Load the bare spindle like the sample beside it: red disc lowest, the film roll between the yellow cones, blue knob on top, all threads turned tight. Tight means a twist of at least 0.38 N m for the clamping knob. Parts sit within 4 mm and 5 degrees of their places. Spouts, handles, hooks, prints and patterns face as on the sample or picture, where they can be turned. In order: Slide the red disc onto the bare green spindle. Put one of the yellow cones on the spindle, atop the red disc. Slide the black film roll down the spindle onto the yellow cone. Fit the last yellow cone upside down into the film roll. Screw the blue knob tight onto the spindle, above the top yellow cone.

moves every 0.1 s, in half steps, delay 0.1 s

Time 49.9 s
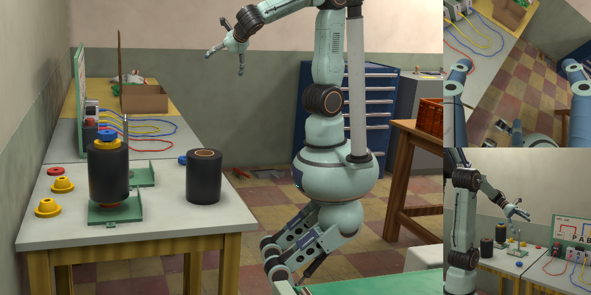C518 R507542679474557578595500531142t500418647i571541647m429541647e597483670

hold
B502502501
B507506503
B515513506
B522519509
B527525512
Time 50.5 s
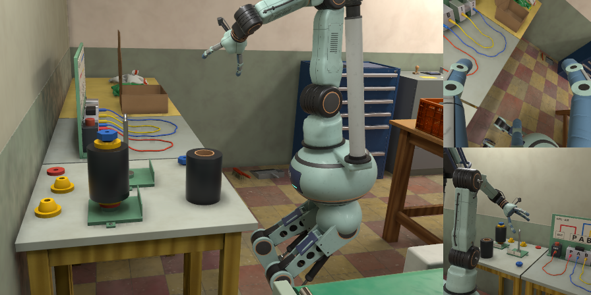C518 R504542676473557578595500532142t500418647i571541647m429541647e594483667

B532529514
B536532516
B538534517
B539535517
B538534516
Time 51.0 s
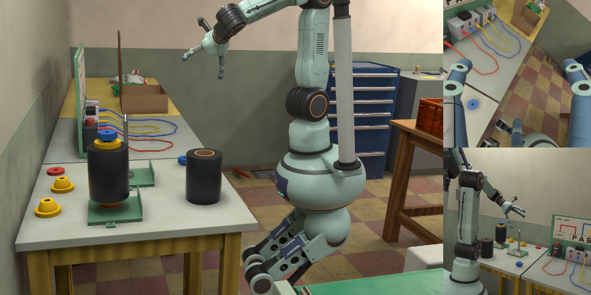C518 R485542649469557576593500538142t500418647i571541647m429541647e578483649

B536533516
B533530515
B529525513
B523521510
B517515507
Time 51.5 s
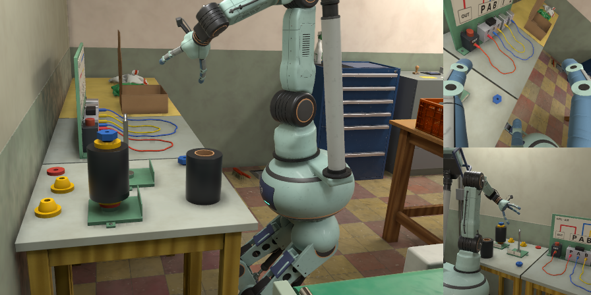C518 R471542626465556575590500543142t500418647i571541647m429541647e562483629

B510509504
hold
hold
hold
hold
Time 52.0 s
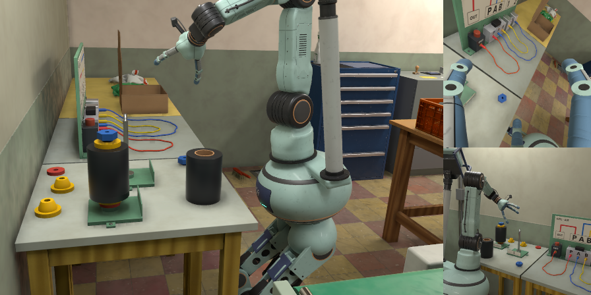C518 R468542620464557574590500544142t500418647i571541647m429541647e558483624

hold
Rt500501499i498499499m502499499
Rt500511503i491495502m509495502
Rt500530508i490494503m510494503
Rt500530506i489493502m511493502
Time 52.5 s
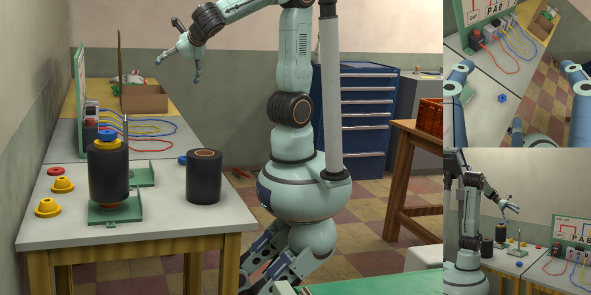C518 R468542620464557574590500544134t500425648i565538648m435538648e558483624

Rt500532503i491495501m509495501
Rt500536496i492496500m507496500
Rt500536491i493496499m507496499
Rt500535486i493496499m507496499
Rt500532481i493496499m507496499
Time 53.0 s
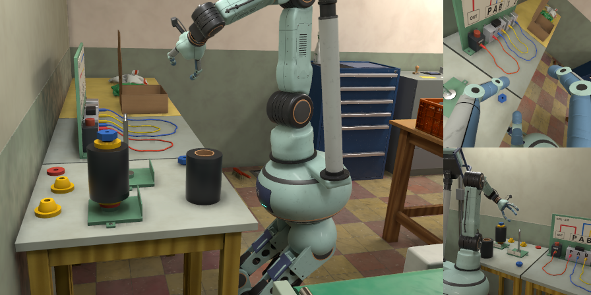C518 R468542620464557574590500544075t500483647i552530649m448530649e558483624

Rt500528477i493496498m507496498
Rt500524476
Rt500518479
Rt500511487
R490506501493504500500t500506487
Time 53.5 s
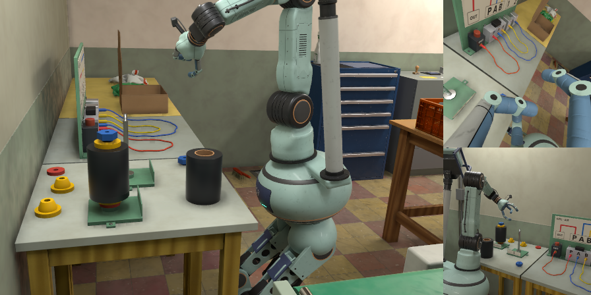C518 R468542620464557574590500544067t500524614i544525647m456525647e558483624

R478512501485510503500t500502494
R464520502475518507500t500500496
R454526504467524509500t500499497
R447530504463530509500
R445530503462534510500t500500496
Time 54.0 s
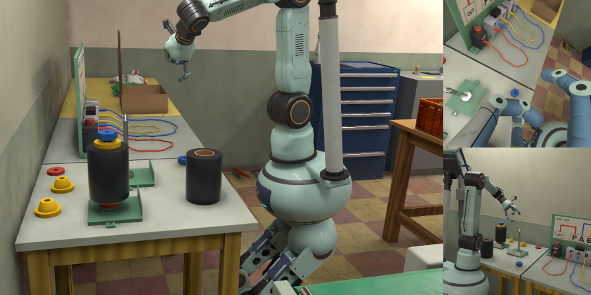C518 R461547621471568567595510531069t500527605i543525646m456525646e554483619

R447530504462534510500t500500496
R449530505464536511500t500500496
R449530505465538512500
R448532502468538512500
R450532503469540510500
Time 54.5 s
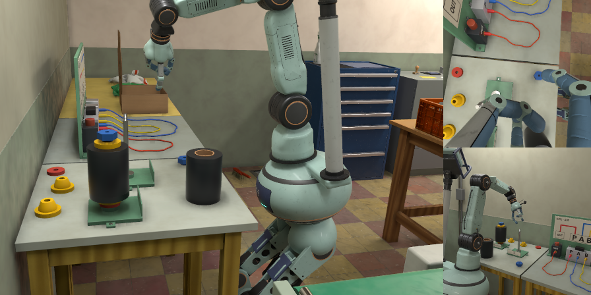C518 R445557621484588545596525486069t500527598i543525646m456525646e540485613

R447534504468542512500t500501501
R447536504468542512500
R448538502469540510500t500501502
R446540501471540511500t500501502
R444542500471544511500t500500502
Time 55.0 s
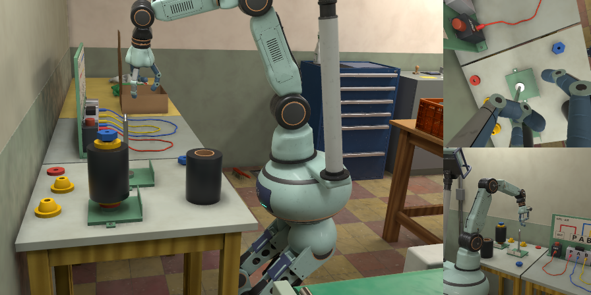C518 R432566621490596525581523447069t500528600i543525646m456525646e524490613

R443546499472544509500t500500502
R441550498472544509500
R439556497472544509500
R438560495472544509500
R437562494474544508500
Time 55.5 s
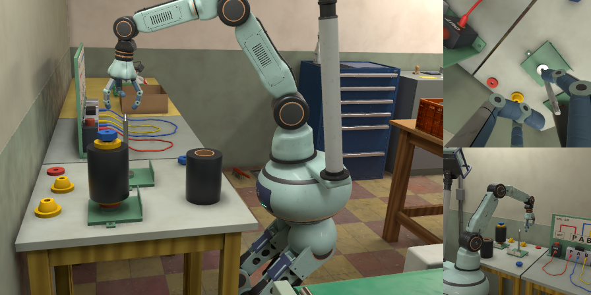C518 R414581620487599501545507411070t500528603i543525646m456525646e509498616

R439562493475546507500
R442558492475546507500
R447554492474546508500
R449552492474546508500
R449550492475546507500
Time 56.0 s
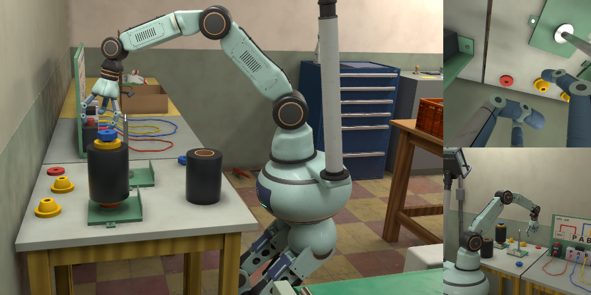C518 R398597618478596485502486401070t500528603i543525646m456525646e495509619

R451548493475546507500
R454546492475546507500
R454544492475546507500
R455544490476548505500
R457542491476548505500
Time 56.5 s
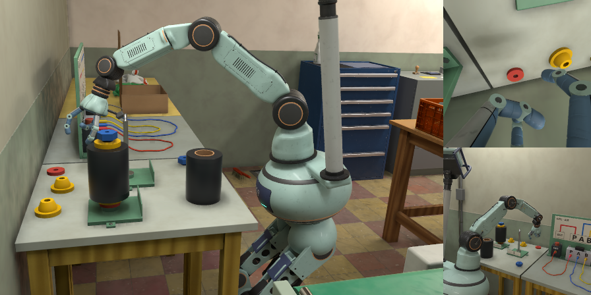C518 R384610615465591477461463416070t500528603i543525646m456525646e487518621

R458542489475546507500
R458540492475546507500
R458540492476546505500
R459538490478544506500
R464536491481540505500
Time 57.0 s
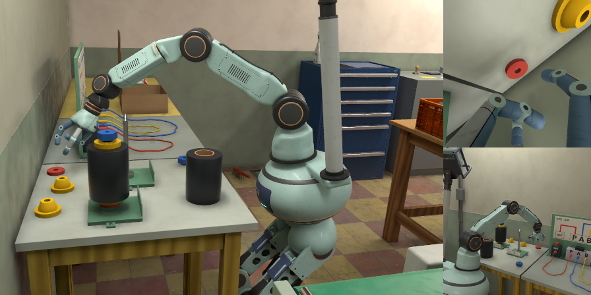C518 R372622613450584476432446451070t500528603i543525646m456525646e480527621

R473526491484532504500
R481516496489520503500
R491508499495510501500
hold
hold
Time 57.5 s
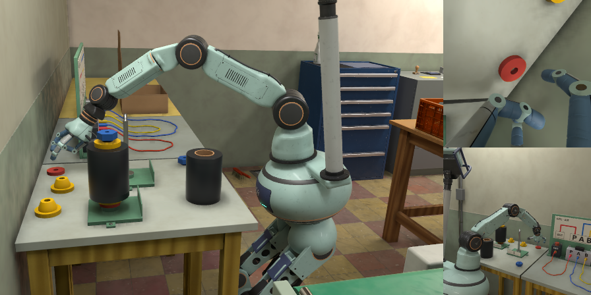C518 R366627612444580479425440473070t500528603i543525646m456525646e477533620

hold
R501514494
R504532489500498500500
R504546489
R502550492
R500546496
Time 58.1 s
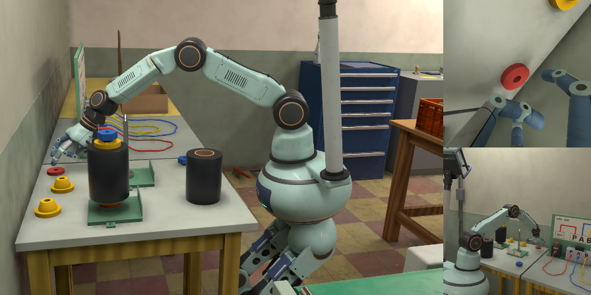C518 R367633610444580478425440472070t500528603i543525646m456525646e476536619

R501536498
R501518498
hold
hold
hold
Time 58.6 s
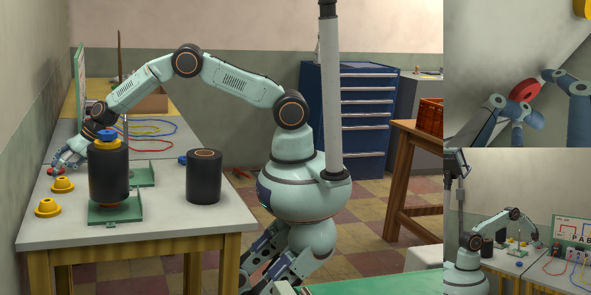C518 R367640609444580478425440472070t500528603i543525646m456525646e474540619

Ri490494501m510494501
Ri494497503m506497503
Ri494497503m506497503
Ri494497503m506497503
Ri492495501m508495501
Ri492494501m510494500
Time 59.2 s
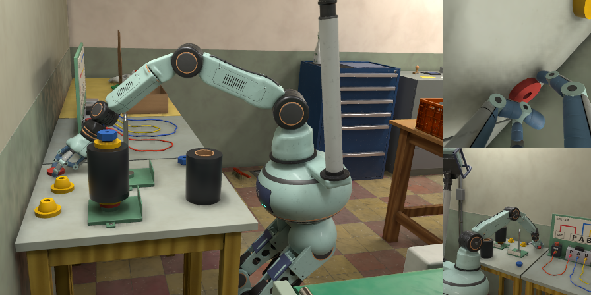C518 R367640609444580478425440472059t500528603i537522650m464521650e474540619

Ri491493500m511493499
Ri490492499m511493499
Rm512494498
R502506501i489493498
hold
Rm510495498
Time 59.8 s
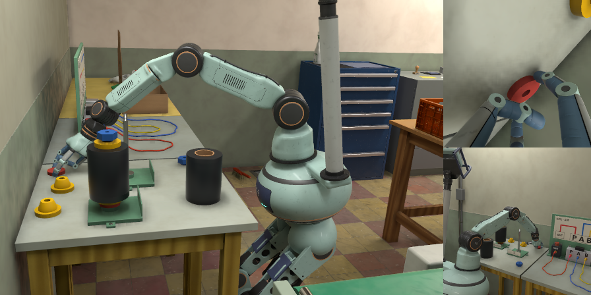C518 R367639609443579478426439472052t500528603i534518651m469517651e474539619

R502504501
R502492501
R503474499i490495498
R508446493
R517422487500502500500
R532412477500506500500
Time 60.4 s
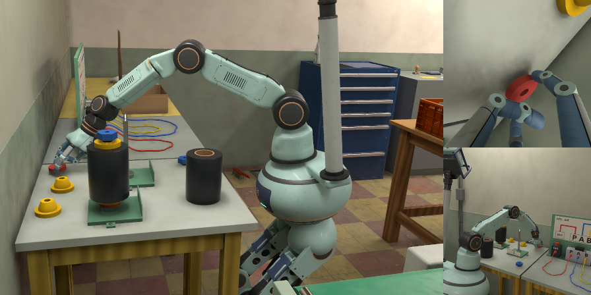C518 R367633609444580478425440472049t500528603i533515651m469514651e476535619

R546412469500508500500
R551412467500510500500
R555412469500510500500
R559414474500510500500
R563414479500510500500
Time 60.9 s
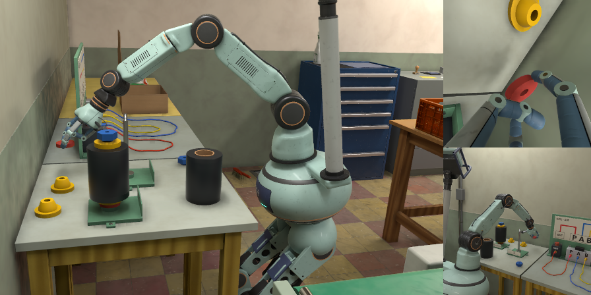C518 R379609601441579483424439477049t500528603i533515651m469514651e491514613

R567418488500508500500
R571422493500508500500
R577428503500508500500
R583434508498508499500
R589442510498508499500
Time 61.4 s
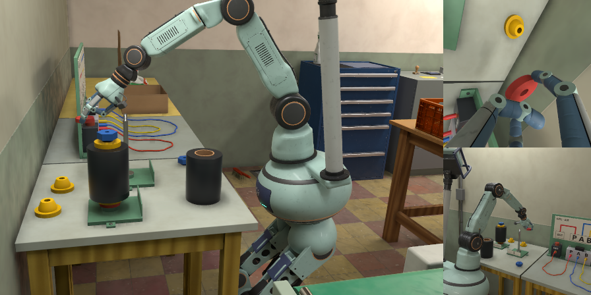C518 R398587599439578488423438484049t500528603i533515651m469514651e513496612

R594450505500508500500
R594462501501506498500
R590474496501506498500
R569484496
R546492496500502500500
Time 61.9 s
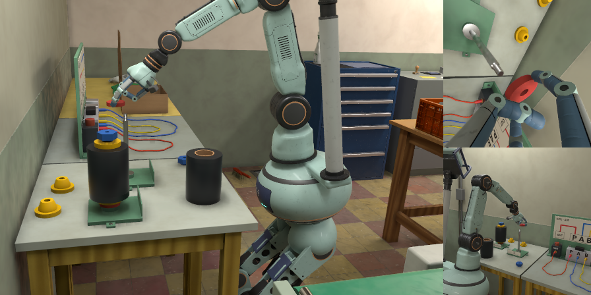C518 R423574600438578492423437490049t500528603i533515651m469514651e540485614

R523498500499502497500
hold
R498500499
hold
R500502500
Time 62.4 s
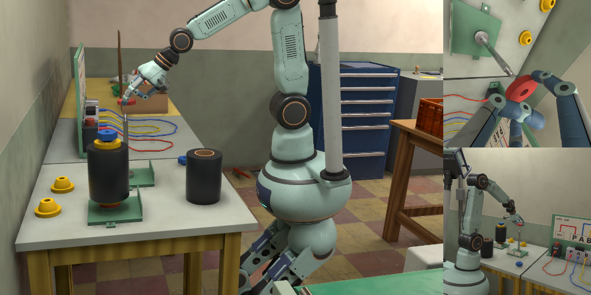C518 R430573599438578492422438491049t500528603i533515651m469514651e546484614

R497512501
R493524500
R491532499
R493532500501500503500
R497530501
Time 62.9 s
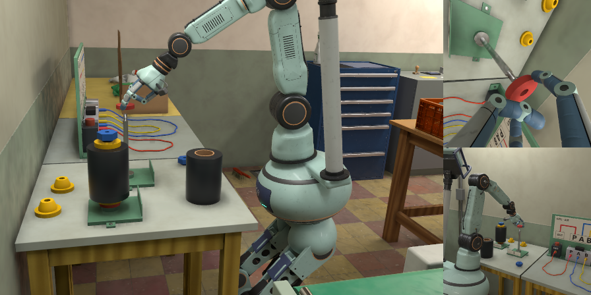C518 R429576599439579492422438491049t500528603i533515651m469514651e543485614

R500528500
R500526500
R500526500
R500528500
R500532500
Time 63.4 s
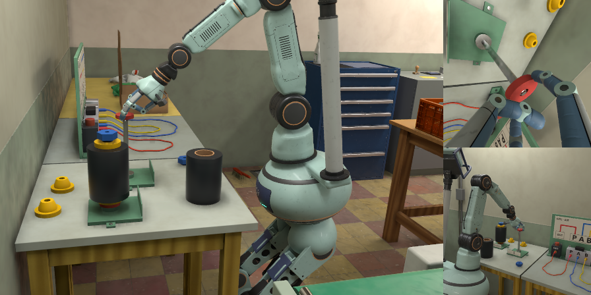C518 R428585599438578493423437490049t500528603i533515651m469513651e538486613

R500542500
R498552499
R498572499499500497500
R496590500
R493586500t500497509
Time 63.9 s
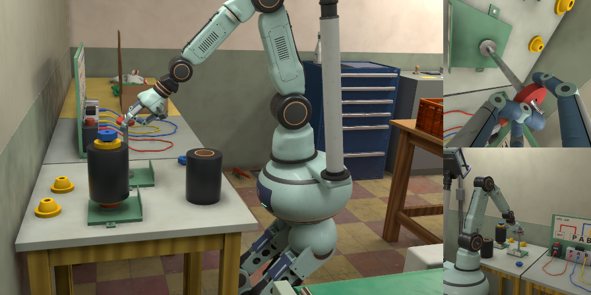C518 R429597599437577492423437491045t500531595i528516650m475514650e531488612

R493600500t500494519
R481598496t500495523
R489602498t500498524
R498614499502498492500t500501523
R494502499500500500500t500500528
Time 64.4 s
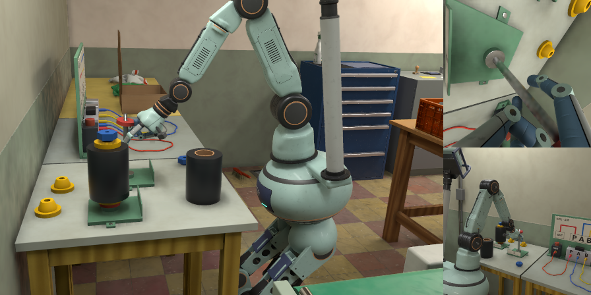C518 R428611599435576492425435491043t500536559i524513650m478512649e518493611

Rt500499522
R492494498499502506500
hold
R488502497499500506500
hold
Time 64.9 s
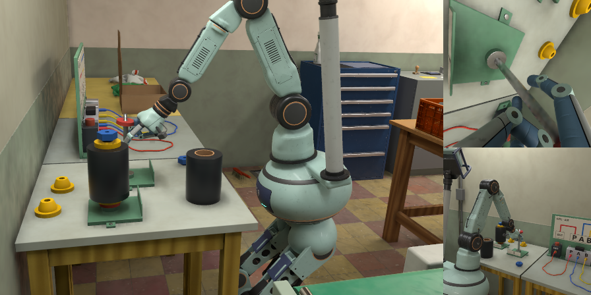C518 R428610599435576492425435491043t500536562i524513650m478512649e520492611

R491508499
Ri506504498m494504498
hold
Rm494504498
Ri502502498m496502499
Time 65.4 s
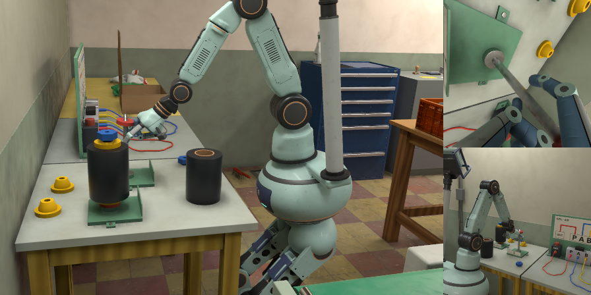C518 R428610599434575492426434491048t500536562i527515648m475515648e519492611

R494508499
hold
hold
hold
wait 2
R494506499
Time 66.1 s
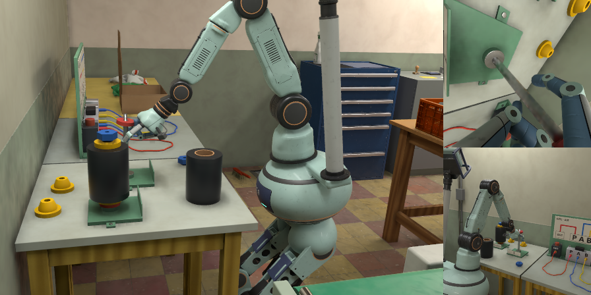C518 R428610599434575492426434491053t500536562i529517646m471517647e520492611

R494500499
R494490499501500494500
R494482499
R492472498501498494500
R490464497
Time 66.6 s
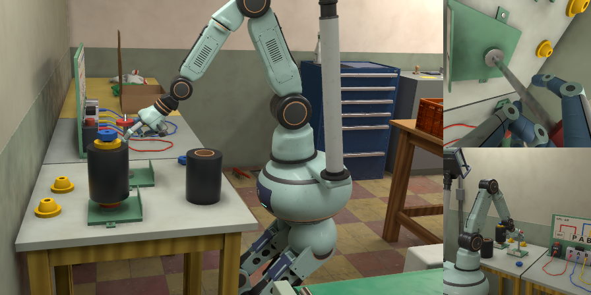C518 R429608599435576492425435491052t500536569i529517646m471517647e522491611

R490458497502500492500
R489460496
R489464496501500491500
R493468496
R499482497501500494500i500500501
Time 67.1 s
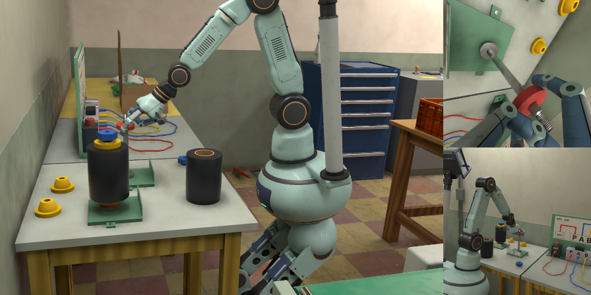C518 R428598599438578492423437490054t500538575i529517646m471516647e529488612

Rm500502500
Rm501504500
Rm502505500
R500500500m503506500
R499510502m504506499
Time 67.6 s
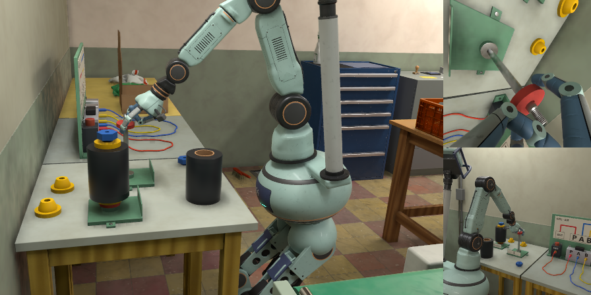C518 R428597599439579492421439490055t500538575i530517647m470517647e530488612

R501522503m505505499
R501530503m504501499
R502536501m502495499
R502540501m499491500
R502544501m497490500
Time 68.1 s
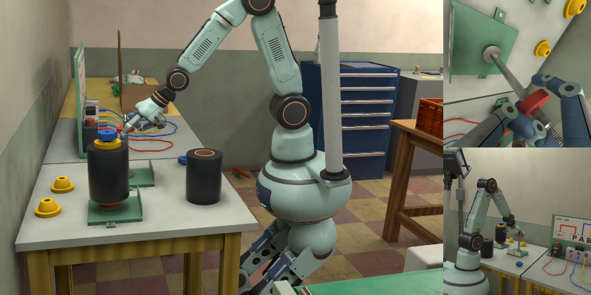C518 R428604599439579492422439490054t500538575i529517647m473519646e526490612

R499548502m497496501
R500552500m499502501
R500554500m500504500
R500554500
R500554500m500502500
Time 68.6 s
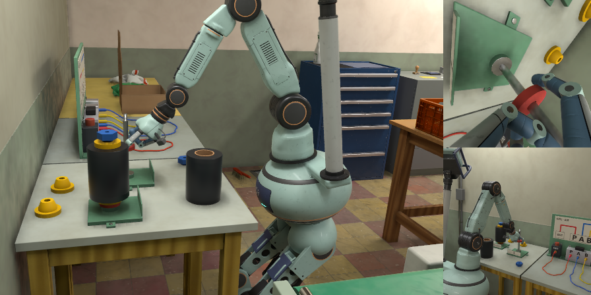C518 R428618599439579493422439490054t500538575i529517647m471516647e515495610

R500554500
R500548500
R500538500
R500528500
R500520500
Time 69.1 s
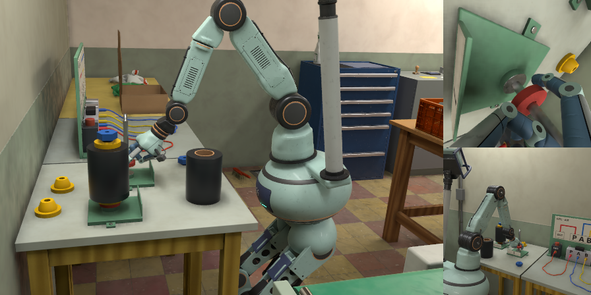C518 R428631599439579493422439490055t500538575i529517647m470517647e505502608

R500516500
R501514498
R501508498
hold
hold
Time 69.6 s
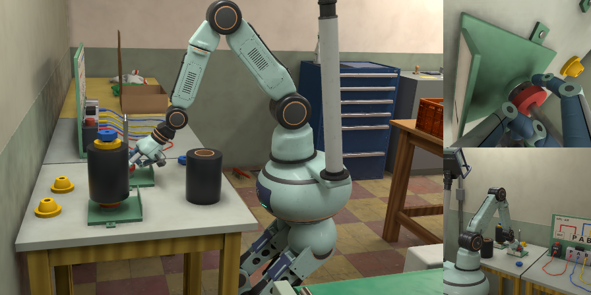C518 R428634599439579493422439490055t500538575i529517647m470517647e501504608

hold
Rt500500509i505503500m496503500
Rt500497522i514508501m486508501
Rt500496517i514508501m486508501
Rt500495514i513507500m486508500
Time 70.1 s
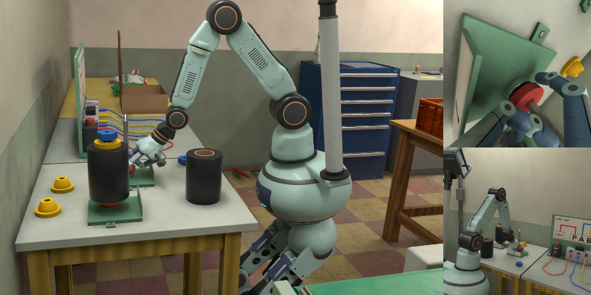C518 R428634599439579493422439490066t500537586i538522648m462522648e501504608

Rt500494513i511506499m488507499
R496502500t500493514i509505499
Rt500493515
Rt500491518
Rt500490521
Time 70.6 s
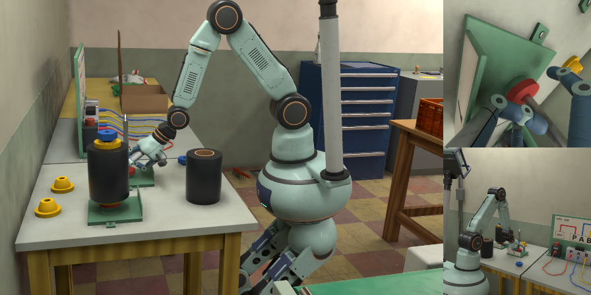C518 R429634599438578493422438490082t500529599i551530647m449530647e501504608

Rt500491517
R496506500499498497500t500493513
hold
hold
R499494502t500496509
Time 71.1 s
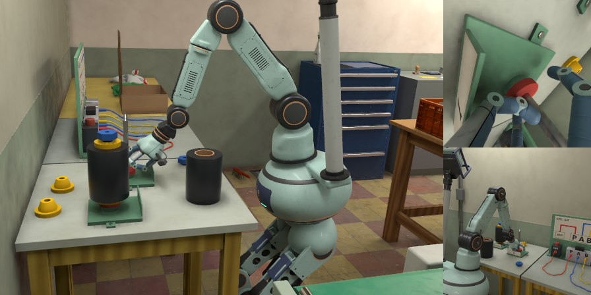C518 R429633599439579492422439489078t500522607i552530647m448530647e502504608

R505476503t500496510
R512448500t500496508
R515426497t500497505
R514416492497502498500
R505416484496502495500t500498502
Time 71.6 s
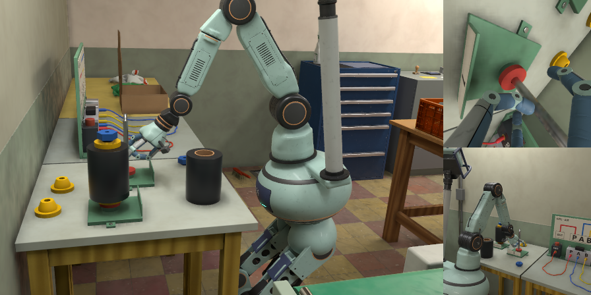C518 R431620599439579492422439490075t500517618i552530647m448530647e511497609

R496416479
R489416475496502495500
R478426474499504495500
R468438472502506497500
R450464471505508499500
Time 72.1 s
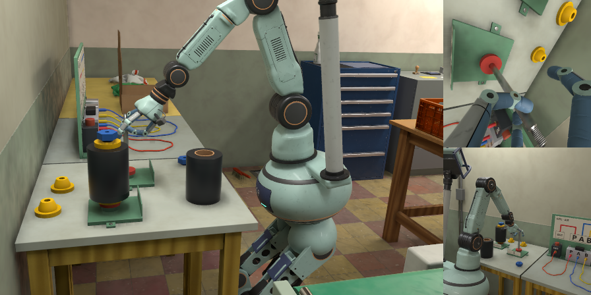C518 R428599593443581491419442493074t500515619i552530647m448530647e528489611

R428492468504508500500
R416520466503508499500
R419540465503508499500
R426554469500506500500
R430562469500504500500
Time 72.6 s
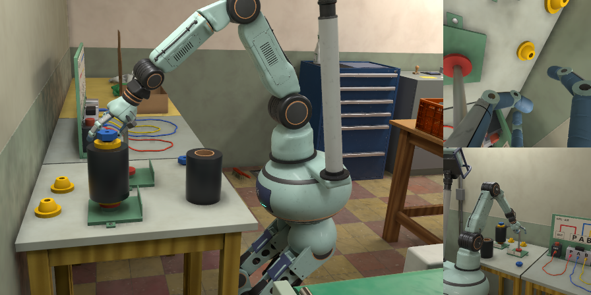C518 R409602584443582499418443497074t500515619i552530647m448530647e514496605

R434568471498506499500
R436572470498506499500
R440572472501504498500
R448566475501504498500
R457556478
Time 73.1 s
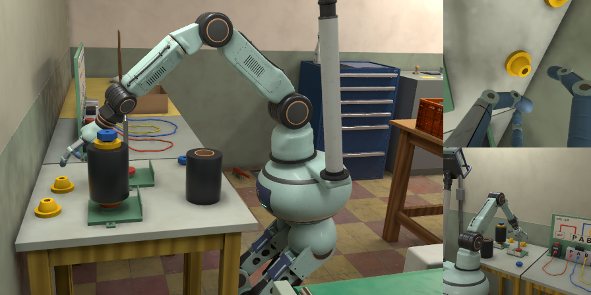C518 R391621576445584502416445501074t500515619i552530647m448530647e494513598

R471538486497502501500
R483522493
R494508499500500500500
hold
hold
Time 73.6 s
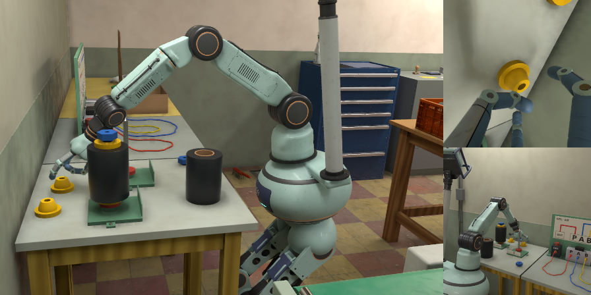C518 R386628573446584502416446503074t500515619i552530647m448530647e487523595

R499512502
R501528503
R501542503
R500548500
R500542500
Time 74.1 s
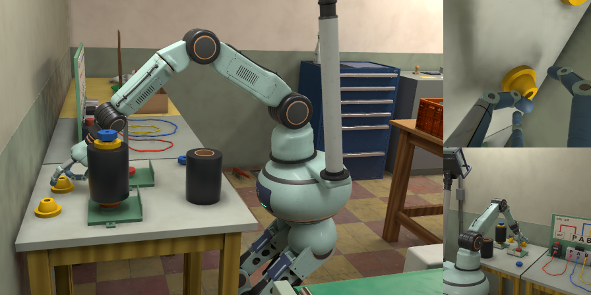C518 R386635573446584502416446503074t500515619i552530647m448530647e485526594

R500532500
R500518500t500498504
Rt500496506
Rt500495507
Rt500495506
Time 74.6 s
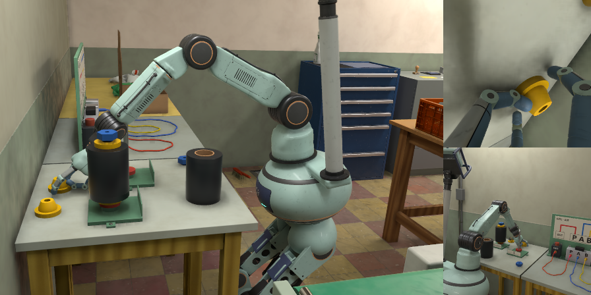C518 R386640573446584502416446503073t500514622i552530647m448530647e482530593

Rt500495506
R500496500t500494506
R500486500t500494506
R500474500t500494506
R500458500t500496504
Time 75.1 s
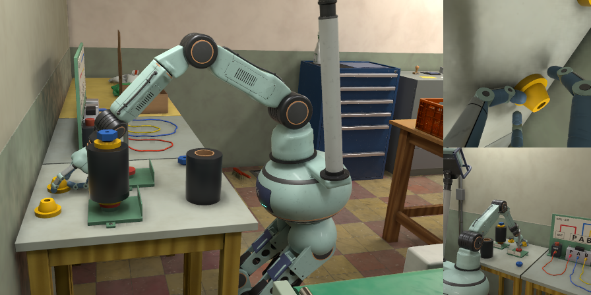C518 R386638573446584502416446503067t500505631i552530647m448530647e483529594

R500450500t500497502
R500458500
R500472500
R500488500
R500496500
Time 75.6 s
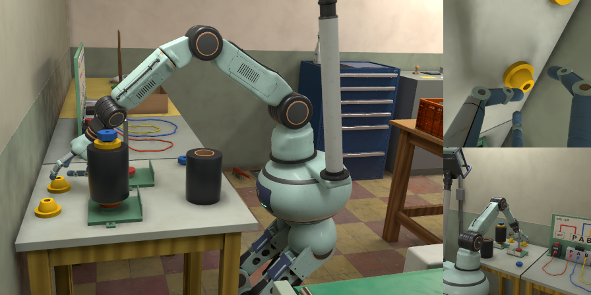C518 R386628573446584502416446503065t500502634i552530647m448530647e486523595

hold
hold
R493514500
R486528501
R487540499
R489546498
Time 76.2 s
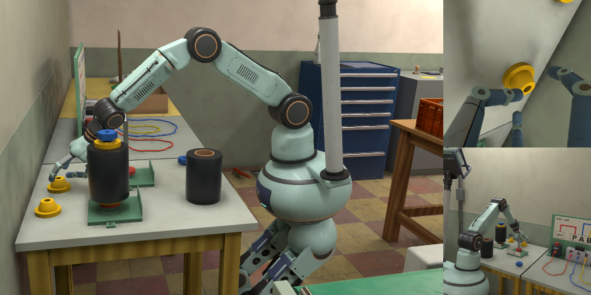C518 R385631573446584502416446503065t500502634i552530647m448530647e485526595

R494542499
R497532501t500498502
R500520500t500495504
R500512500500502500500t500491508
Rt500489509
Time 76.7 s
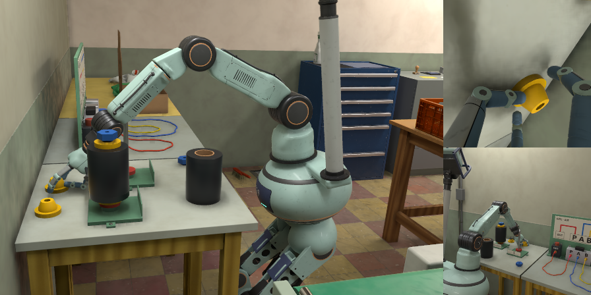C518 R383639573445584502416445503067t500506630i552530647m448530647e482531594

Rt500488509
R499508502
R497500501
R499486502t500488508
R502468501t500489507
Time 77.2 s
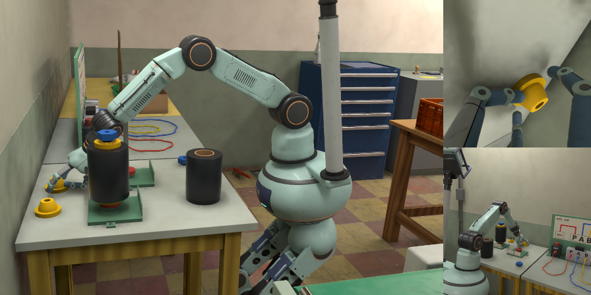C518 R383638573445584502416445503066t500503632i552530647m448530647e482531594

R502452501t500491505
R500454500t500495503
R500466500
R500484500
hold
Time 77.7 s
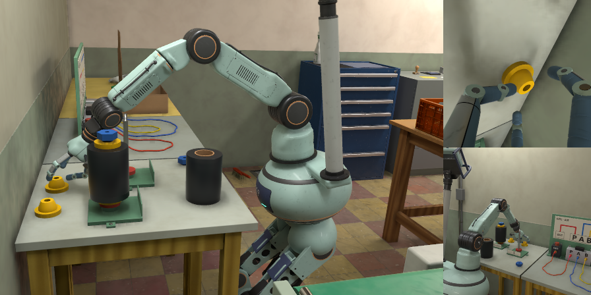C518 R383629573446584502416446503070t500490640i552530647m448530647e485525595

hold
R494514499
R491528499
R491540499
R494546499
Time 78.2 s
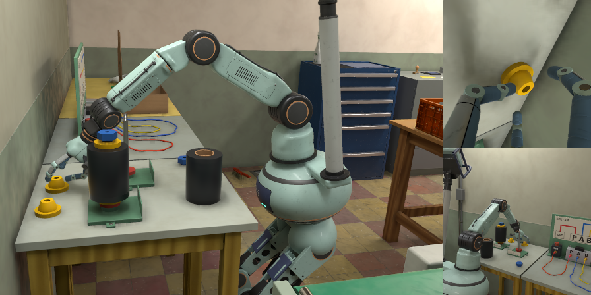C518 R382631573446584502416446503070t500490641i552530647m448530647e484527594

R497542498
R500536500t500496502
R497528501t500490506
Rt500487508
hold
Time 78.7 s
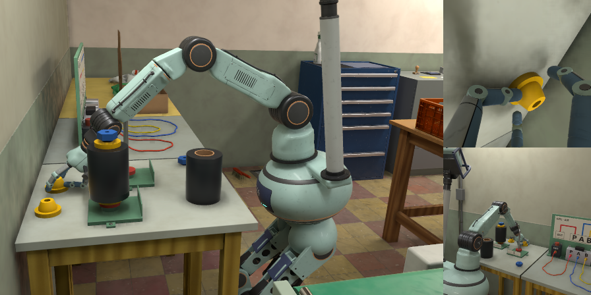C518 R382638573445584502416445504064t500500633i552530647m448530647e481532593

hold
Ri498499500m502499500
Ri485492500m515492500
Rt500486510i490494502m509495502
Ri493496503m507496503
Ri494496503m506496503
Ri491495502m508495502
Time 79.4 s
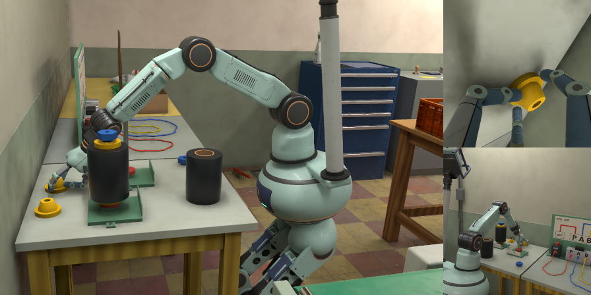C518 R382638573445584502416445504049t500500632i542524649m458525649e481532594

Ri489494501m510494501
Ri488493499m512493499
Ri487492498
R495522501
hold
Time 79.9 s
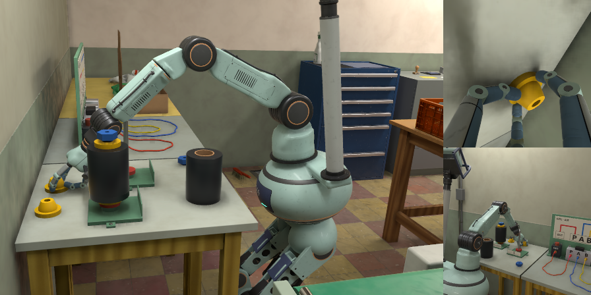C518 R382637573445583502417445503041t500497633i536521651m463521651e482531593

hold
hold
R495516501t500491507i492496499m506496500
R496504500t500497503i497499500m502499500
R497486501t500499501i501501500m499501500
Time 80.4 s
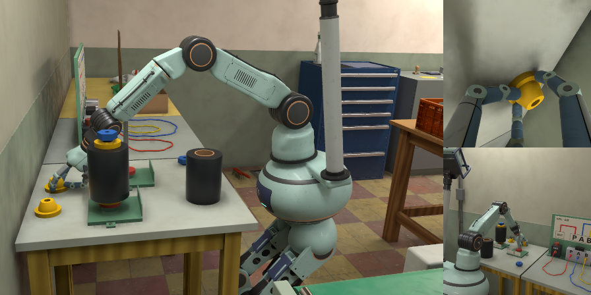C518 R382637573445583502417445503039t500497634i535519651m465520651e482531594

R497468501t500498499i504503499m496503499
R497448501t500497498i507504499m494504499
R500442500t500476507i508505497m491505497
R500454500t500461511i513508496m485508496
R500470500t500462510i509506497m488506497
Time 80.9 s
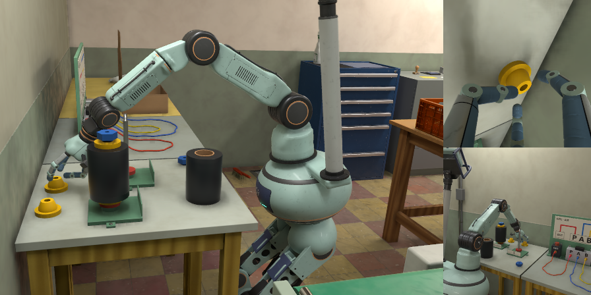C518 R381627573445584502416445504052t500488636i540523650m461523649e485526595

R500486500t500476505i503502499m496502499
Rt500489502m502499500
Rt500495501i498499500m504498500
R500500500
Rt500511500i505503500m495503500
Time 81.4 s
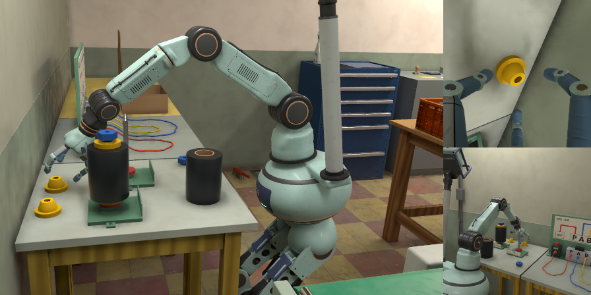C518 R381623573446584502416446503090t500449647i546527647m454527647e486524595

Rt500514502
Rt500514501i505502499
Rt500522495i502501499
Rt500526491
Rt500525489
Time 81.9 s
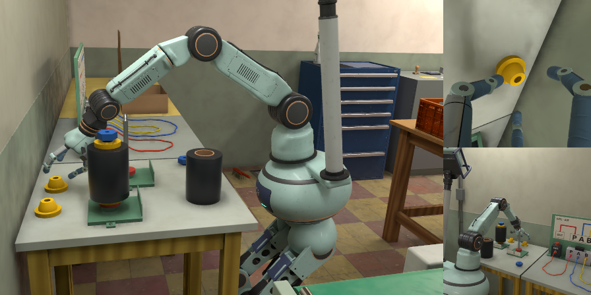C518 R381623573446584502416446503081t500473645i551530647m448530647e486524595

Rt500521488
Rt500518489
Rt500515490
Rt500513492
Rt500512492
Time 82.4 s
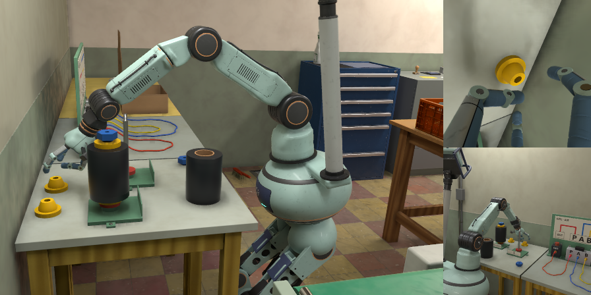C518 R381623573446584502416446503067t500505628i552530646m448530647e486524595

Rt500511492
Rt500511490
Rt500503503
Rt500510487
Rt500508489
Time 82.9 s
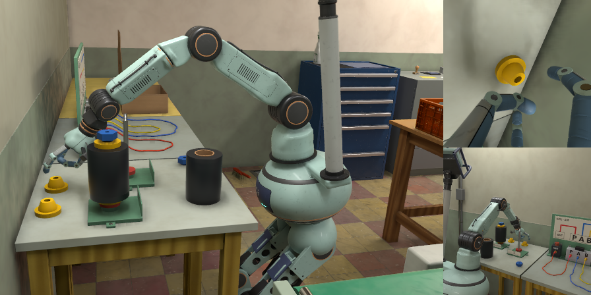C518 R381623573446584502416446503076t500520620i552530646m448530647e486524595

Rt500506491
Rt500502494
hold
Rt500501495
Rt500500496
Rt500499498
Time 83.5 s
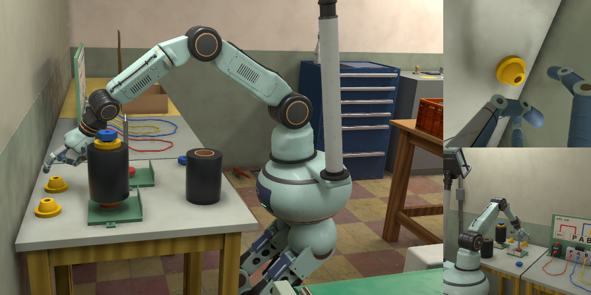C518 R381623573446584502416446503082t500528604i552530646m448530647e486524595

Rt500499498
Rt500499498
Rt500499497
Rt500500497
R500502500
R499512502t500500499
R499526502
R497542501
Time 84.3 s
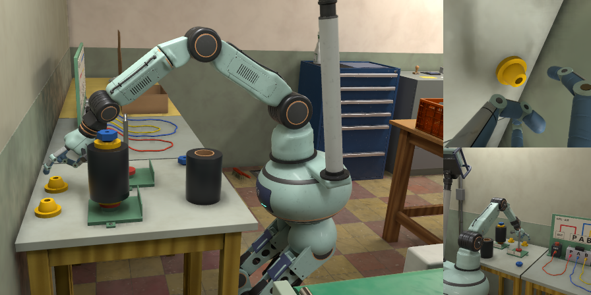C518 R381625573446584502416446504081t500527598i552530646m448530647e486524595

R498552499t500500501
R498552499
R498544499t500501502
R500536500t500501502
R500526500t500501502
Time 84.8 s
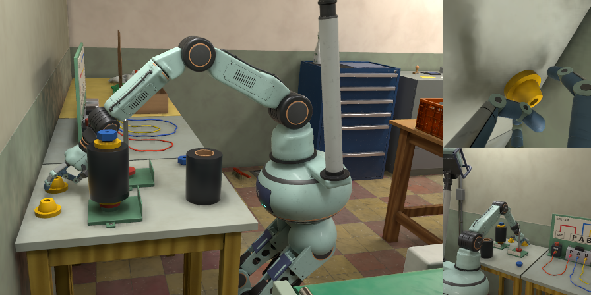C518 R381638573446584502416446504082t500528600i552530646m448530647e481531594

R500514500t500501502
R500504500
Rt500500501
hold
Rt500500499i491495500m509495500
Ri487492500m514492500
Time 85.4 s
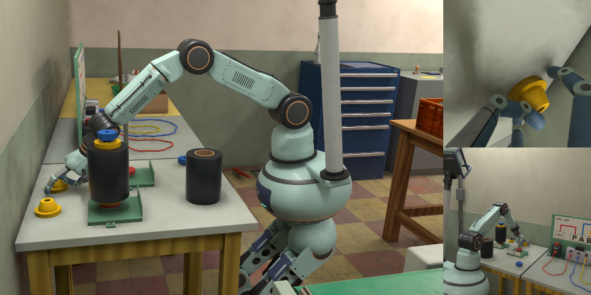C518 R381641573446584502416446503082t500528602i552530646m448530647e480534593

Ri493496503m508496503
Ri494497503m506497503
Rt500500501i494497503m506496502
Ri493496502m508495501
Ri493495502m509494501
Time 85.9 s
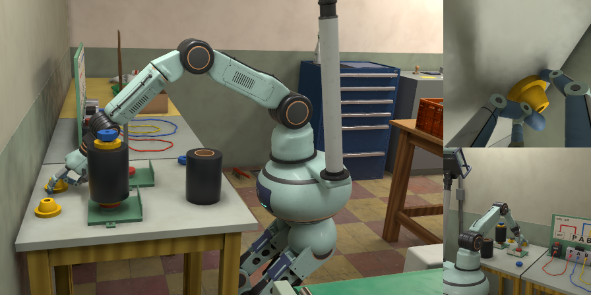C518 R381640573445584502416445504067t500529601i542524649m459524650e480533593

Ri491494501m510494501
hold
Rm510495499
Ri491496499
hold
Rm510496499
hold
R502500501
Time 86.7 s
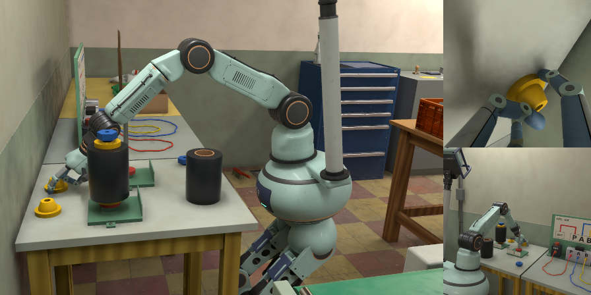C518 R381640573445583502417445504063t500529602i540522651m460522651e481533593

R502488501
R503462502
R509438505
R525422512500498500500
R539414520500496500500
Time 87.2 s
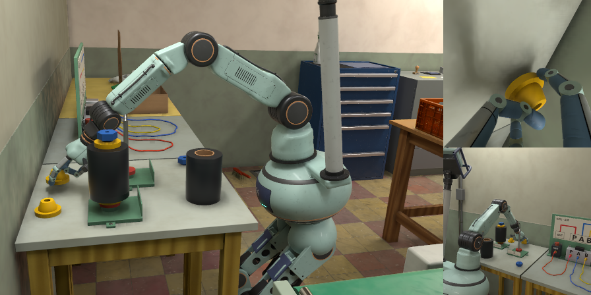C518 R383630574445584502416445503062t500529602i540520651m461519651e483528594

R551412524500494500500
R554414526500494500500
R556414527500494500500
R556414527500494500500
R555414525502494501500
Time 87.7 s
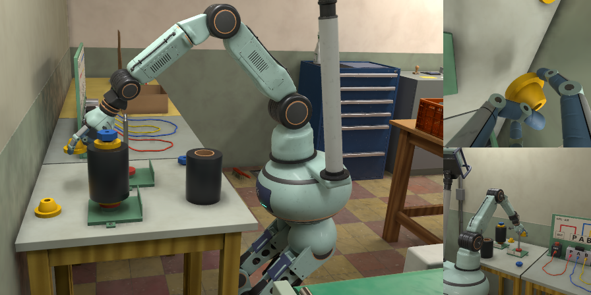C518 R396606581445583499417445499062t500529602i540520651m461519651e499507601

R555416525502494501500
R557416526500494500500
R558418527500496500500
R564422532500496500500
R569430537500494500500
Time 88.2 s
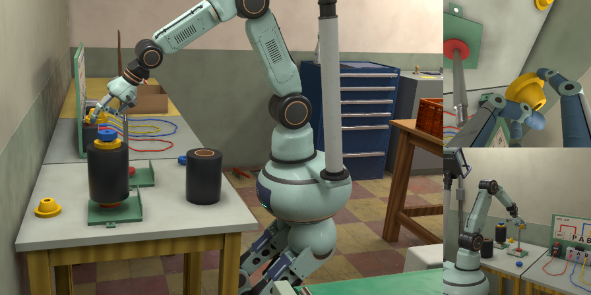C518 R410585587444582496418443495062t500529602i540520651m461519651e521492608

R571446541501494498500
R570464543501494498500
R552482537
R535492527
R518498513500500500500
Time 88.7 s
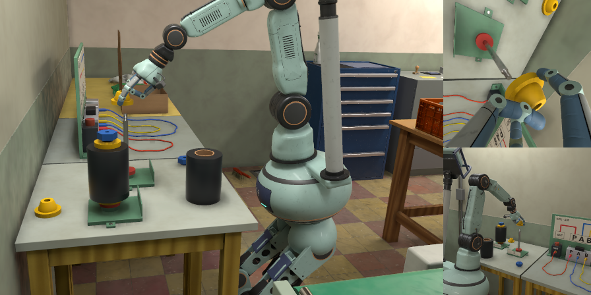C518 R429572598444582493418443490062t500529602i540520651m461519651e542485614

hold
hold
hold
R497512501501500498500
R497528501500500496500
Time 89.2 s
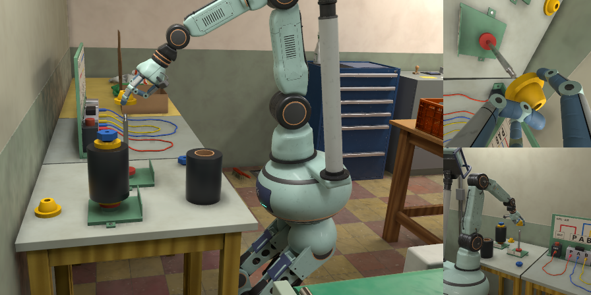C518 R431573599444582493418443490062t500529602i540520651m461519651e545484614

R497534501
R497534501499502497500
R500532500
R500526500
R500524500
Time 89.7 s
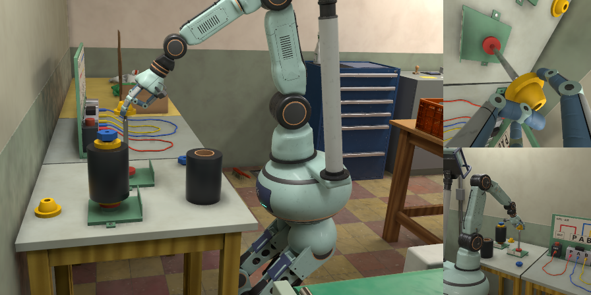C518 R430582599446584494416446491062t500529602i540520651m461519651e540485614

R500524500
R500524500
R500520500
R500520500
R500516500
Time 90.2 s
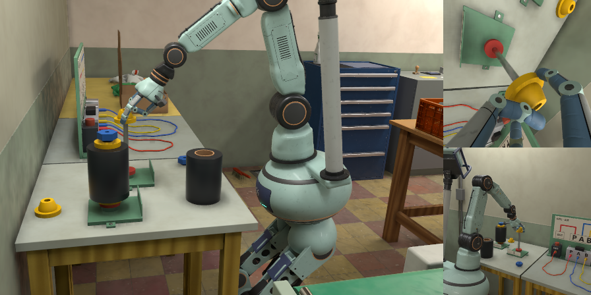C518 R430588599446584494416446491062t500529602i540520651m461519651e536486613

R500510500
hold
hold
hold
R500510500
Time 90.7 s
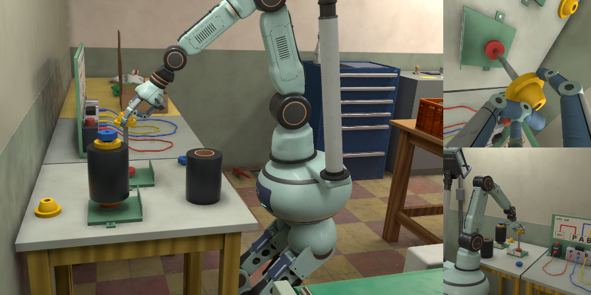C518 R430590599446584494417446491062t500529602i540520651m461519651e535487613

R500524500
R500544500
R498556499
R501566498
R501568498
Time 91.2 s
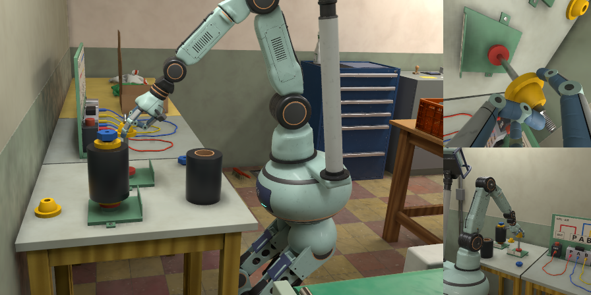C518 R430601599446584494417446491062t500529602i540519651m461519651e529488612

R498572499500498500500
R498570499
R498570499t500499502
R498568499t500498503
R498554499t500498504
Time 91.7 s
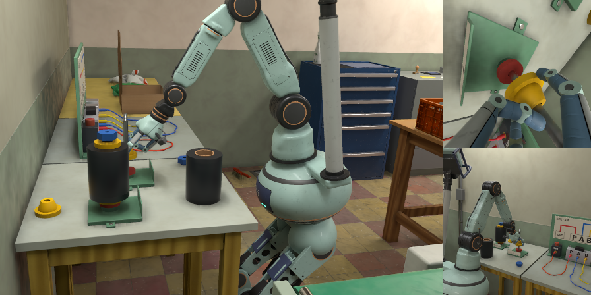C518 R430618599446584493417446490061t500529601i540519651m461518651e515495610

R498538499t500498505
R498526499
R498520499
Rt500502498
Rt500504494
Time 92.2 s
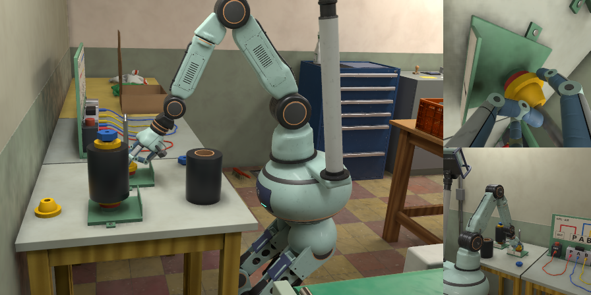C518 R430629600446584494417445490060t500527604i540519651m461518651e507500609

Rt500504492
R498498499t500504493
Rt500502498i510506500m490506500
Rt500499504i515509499m485509499
Rt500495508i515509499m485509499
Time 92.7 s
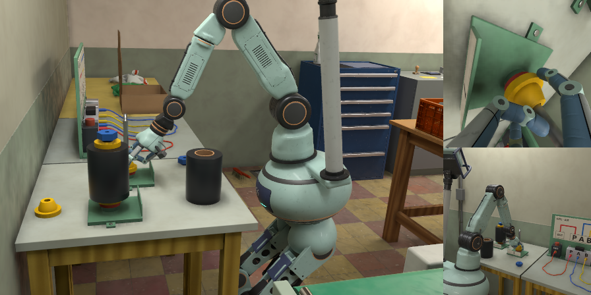C518 R430629599446584494417446490069t500531596i544521652m457521652e507500609

Rt500493509i510505499m490506499
Rt500493508i501501500m499501500
Rt500494506i498498500m503498500
Rt500499502i497498501m504498501
Rt500504497i498500499m502500499
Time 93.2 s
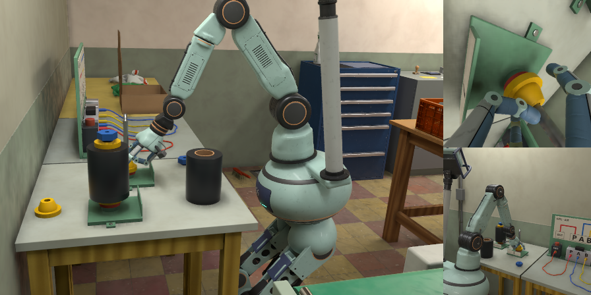C518 R430629599446584494417446490079t500523607i554527651m447527651e507500609

Rt500504491i501503498m499503498
Rt500503493i502504497m497504497
Rt500501495i501503497m499503497
Rt500500496i499501498
hold
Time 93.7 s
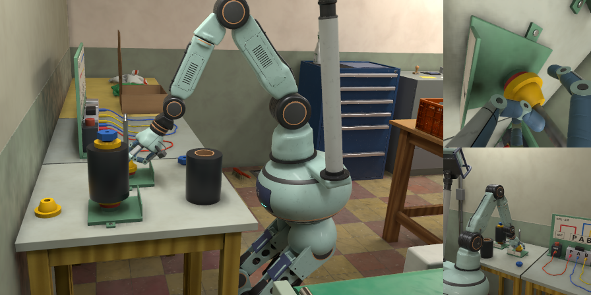C518 R430629599446584494417446490082t500527599i553530648m448529648e507500609

R500498500t500491515i482491499m517491499
R508486502t500461542i493497499m507497499
R517470503t500426546i507504499m493505499
R533448503t500422532i524514499m476514499
R543434502501498498500t500424509i524514500m476514500
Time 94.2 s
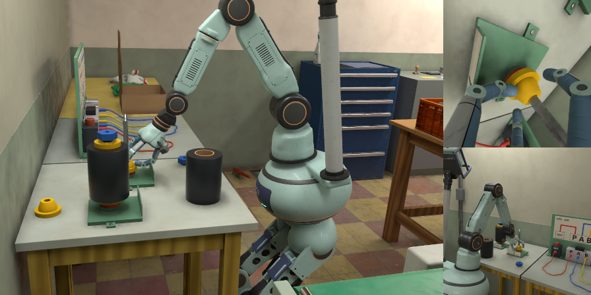C518 R433624600446584493417445490077t500476644i550529647m450529647e510497609

R560430493503494495500t500448498i517510499m483509499
R571432481504488493500t500457491
R575440467506480490500t500485496i502501500m498501500
R577452454506474485500t500502501
R578458448506470485500t500509503
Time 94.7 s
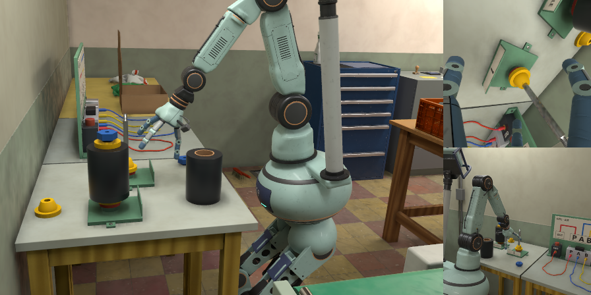C518 R448607596450586491416449481142t500409643i571541646m429541646e535486612

R579460446506468485500t500507502
R580460445507468483500t500503501
R580460445507470483500
R579460444507470483500
R579460444507468483500
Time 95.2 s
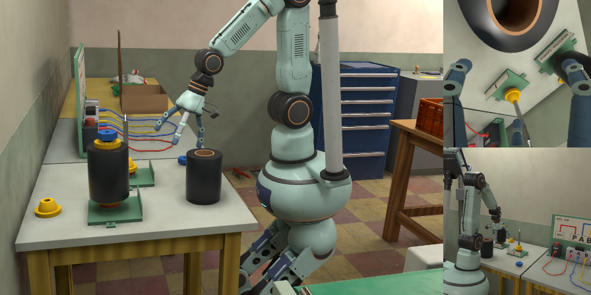C518 R472595580467593485420464452142t500418646i571541647m429541647e554483618

R577462447507470483500
R569466452506472485500
R553474464504478489500
R536482474502486492500
R517490487500492496500
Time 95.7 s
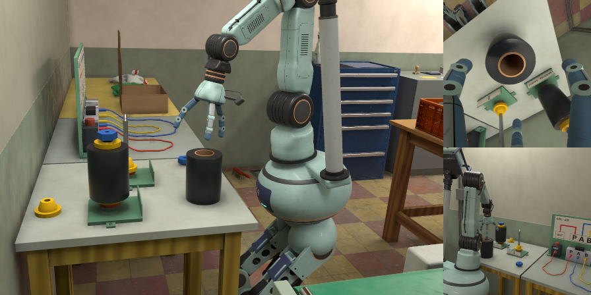C518 R490586568482597485430476432142t500418646i571541647m429541647e561483626

R505498496
hold
hold
R500516500
R502534501
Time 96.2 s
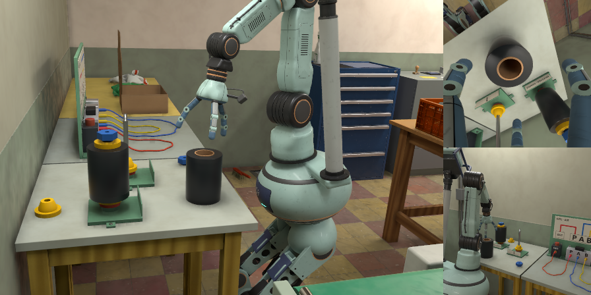C518 R491585567484597484432477431142t500418646i571541647m429541647e561483627

R503552499
R501564498
R500566500
R500560500
R500548500
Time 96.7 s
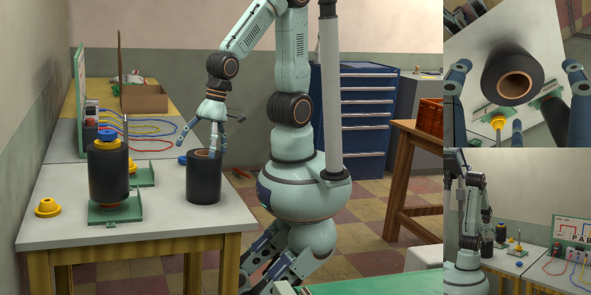C518 R491601567484597484432477431142t500418646i571541647m429541647e553483621

R500538500
R502522501
hold
R500500500
hold
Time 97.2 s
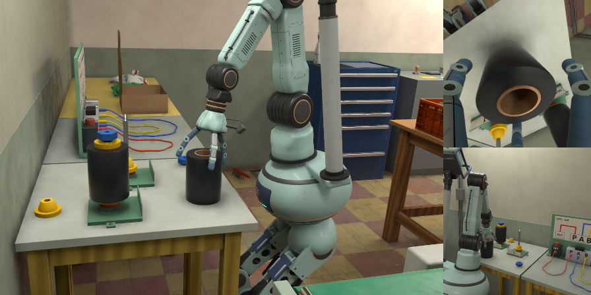C518 R492608567484597484432477431142t500418646i571541647m429541647e548484617

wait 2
Rt500512500i490494500m510494500
hold
Rt500511500i491495500m509495500
Rt500507499i491495499m509495499
Rt500506500i491495500m509495500
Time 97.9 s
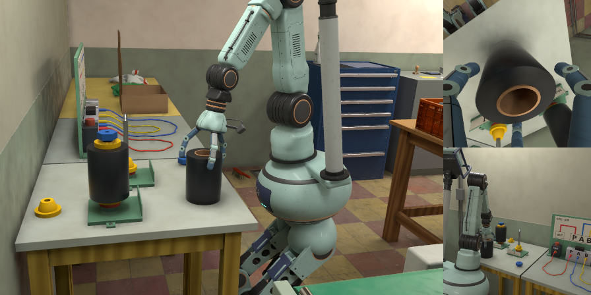C518 R492608567484597484432477431124t500430647i561535647m439535647e548484617

Rt500505500i491494500m510495500
Rt500506500i490494500m510494500
Rt500494500i496498500m499500500
Rt500509501i485492500m516491500
Rt500524500i468482495m533481495
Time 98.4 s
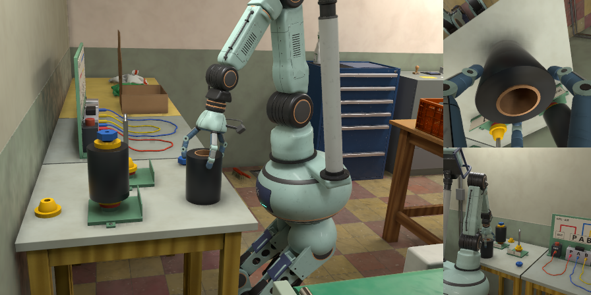C518 R492608567484597484432477431108t500434647i551529647m446530647e548484617

Rt500536497i455474487m547474488
hold
R502494501
R502484501i455476487
R496462502i455477487
R490434506500504500500i455479487m544477488
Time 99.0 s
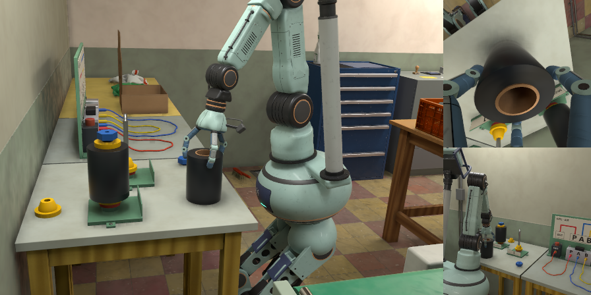C518 R492607567484598485431478431103t500436647i551526647m449528647e548484617

R475420516500510500500
R455406527500516500500
R442406533500522500500
R435414537500524500500
R436420535500524500500
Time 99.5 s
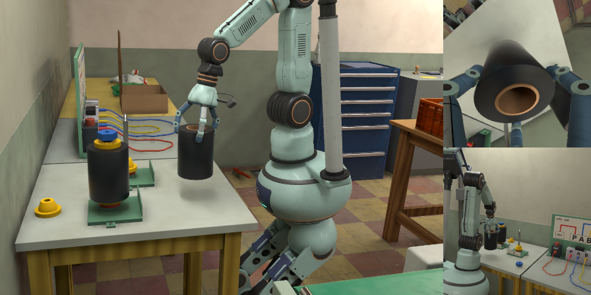C518 R482587572483598486424478439103t500436647i550527647m449528647e557483622

R436416535502524501500
R437416533502524501500
R437416533502524501500
R437416533500524500500
R440416532500522500500
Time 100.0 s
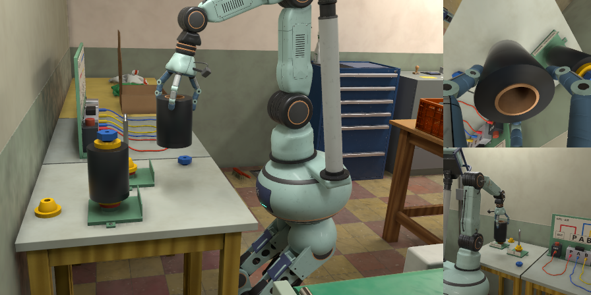C518 R465566581481598490412479458103t500436647i550527647m449528647e555483618

R437416533502522501500
R434420534502522501500
R428428533502522501500
R423434534500522500500i454480487m545478488
R421450533500520500500
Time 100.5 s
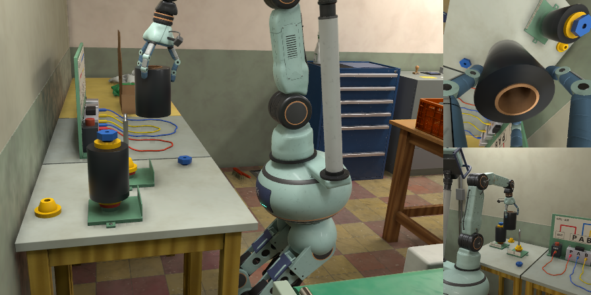C518 R446546591480598495405480477103t500436647i550527647m449528647e544484614

R417468533502518501500
R427484527502514501500
R446496517501508503500
R473500507
R494494503
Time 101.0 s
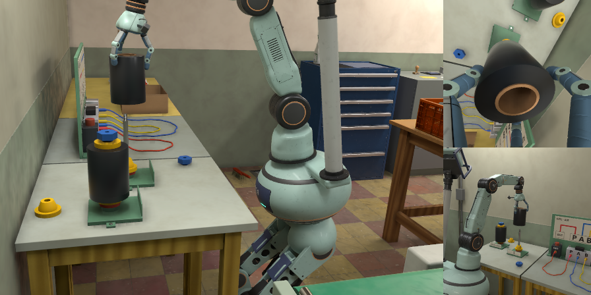C518 R426541598481598498402481491103t500437647i550527647m448528647e524490612

R502492501
hold
hold
R504506498500498500500
R505522499502494501500
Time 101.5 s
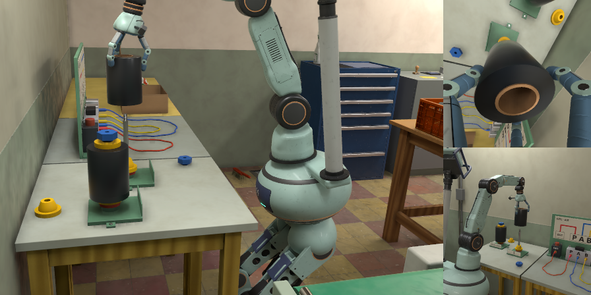C518 R424542599480598498402480491103t500437647i550527647m448528647e523491612

R505538499502492501500m546478488
R505550499501492503500
R504564500
R503572499
R502576501
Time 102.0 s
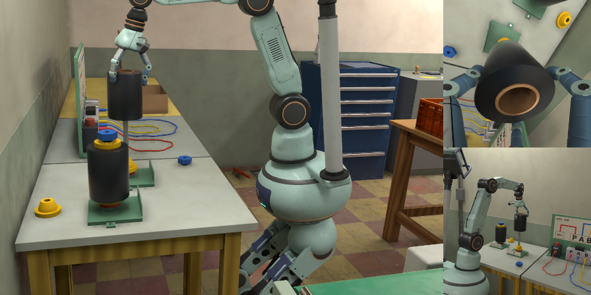C518 R425556598479598498403479485103t500437647i550527647m449528647e525490612

R502574501
R503572499500498500500
R503572499
R502568501
R502558501
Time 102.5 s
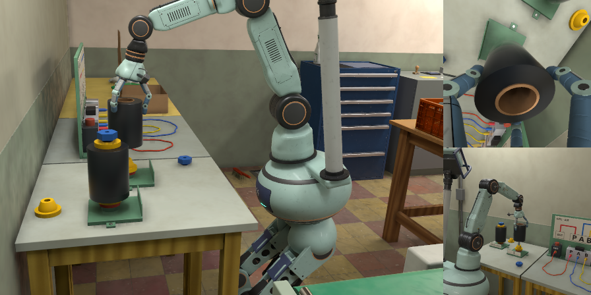C518 R425579598479598498403479485103t500437647i550527647m449528647e521492611

R503542499
R503526499
R502518501
R502516501i453480487m547479488
R503514499
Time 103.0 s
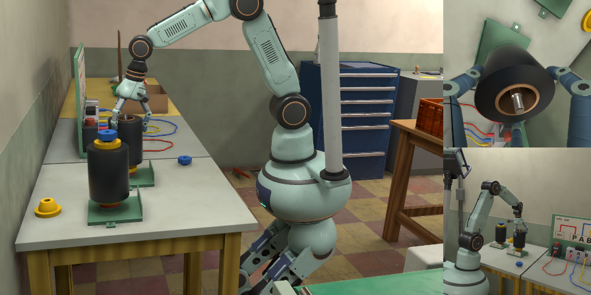C518 R425592598479598498404479485103t500437647i550527647m449528647e517494611

R503510499
R502502501
hold
hold
R502502501t500526500i464483493m536483494
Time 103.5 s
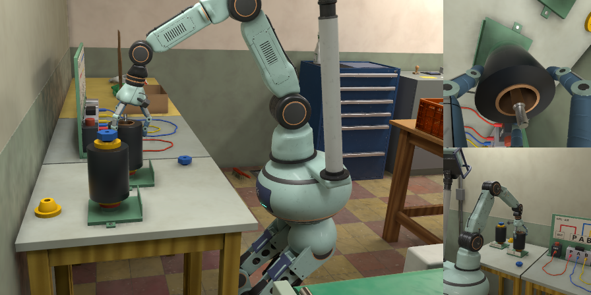C518 R425596598479598498403479485103t500437647i550528647m448529647e516494610

Rt500509501i487494500m513494500
Rt500499500i501500500m499500500
Rt500497499i503501500m498501500
Rt500495499i504502500m496502500
R501498498t500485499i515509500m486509500
R501484498t500482499i519512499m482511499
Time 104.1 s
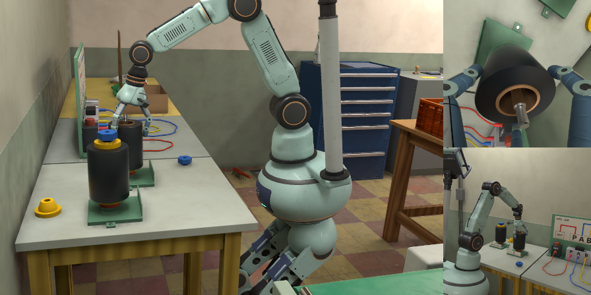C518 R425596599479598498404479485109t500434647i553529647m446530647e516494610

R500466500t500488499i514509499m487508499
R498442499t500497500m496503499
R494424490500496500500
R479432465498488499500
R460450438496478500500
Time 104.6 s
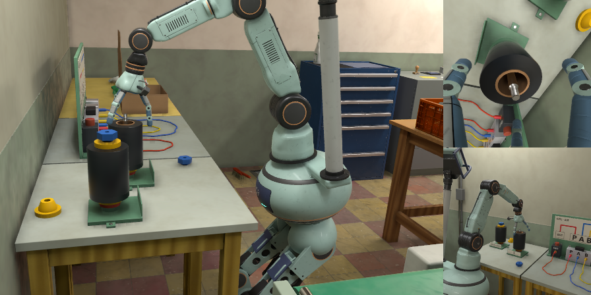C518 R424584597479598497404478484142t500418646i571541646m429540646e519492611

R445478422493474500500
R439498417492470502500
R441510418493468505500
R442520416490466506500
R446538425490464506500
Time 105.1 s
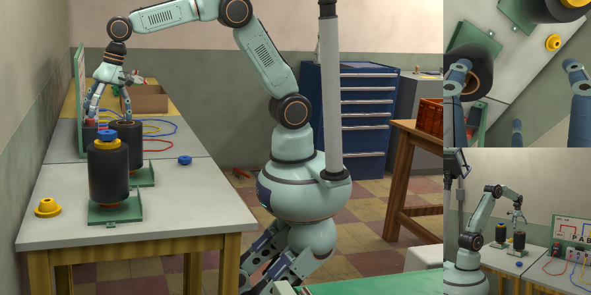C518 R411578577480597487411476461142t500418646i571541646m429541646e507500605

R450556430491460508500
R455570437489458512500
R464580447488458514500
R470588455488458514500
R474592462489458515500
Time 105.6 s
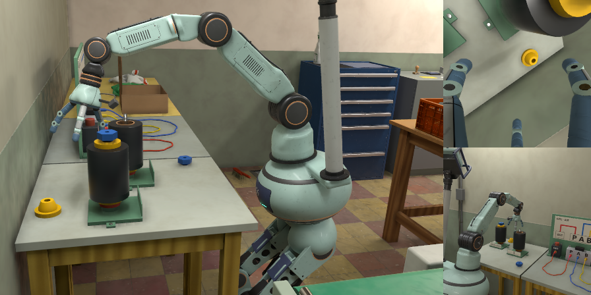C518 R398594558481593470434465434142t500418646i571541646m429541646e492515600

R476592465488462516500
R479586469489466515500
R484566479493476512500
R489544487494484510500
R497520494
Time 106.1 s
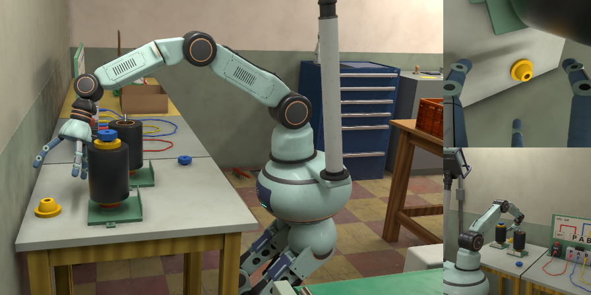C518 R392616548482588456463452420142t500418646i571541646m429541646e482529597

R500506500
hold
hold
Rt500501499i499500499m503499500
Rt500510503i495498501m506497501
Rt500522506i495497501m506496501
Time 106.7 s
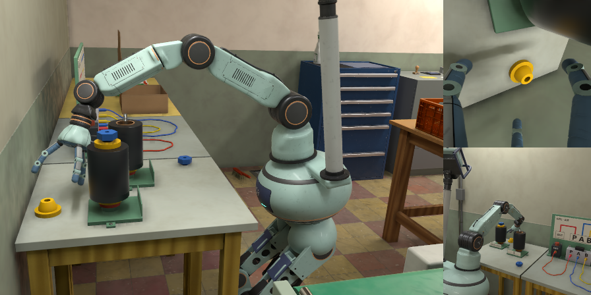C518 R392619547481586453467450420142t500419646i570540646m431540646e481530597

Rt500522506i494496502m507496502
Rt500523504i494497501m506496501
Rt500527500i495497501m506497501
Rt500528497i495498500m505497500
Rt500528494i496497500m504497500
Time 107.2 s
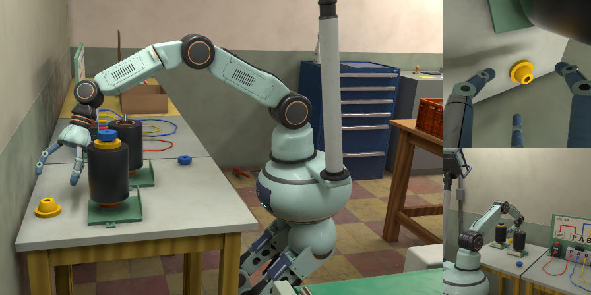C518 R392619547481586453467450420105t500458653i562536648m441534648e481530597

Rt500527491i496498500m504498500
Rt500525488i496497499m504498499
Rt500524486i496498499m504498499
Rt500522483i495497499m504498499
R498502499500498500500t500518484i495497499m503498499
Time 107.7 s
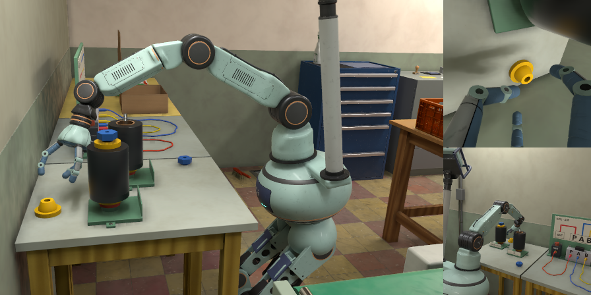C518 R392619547481586454467450420067t500500636i555532647m447530647e481530597

R494508490500496500500t500515486
R487516479500492500500t500512489
R480526467500488500500t500511490
R476530461500486500500t500510483
R480526467500486500500t500506490
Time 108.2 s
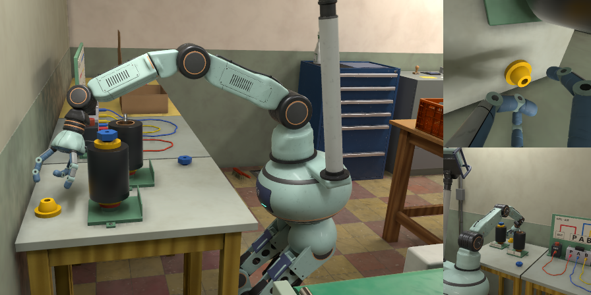C518 R388623542485587452473450418076t500523615i551529646m450529647e478537595

R485516478t500502494
R493506489499496502500t500500497
Rt500500497
Rt500500496
Rt500500496
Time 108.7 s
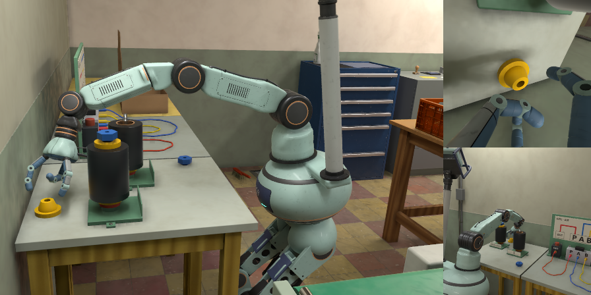C518 R386626538487586451478450416079t500527604i551529646m450529647e474548593

R500504500t500500496
R502518501
R501532503
R499544502
R499550502t500500501
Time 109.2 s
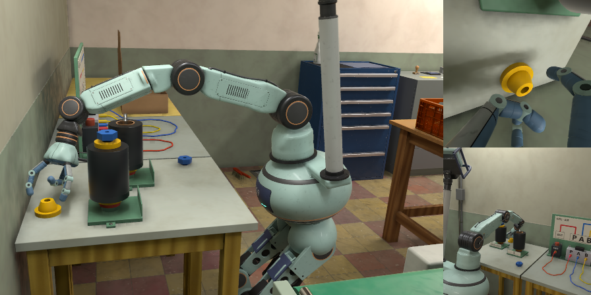C518 R386631538487586451478450416079t500527599i551529646m450529647e474549593

R500546500
R500534500t500501501
R500518500t500501502
R500506500t500501502
Rt500500502
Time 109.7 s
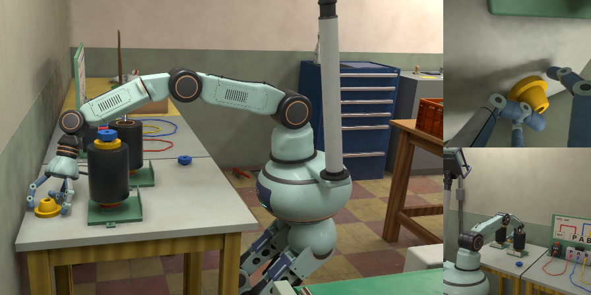C518 R386640538487586451478450416080t500528602i551529646m450529647e472555592

hold
Ri492495500m509495500
Ri487493501m512493501
Ri494497503m506497503
Ri494497503m506497503
Ri494497503m506497503
Ri494496503m507496502
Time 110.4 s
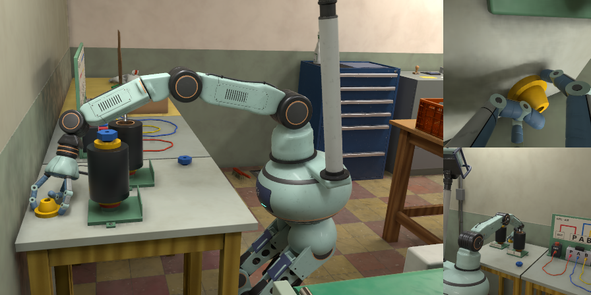C518 R386640538487586451478450416067t500528603i542524649m458524649e472555592

Rm508495502
Ri492494501m510495500
hold
Ri491495500
Rm508498500
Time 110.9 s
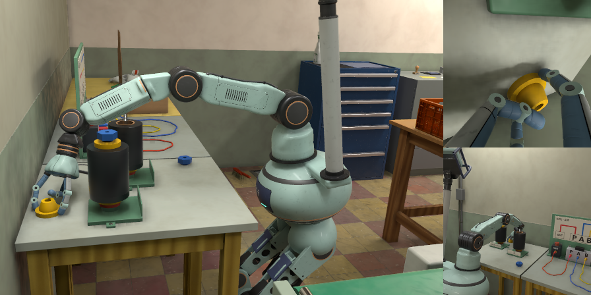C518 R386639538487586451478449417063t500528603i541523652m462521651e472555592

hold
hold
R500498500
R502484501503500499500
R510462515506498494500
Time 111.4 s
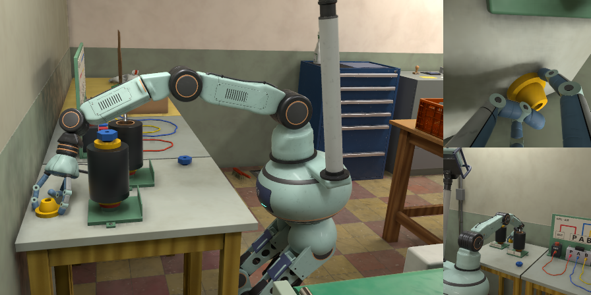C518 R386638538487586451478450416062t500528603i541521652m461521652e472555593

R520442533510494490500
R531430550516490484500
R540428560519488479500
R544428564522488478500
R545428565525488477500
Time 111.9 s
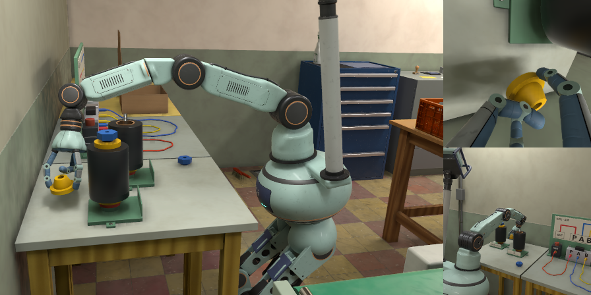C518 R394622550502593462479463409062t500528603i541519652m461520652e474546595

R551428564529488478500
R557434558533486480500
R565438551537484480500
R575444546541484477500
R585452540547482479500
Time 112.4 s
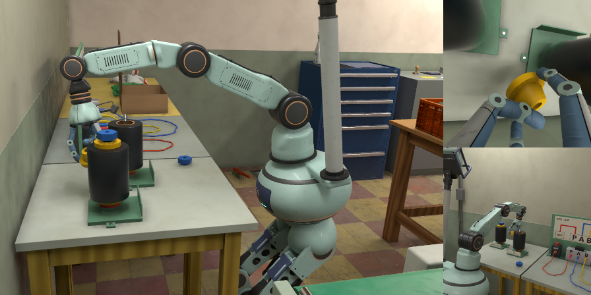C518 R410604567523597492487495401062t500528603i541519652m461520652e478536596

R593462531550480481500
R599470520554480483500
R604478516557480485500
R605484510558478492500
R608488505558476499500
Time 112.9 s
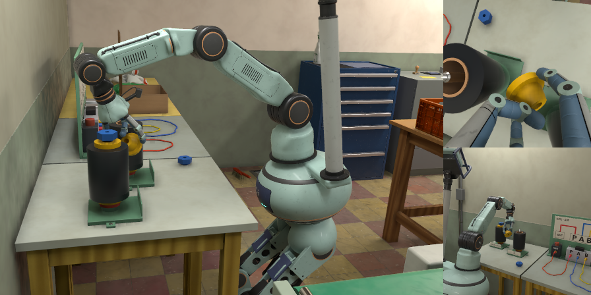C518 R433596575534586537505538408062t500528603i541519652m461521652e489523588

R612492502559472506500
R610498501557470514500
R607506495556468519500
R598518487554468522500
R580542472550468526500
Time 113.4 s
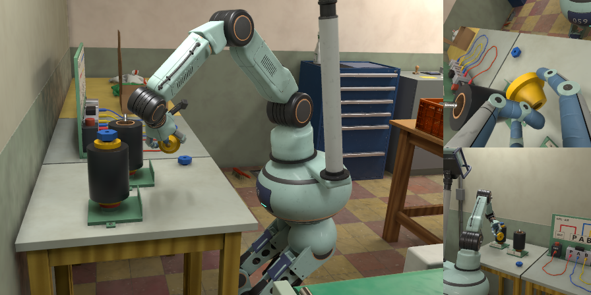C518 R465594577508551586519584448062t500528603i541519652m461521652e507511577

R562564457545468526500
R531580446535472523500
R505586443524478518500
R495580453513484514500
R497572466508488509500
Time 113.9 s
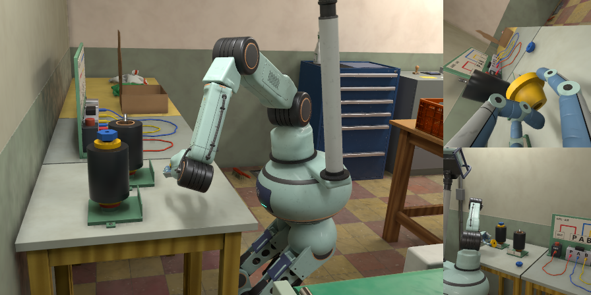C518 R474610566478520596508598482062t500528603i541520652m461521652e511528555

R499558481504492505500
R500546493
R498536499500500500500
R497528501500500500500
R500516500
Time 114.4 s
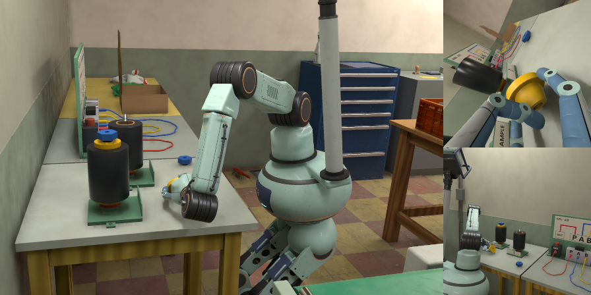C518 R473626561471514595504599487062t500528603i541520652m461521652e510543546

hold
R500500500
hold
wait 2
Ri513508499m486508499
Ri515509499m485509499
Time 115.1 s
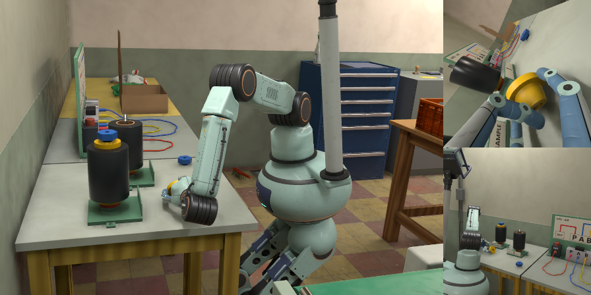C518 R473627561471514595504599487062t500528603i541520652m461521652e509545546

Ri515509499m485509499
Ri505504497m494504497
Ri503504497m496503497
hold
Ri499502498m500501498
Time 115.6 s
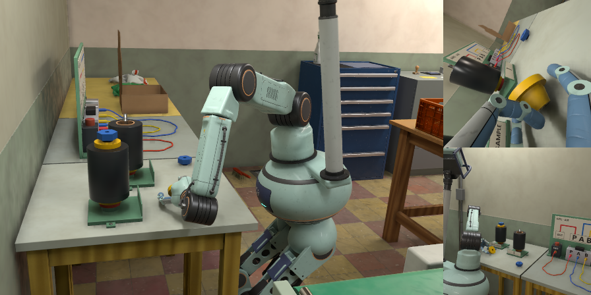C518 R473627561471514595504599487086t500528603i555530649m446530649e509545546

Rt500499497m502500498
Rt500499498i497499499m503499499
Rt500499498i497498499m503498499
Rt500499497i497498499
Rm502499499
Rt500500498
R500492500492500498500
R502482501480500495500
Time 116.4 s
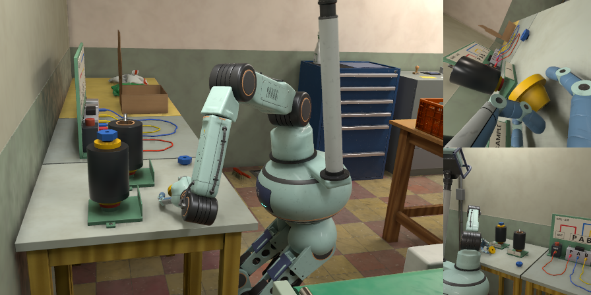C518 R473627561471515595505599486078t500527597i550529647m450529647e509545546

R501472503465500489500t500500501
R499466506453500485500
R499470513444500484500t500501502
R499478518440502484500t500501502
R497486521438504483500t500501502
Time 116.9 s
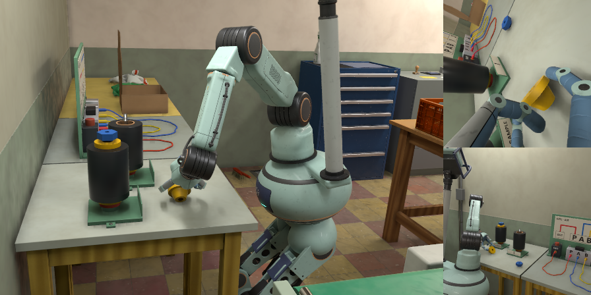C518 R474621563475554580515584448079t500527599i550529647m450529647e513522559

R494490522439504481500t500501502
R494490522439502481500t500500502
R495490520438504483500
R495492520443504483500t500500501
R494494518451502485500
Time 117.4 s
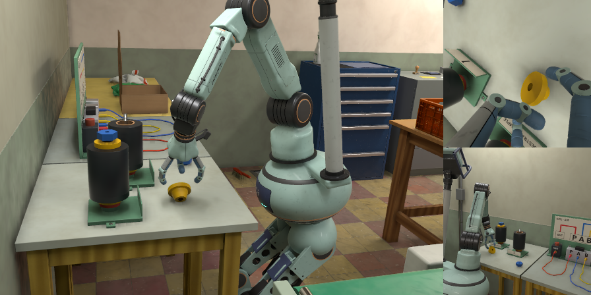C518 R473619567490592537523539411079t500528602i550529647m450529647e518499586

R495496513464502491500
R498498508476502493500
R498500503
hold
R500500500500500500500
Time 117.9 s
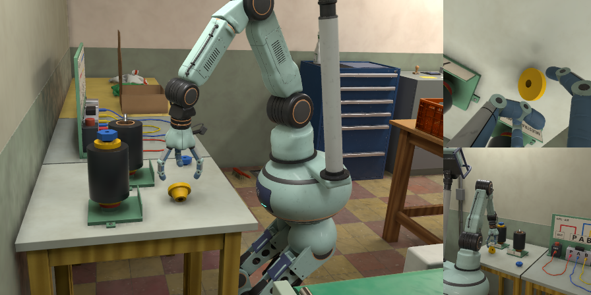C518 R472619569497599514524514404080t500528602i550529647m450529647e522493598

hold
R502502501
R501514498500498500500
R500524496
R499536497500498500500
R501542498500498500500
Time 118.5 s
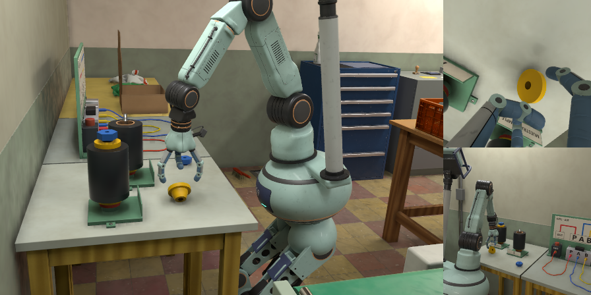C518 R472621569497599513524514404080t500528603i550529647m450529647e520494597

R501538498
R500528500
R500514500
R500504500
hold
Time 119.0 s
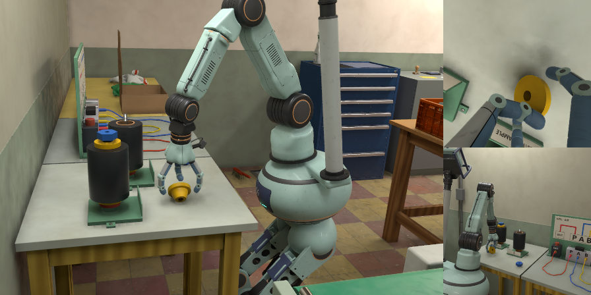C518 R472630569497599514525514404080t500528602i550529647m450529647e515498593

hold
Ri491495500m509494500
Ri487493501m512493501
Ri493496503m506496503
Ri494497503m506497503
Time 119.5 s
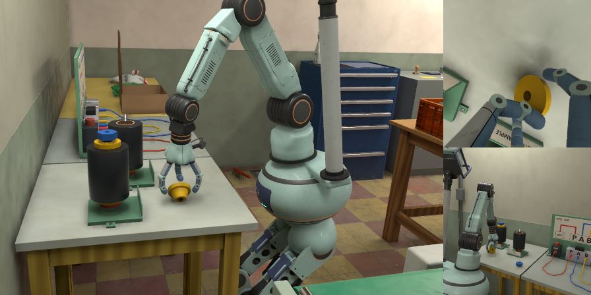C518 R472630569497599513525514404073t500528602i546526647m454526647e515498593

Ri493496502m506497503
Ri490494501m506497503
Ri489494500m507497502
Rm510497501
Ri491498499m511497500
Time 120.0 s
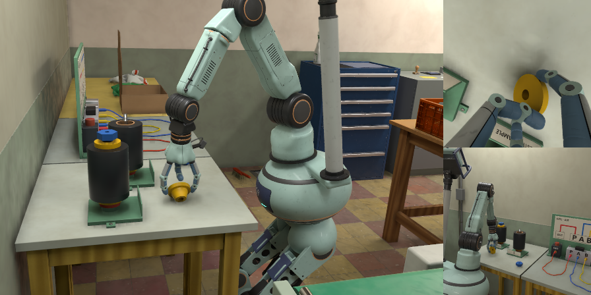C518 R472630568496599513525514404063t500529602i538520651m458523652e516498593

hold
hold
R499490502
R499474502
R496450502502500501500
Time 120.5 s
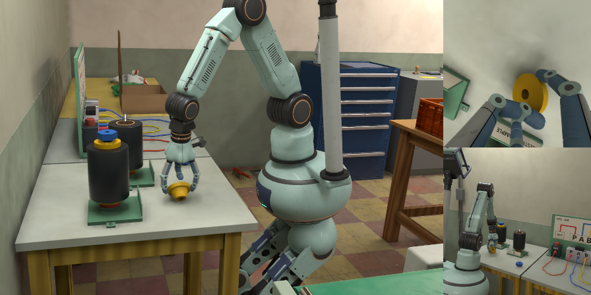C518 R472628569496599513525514404062t500528602i538519651m459522652e516497594

R491428504505498503500
R478416506513496505500
R466412511519496507500
R459414516523496508500
R456414521526494510500
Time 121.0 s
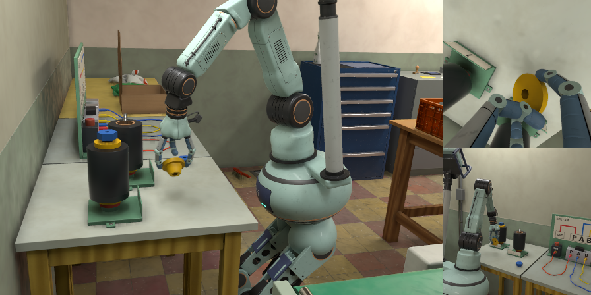C518 R466607571492597523527525407062t500528602i538519651m459522652e524492599

R452416523528494511500
R450420527531494511500
R447426532534492513500
R445430535535492515500
R445434540538492515500
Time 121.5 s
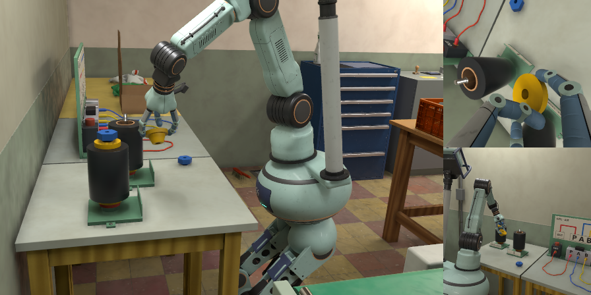C518 R452585579479585548529553420062t500528602i538519651m459522652e525492599

R443436543539492516500
R440440544539492516500
R439446546539490516500
R439454546535490515500
R443462543531492513500
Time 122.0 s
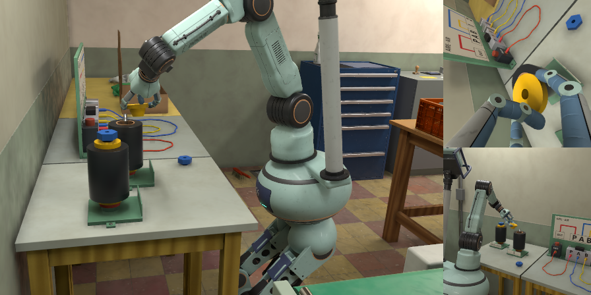C518 R435567592464559572525580446062t500528602i538519651m459522652e521494596

R455476534525494509500
R466490522517496507500
R484498512
R495500504
hold
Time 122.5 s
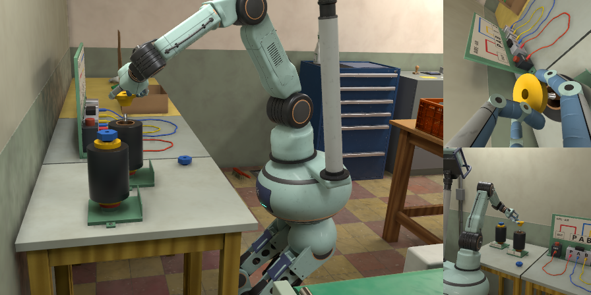C518 R426562599458545579521589460062t500528602i538519651m459522652e517497595

hold
R502514501498500503500
R502528501496500507500
R502534501493500508500
R502534501
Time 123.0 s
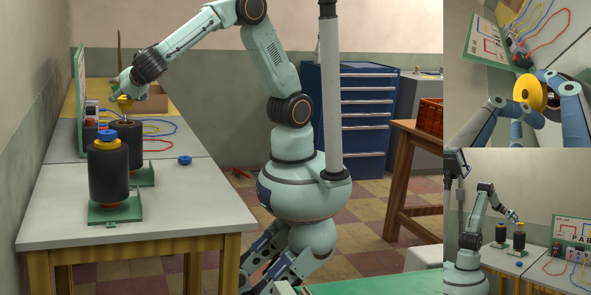C518 R426566599456545578518589459062t500528603i538519651m459522652e517497595

R502532501
R500532500499500502500
R500530500
R500530500
R500530500
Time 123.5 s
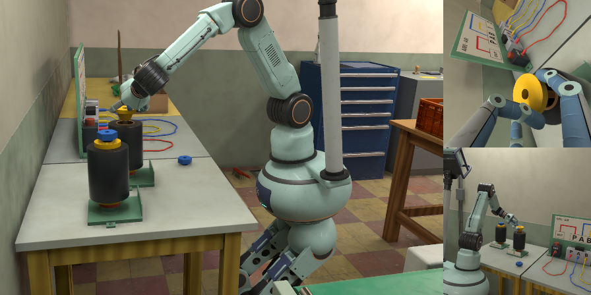C518 R426575599455545577516589457062t500528602i538519651m459522652e514499594

R500530500
R500528500
R500522500
R500514500
hold
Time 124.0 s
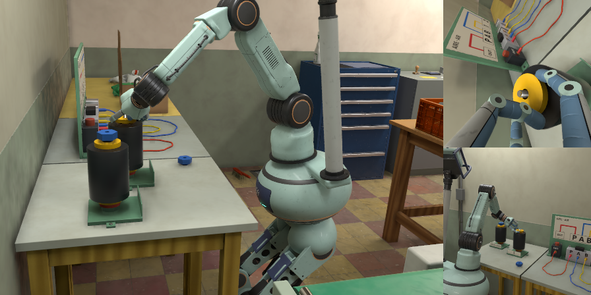C518 R426582599455545577516589457062t500528602i538519651m459522652e511501592

hold
hold
Ri509505500m494504500
Ri514508499m489507499
Ri515509499m488507498
Ri514510499m494503499
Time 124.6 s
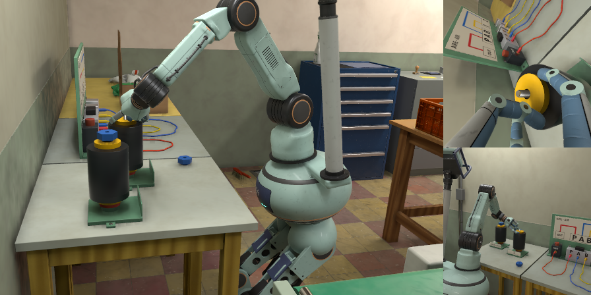C518 R426583599455545577516589457069t500528602i543521651m455525652e511501592

Ri512512498m502499500
Ri509514498m505497501
Ri505515499
Ri501515499
Ri499513499m501499500
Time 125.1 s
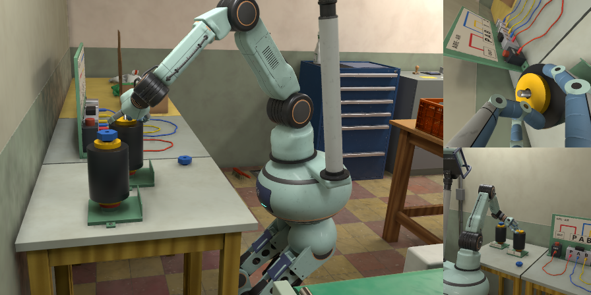C518 R426582599455545577516589457076t500528603i551524650m453526652e511501592

Ri497512500
Ri495511500
Ri494511501
R498502499t500489516i490498496m508497495
R498488499t500457538i489498494
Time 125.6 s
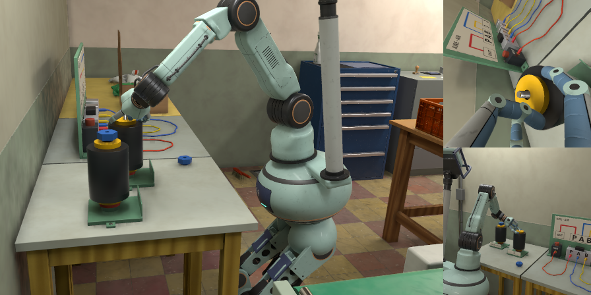C518 R426582600456545577517589458072t500528603i546524651m454525652e511501592

R500470500t500436540i491497494
R511446513499500497500t500447525i496498497m504499497
R523434527498500492500t500467508m505498498
R546452549492506474500t500485501m506498498
R563484566484510456500t500493500i501500501m502499500
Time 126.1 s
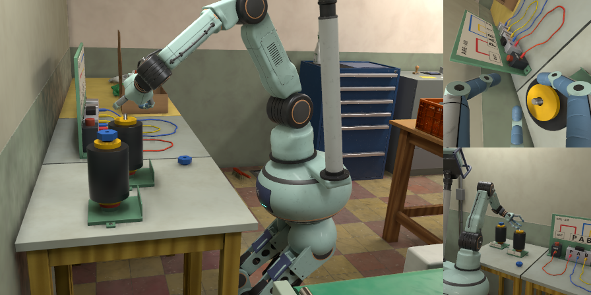C518 R430570604458549577521587456068t500460647i536522645m462522646e517496596

R569512569474510448500i502500502m499500501
R567534564465512445500
R561552558459512451500i501500501
R551568555457512459500
R546576552456512468500
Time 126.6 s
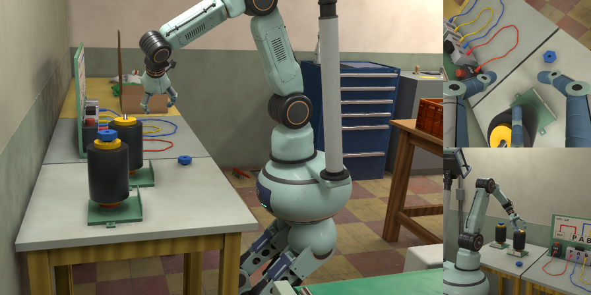C518 R448579621496581558549553431072t500456647i538522647m461522647e526490608

R541582549456510477500
R542584547457510487500
R542586547459512495500
R542586547464514502500
R542584547469516510500
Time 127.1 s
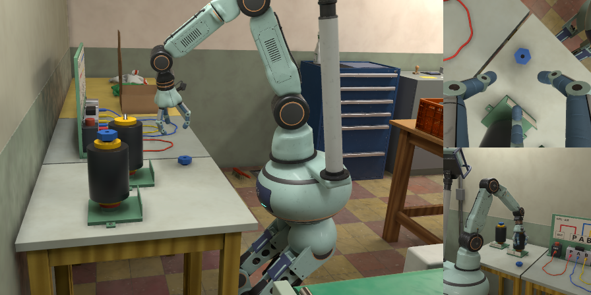C518 R461603633513597521546513412072t500456647i538522647m461522647e524490615

R541582545473516515500
R537574540480516519500
R529556530488514516500
R521536519494508510500
R511518509
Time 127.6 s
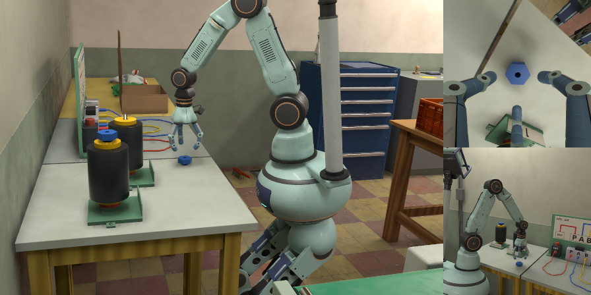C518 R470622643501600501532500405072t500456647i538522647m461522647e521491621

hold
R500500500500502500500
hold
hold
R499512497
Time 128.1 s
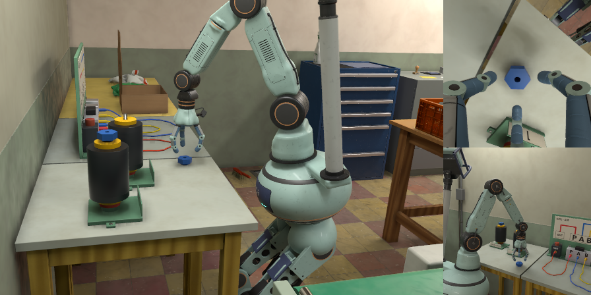C518 R471623644500600500531500405072t500456647i538522647m461522647e521492622

R499526497500502500500
R499538497
R499544497500502500500
R500538500
R500528500
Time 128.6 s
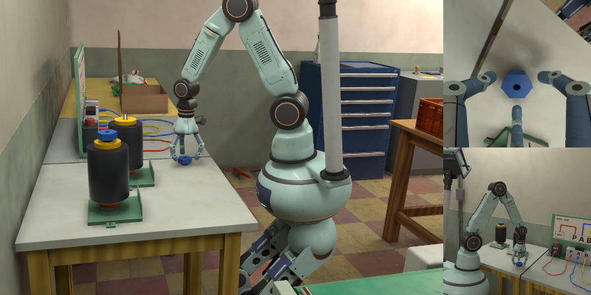C518 R471632643500600500529500404072t500456647i538522647m461522647e514495624

R500516500
hold
hold
hold
Rt500512500i490494500m510494500
hold
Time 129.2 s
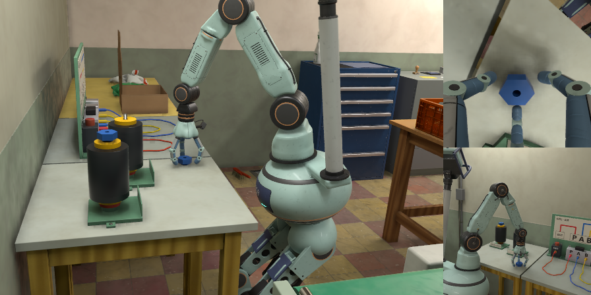C518 R471635643500600500529500404071t500456647i538522647m462522647e511497625

Rt500512500i489494500m511494500
Rt500512500i489494500m511494500
Rt500506500i489494500m502499500
Rt500506498i492495497m509495497
Rt500518491i477486487m525485487
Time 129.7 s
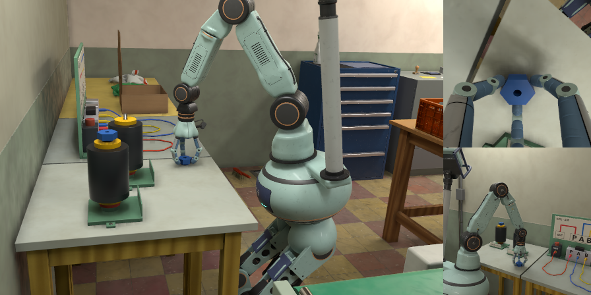C518 R471635643500600500529500404047t500469648i527516648m471517648e512497625

Rt500529485i465479476m537479476
R500492500t500532483i463478474m539478474
R500480500t500531484
R495460493500496500500
R488440481500488500500t500530485m538479476
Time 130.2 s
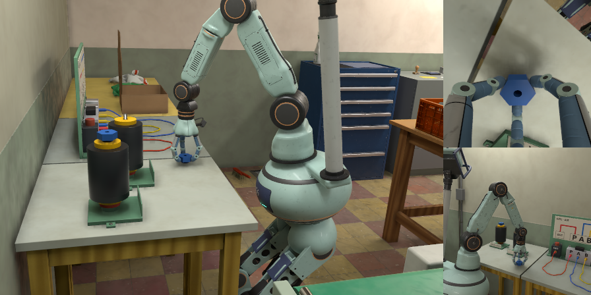C518 R471632643500600500530500404044t500471646i526516647m473515646e513496624

R477426468498478499500
R467422458497470501500
R459422451497464501500
R457420450498460499500
R457422450498460499500
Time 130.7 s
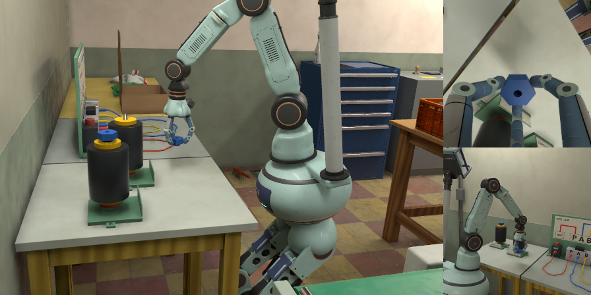C518 R462611633500600499554499416044t500471646i526516647m473516646e525490619

R456420452497460501500
R455420453497458501500
R454422455498458499500
R453422452500458500500
R450426450500458500500
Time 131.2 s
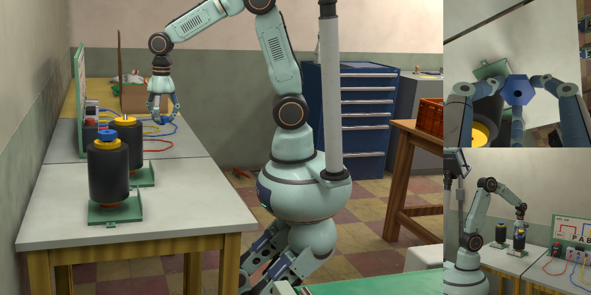C518 R450589619501600498582498443044t500471646i526516647m473516646e528488615

R446434446502460501500
R440442440502460501500
R438454439500464500500
R438468439499468502500
R448484447501474503500
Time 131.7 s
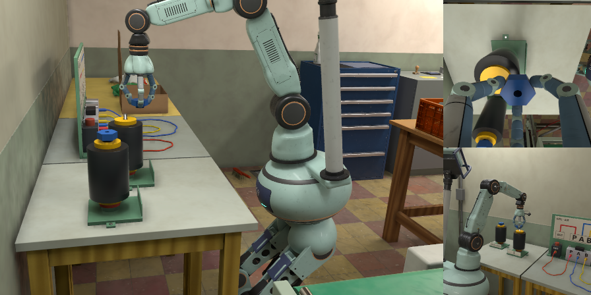C518 R434573603501600499597499477044t500471646i526516647m473516646e520492612

R461494459502484501500
R476498477500492500500i463477474
hold
hold
R502498501499500502500
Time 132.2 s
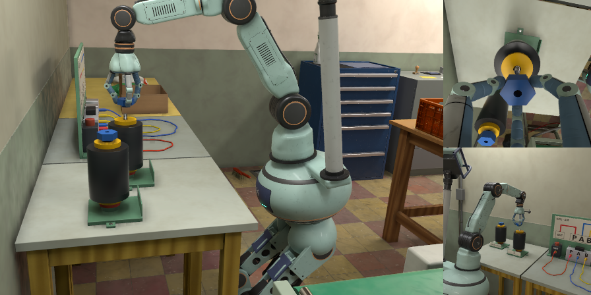C518 R426571596501600500599499488044t500471646i526516647m473516646e512497609

hold
R500500500
R498508503
R494518510
R493524512
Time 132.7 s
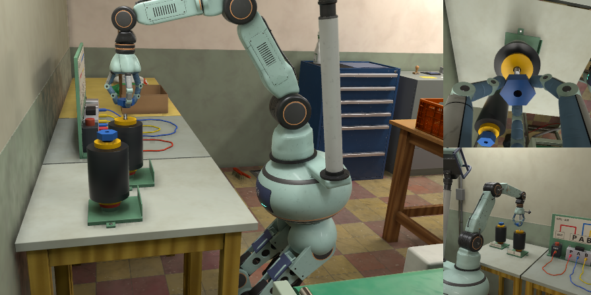C518 R426573596500600500599500488044t500471646i526516647m473516646e512496610

R494524510
R496520507
R498516503
R499514502
R500514500
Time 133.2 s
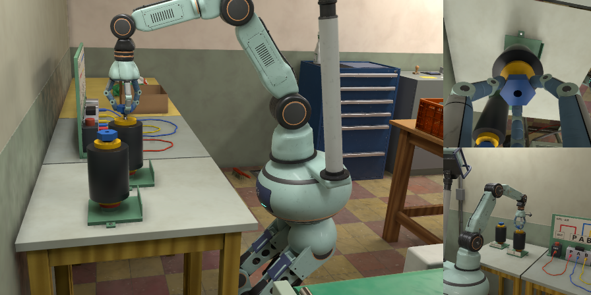C518 R425578598500600499599500488044t500471646i526516647m473516646e510498610

R500512500
R500512500
R500508500
R500504500
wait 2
R500504500500522500500t500526488i467479478m534481481
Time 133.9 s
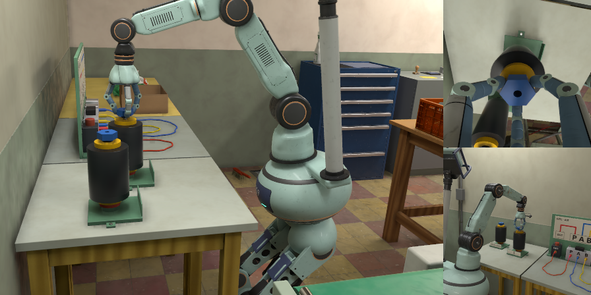C518 R425581598500600500599500488044t500471646i526516646m473516646e510498610

R500504500500550500500t500524489i469480480m531483483
R500504500500578500500t500522491i471482483m529484485
R499504502500598500500t500521491i472483484m528485486
R499504502497606501500
R499504502497608501500m527485487
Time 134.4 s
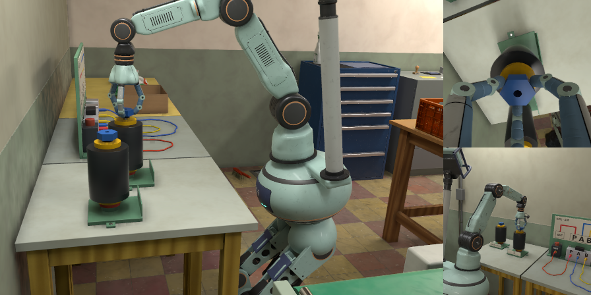C518 R425581599500600500579500439045t500471646i527515646m473516646e509498610

R499504502500610500500i472483485
R499504502500610500500
R499504502498608499500m527484486
R499504502498606499500
R499504502500592500500
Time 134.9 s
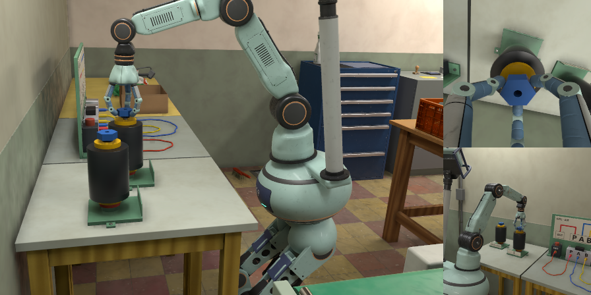C518 R425581599500600500489500401045t500471646i527515646m474516646e509498610

R499504502500570500500
R499504502500538500500i471484484
R499502502499514502500
hold
hold
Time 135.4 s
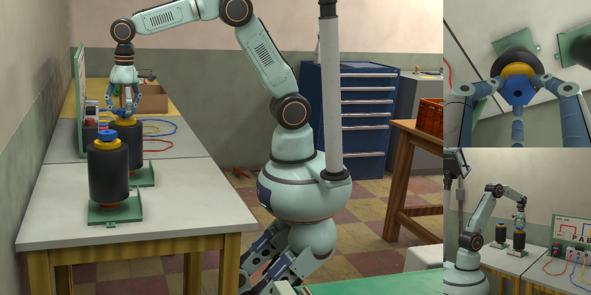C518 R425581599500600500441500420045t500471646i527515646m474516646e510498610

R500504500500502500500t500511497i484491494m514491495
R500502500500504500500t500499500i500499500m501500500
R501502498500506500500t500498500i502501500m498501500
R504502500500508500500t500496500i503502500m497502500
R523502516500508500500t500490500i508505500m491504500
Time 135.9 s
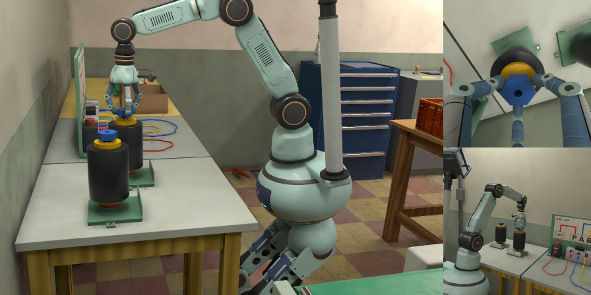C518 R425581599500600500439500421048t500469646i529516647m473517646e510498610

R545502530500506500500t500488500i509506500m489505500
R559500525i506504500m490503499
R563500506t500496500m494500499
R555500481
R544498460m505499500
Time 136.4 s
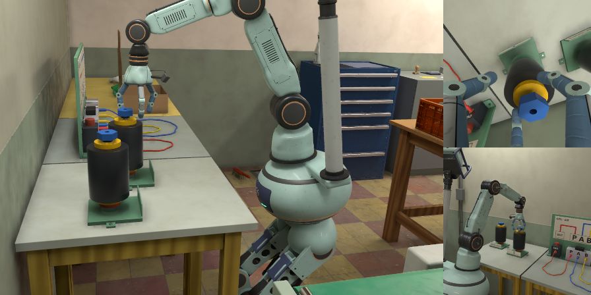C518 R437581603499600500435499424076t500457646i537522646m454524646e520492612

R525500445m510501500
R502500436m515507501
R471502442m513514502
R448506458m505519503
R439510490m494517503
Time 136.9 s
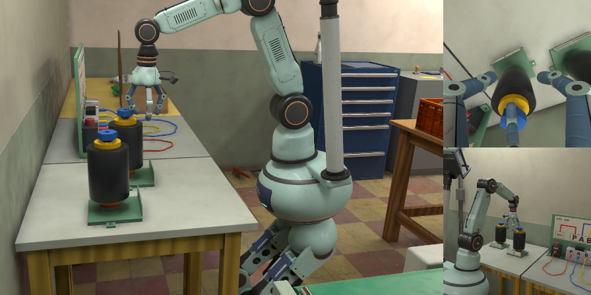C518 R442580592499600500434499425063t500456646i537522646m470511644e523491610

R443506518m491510502
R459502539m492508501
R481500549m492502501
R505500551m492498501
R526500547m494495500
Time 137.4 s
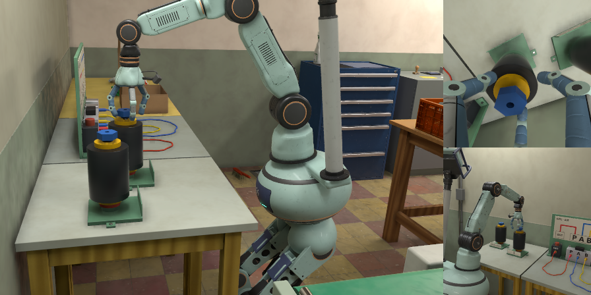C518 R430581595500600500435500424073t500456646i537522646m466531646e513496610

R545500530m498492500
R556502507m503491500
R553502480m508492500
R542500459m512494500
R520500445m513496499
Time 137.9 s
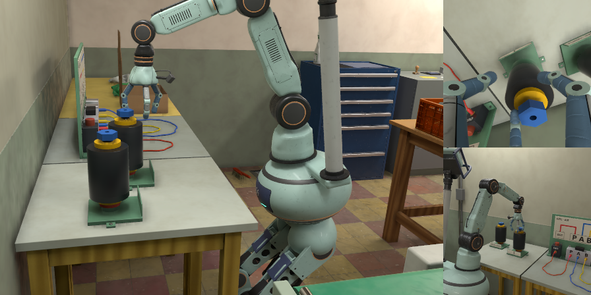C518 R440582602499600500434499425078t500456646i537522646m450521647e523491612

R496502438m511502499
R468504447m505508500
R449504464m499512502
R442504492m493513503
R444506516m489511503
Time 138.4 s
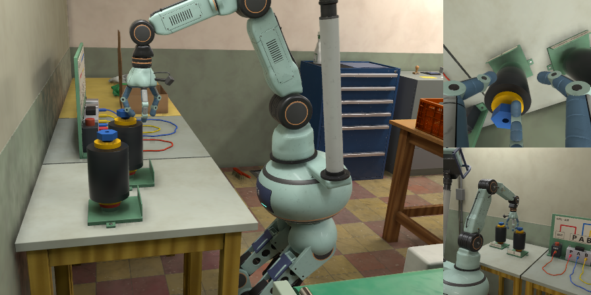C518 R438581590499600500435500424062t500456646i537522646m474516644e520492609

R460504537m489508502
R480502551m489506501
R506502554m491501501
R528502548m494497501
R546502529m498493501
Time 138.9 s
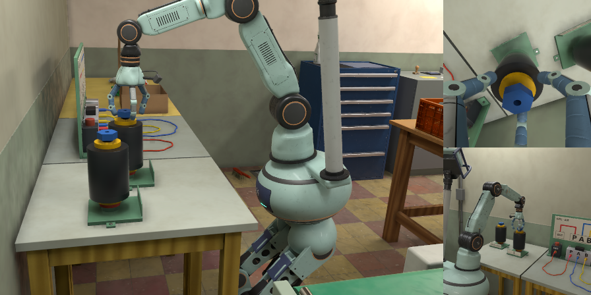C518 R430582599500600499435499424076t500456646i537522646m461534646e514495610

R554502506m503491500
R552502482m507489500
R542502459m512490500
R518502444m513494499
R495502440m513501499
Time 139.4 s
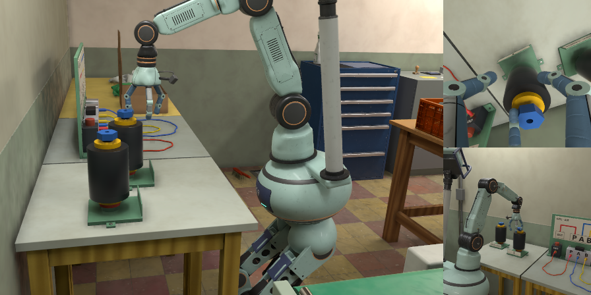C518 R443582600499600500434499425075t500456646i537522646m453517647e525490612

R470502448m507507500
R451504465m501510502
R443504490m495509502
R445504515m490507502
R460502537m489505502
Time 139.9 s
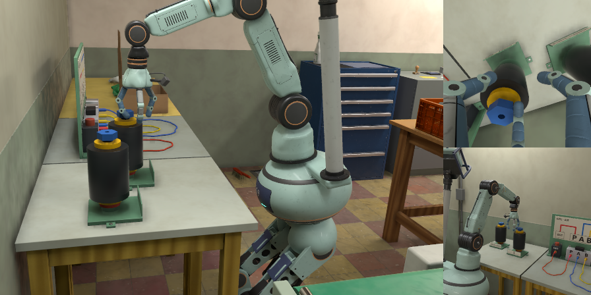C518 R435582590500600500435500424065t500456646i537522646m472520645e517494608

R479502553m488504502
R505502556m490499501
R528502548m494495500
R546502529m498493500
R556502507m503491500
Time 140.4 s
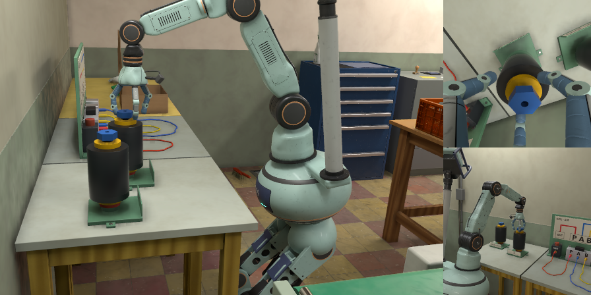C518 R432582602500600499435499424078t500456646i537522646m456531647e516494611

R552502482m506490500
R539502460m511492500
R517502445m513496500
R496502438m514503500
R472502445m511510501
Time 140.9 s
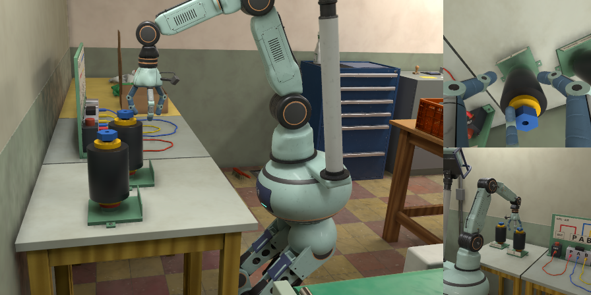C518 R443582598499600500434500425072t500456646i537522646m455509645e525490611

R451504456m511519503
R440508484m500522504
R437510510m491526506
R439508538m480522506
R444504553m477518504
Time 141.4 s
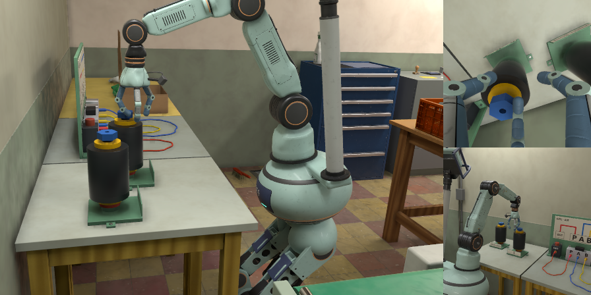C518 R433581591499600500435500424059t500456646i537522646m482518643e516495608

R465500540m473510503
R490498513m490498500
Rm500490499
R501500498m505489499
R497502501500506500500t500506500i495497500m501495499
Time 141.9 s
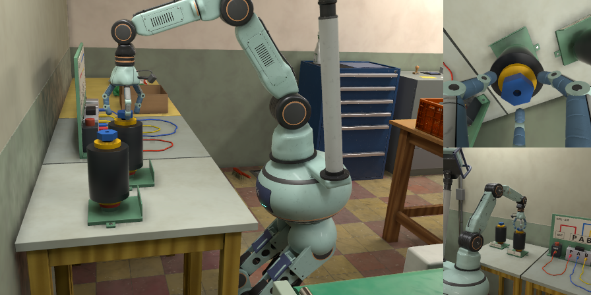C518 R426582598500600500435500424076t500456646i537522646m458529647e510498610

R497502501500530500500t500512500i490494500m509493500
R500502500500556500500t500511500i490494500m510494500
R501502498500564500500t500511500i490494500m510494500
R500502500500562500500t500511500i490494500m510494500
R498504499500552500500t500499500i501500500m510494500
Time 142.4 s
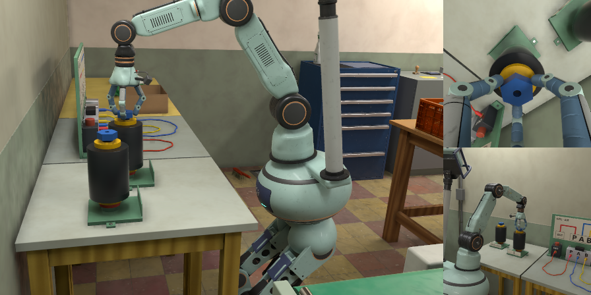C518 R425582599500600500413500451051t500468647i528516647m469518647e510498610

R498504496500544500500t500502499i496500499m502499500
R498504496500530500500t500514495i479493492m513492494
R498504499500522500500t500527489i466485483m527483485
R500502500499526502500t500534483i459482474m535477476
R498502499499534502500i459483474m534476476
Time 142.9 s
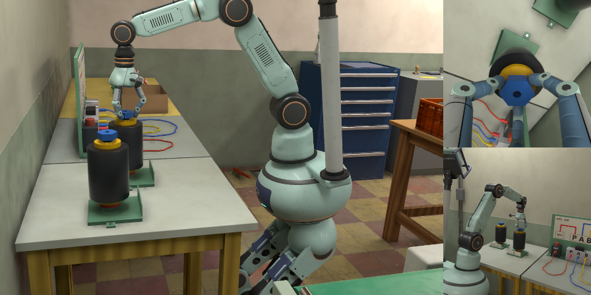C518 R425583598500600500401500485044t500470647i528511646m475518646e509498610

R498502499500538500500t500531484i458485474m532474477
R498500499500540500500i457486474m531473477
R497500498500542500500m530472477
R498500499500540500500i456487473m530471477
R498500499500526500500i455488473
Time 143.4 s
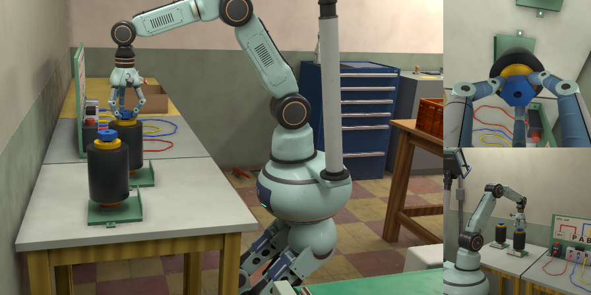C518 R426583599500600500402500518043t500472646i529509646m477519645e509498610

Ri455489473m529470477
hold
Ri455490473m528469477
Rt500524489i463488480m526477483
Rt500508497i487496496m509491496
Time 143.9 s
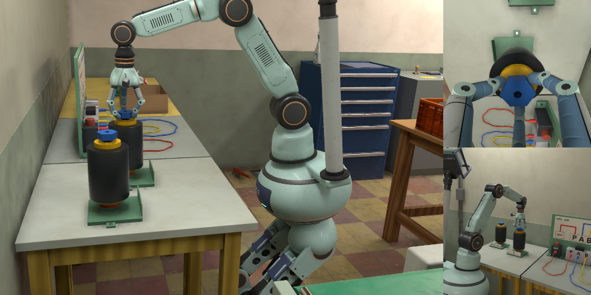C518 R426583598500600500404500528043t500472646i528510646m476519645e509498610

Rt500499500i501500500m500501500
Rt500497500i503501500m498502500
Rt500496500i504503500m496503500
Rt500483500i513512500m484506501
Rt500478500i517516500m478508501
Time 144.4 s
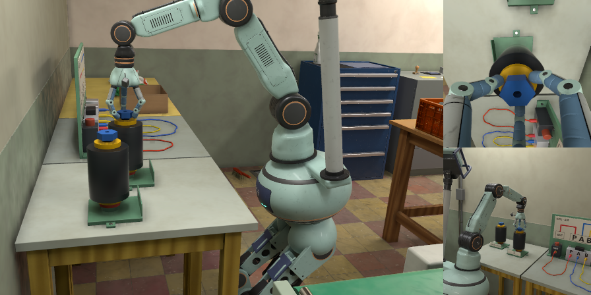C518 R425583598500600500404500529050t500467646i532511646m474521646e509498610

Rt500483500i513512500m483505500
R500500500i506507500m492502500
hold
R500498500i500501500
R500488500
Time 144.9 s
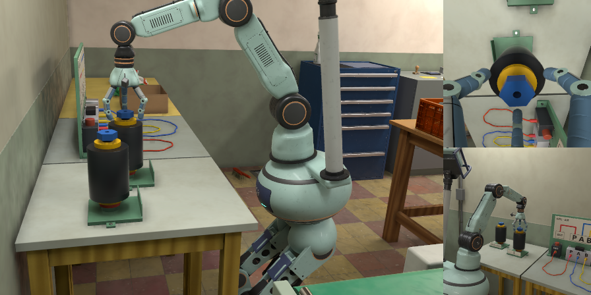C518 R425583598500600500404500529091t500446646i547526647m454527647e509498610

R500474500
R502458501
R506448501
R523442504
R541444505
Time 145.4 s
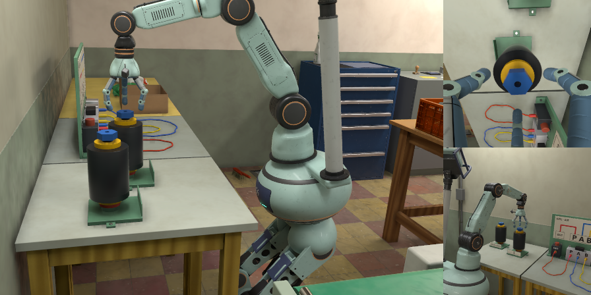C518 R426574599500600500404500529091t500446646i547527647m454527647e511497610

R553448508
R555458509
R544472507
R529482503
R513490501
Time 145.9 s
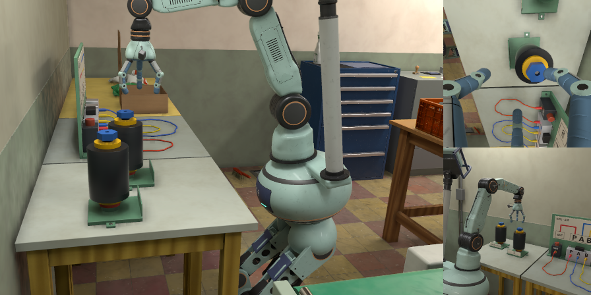C518 R438562600500600500404500529091t500446646i547527647m454527647e525490612

hold
hold
hold
hold
hold
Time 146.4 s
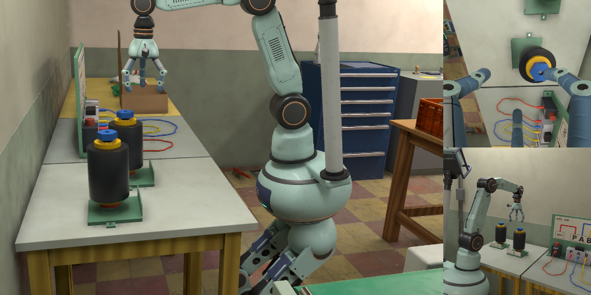C518 R440560601500600500404500529091t500446646i547527647m454527647e526489612

hold
hold
hold
hold
hold
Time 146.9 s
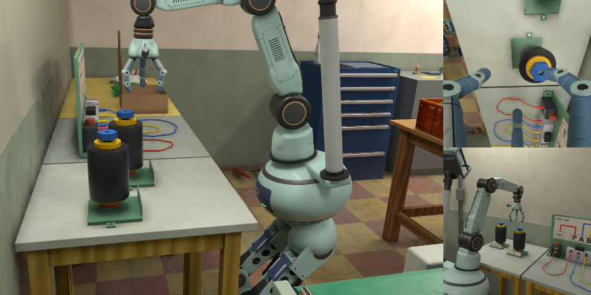C518 R440560601500600500404500529091t500446646i547527647m454527647e526489612

done
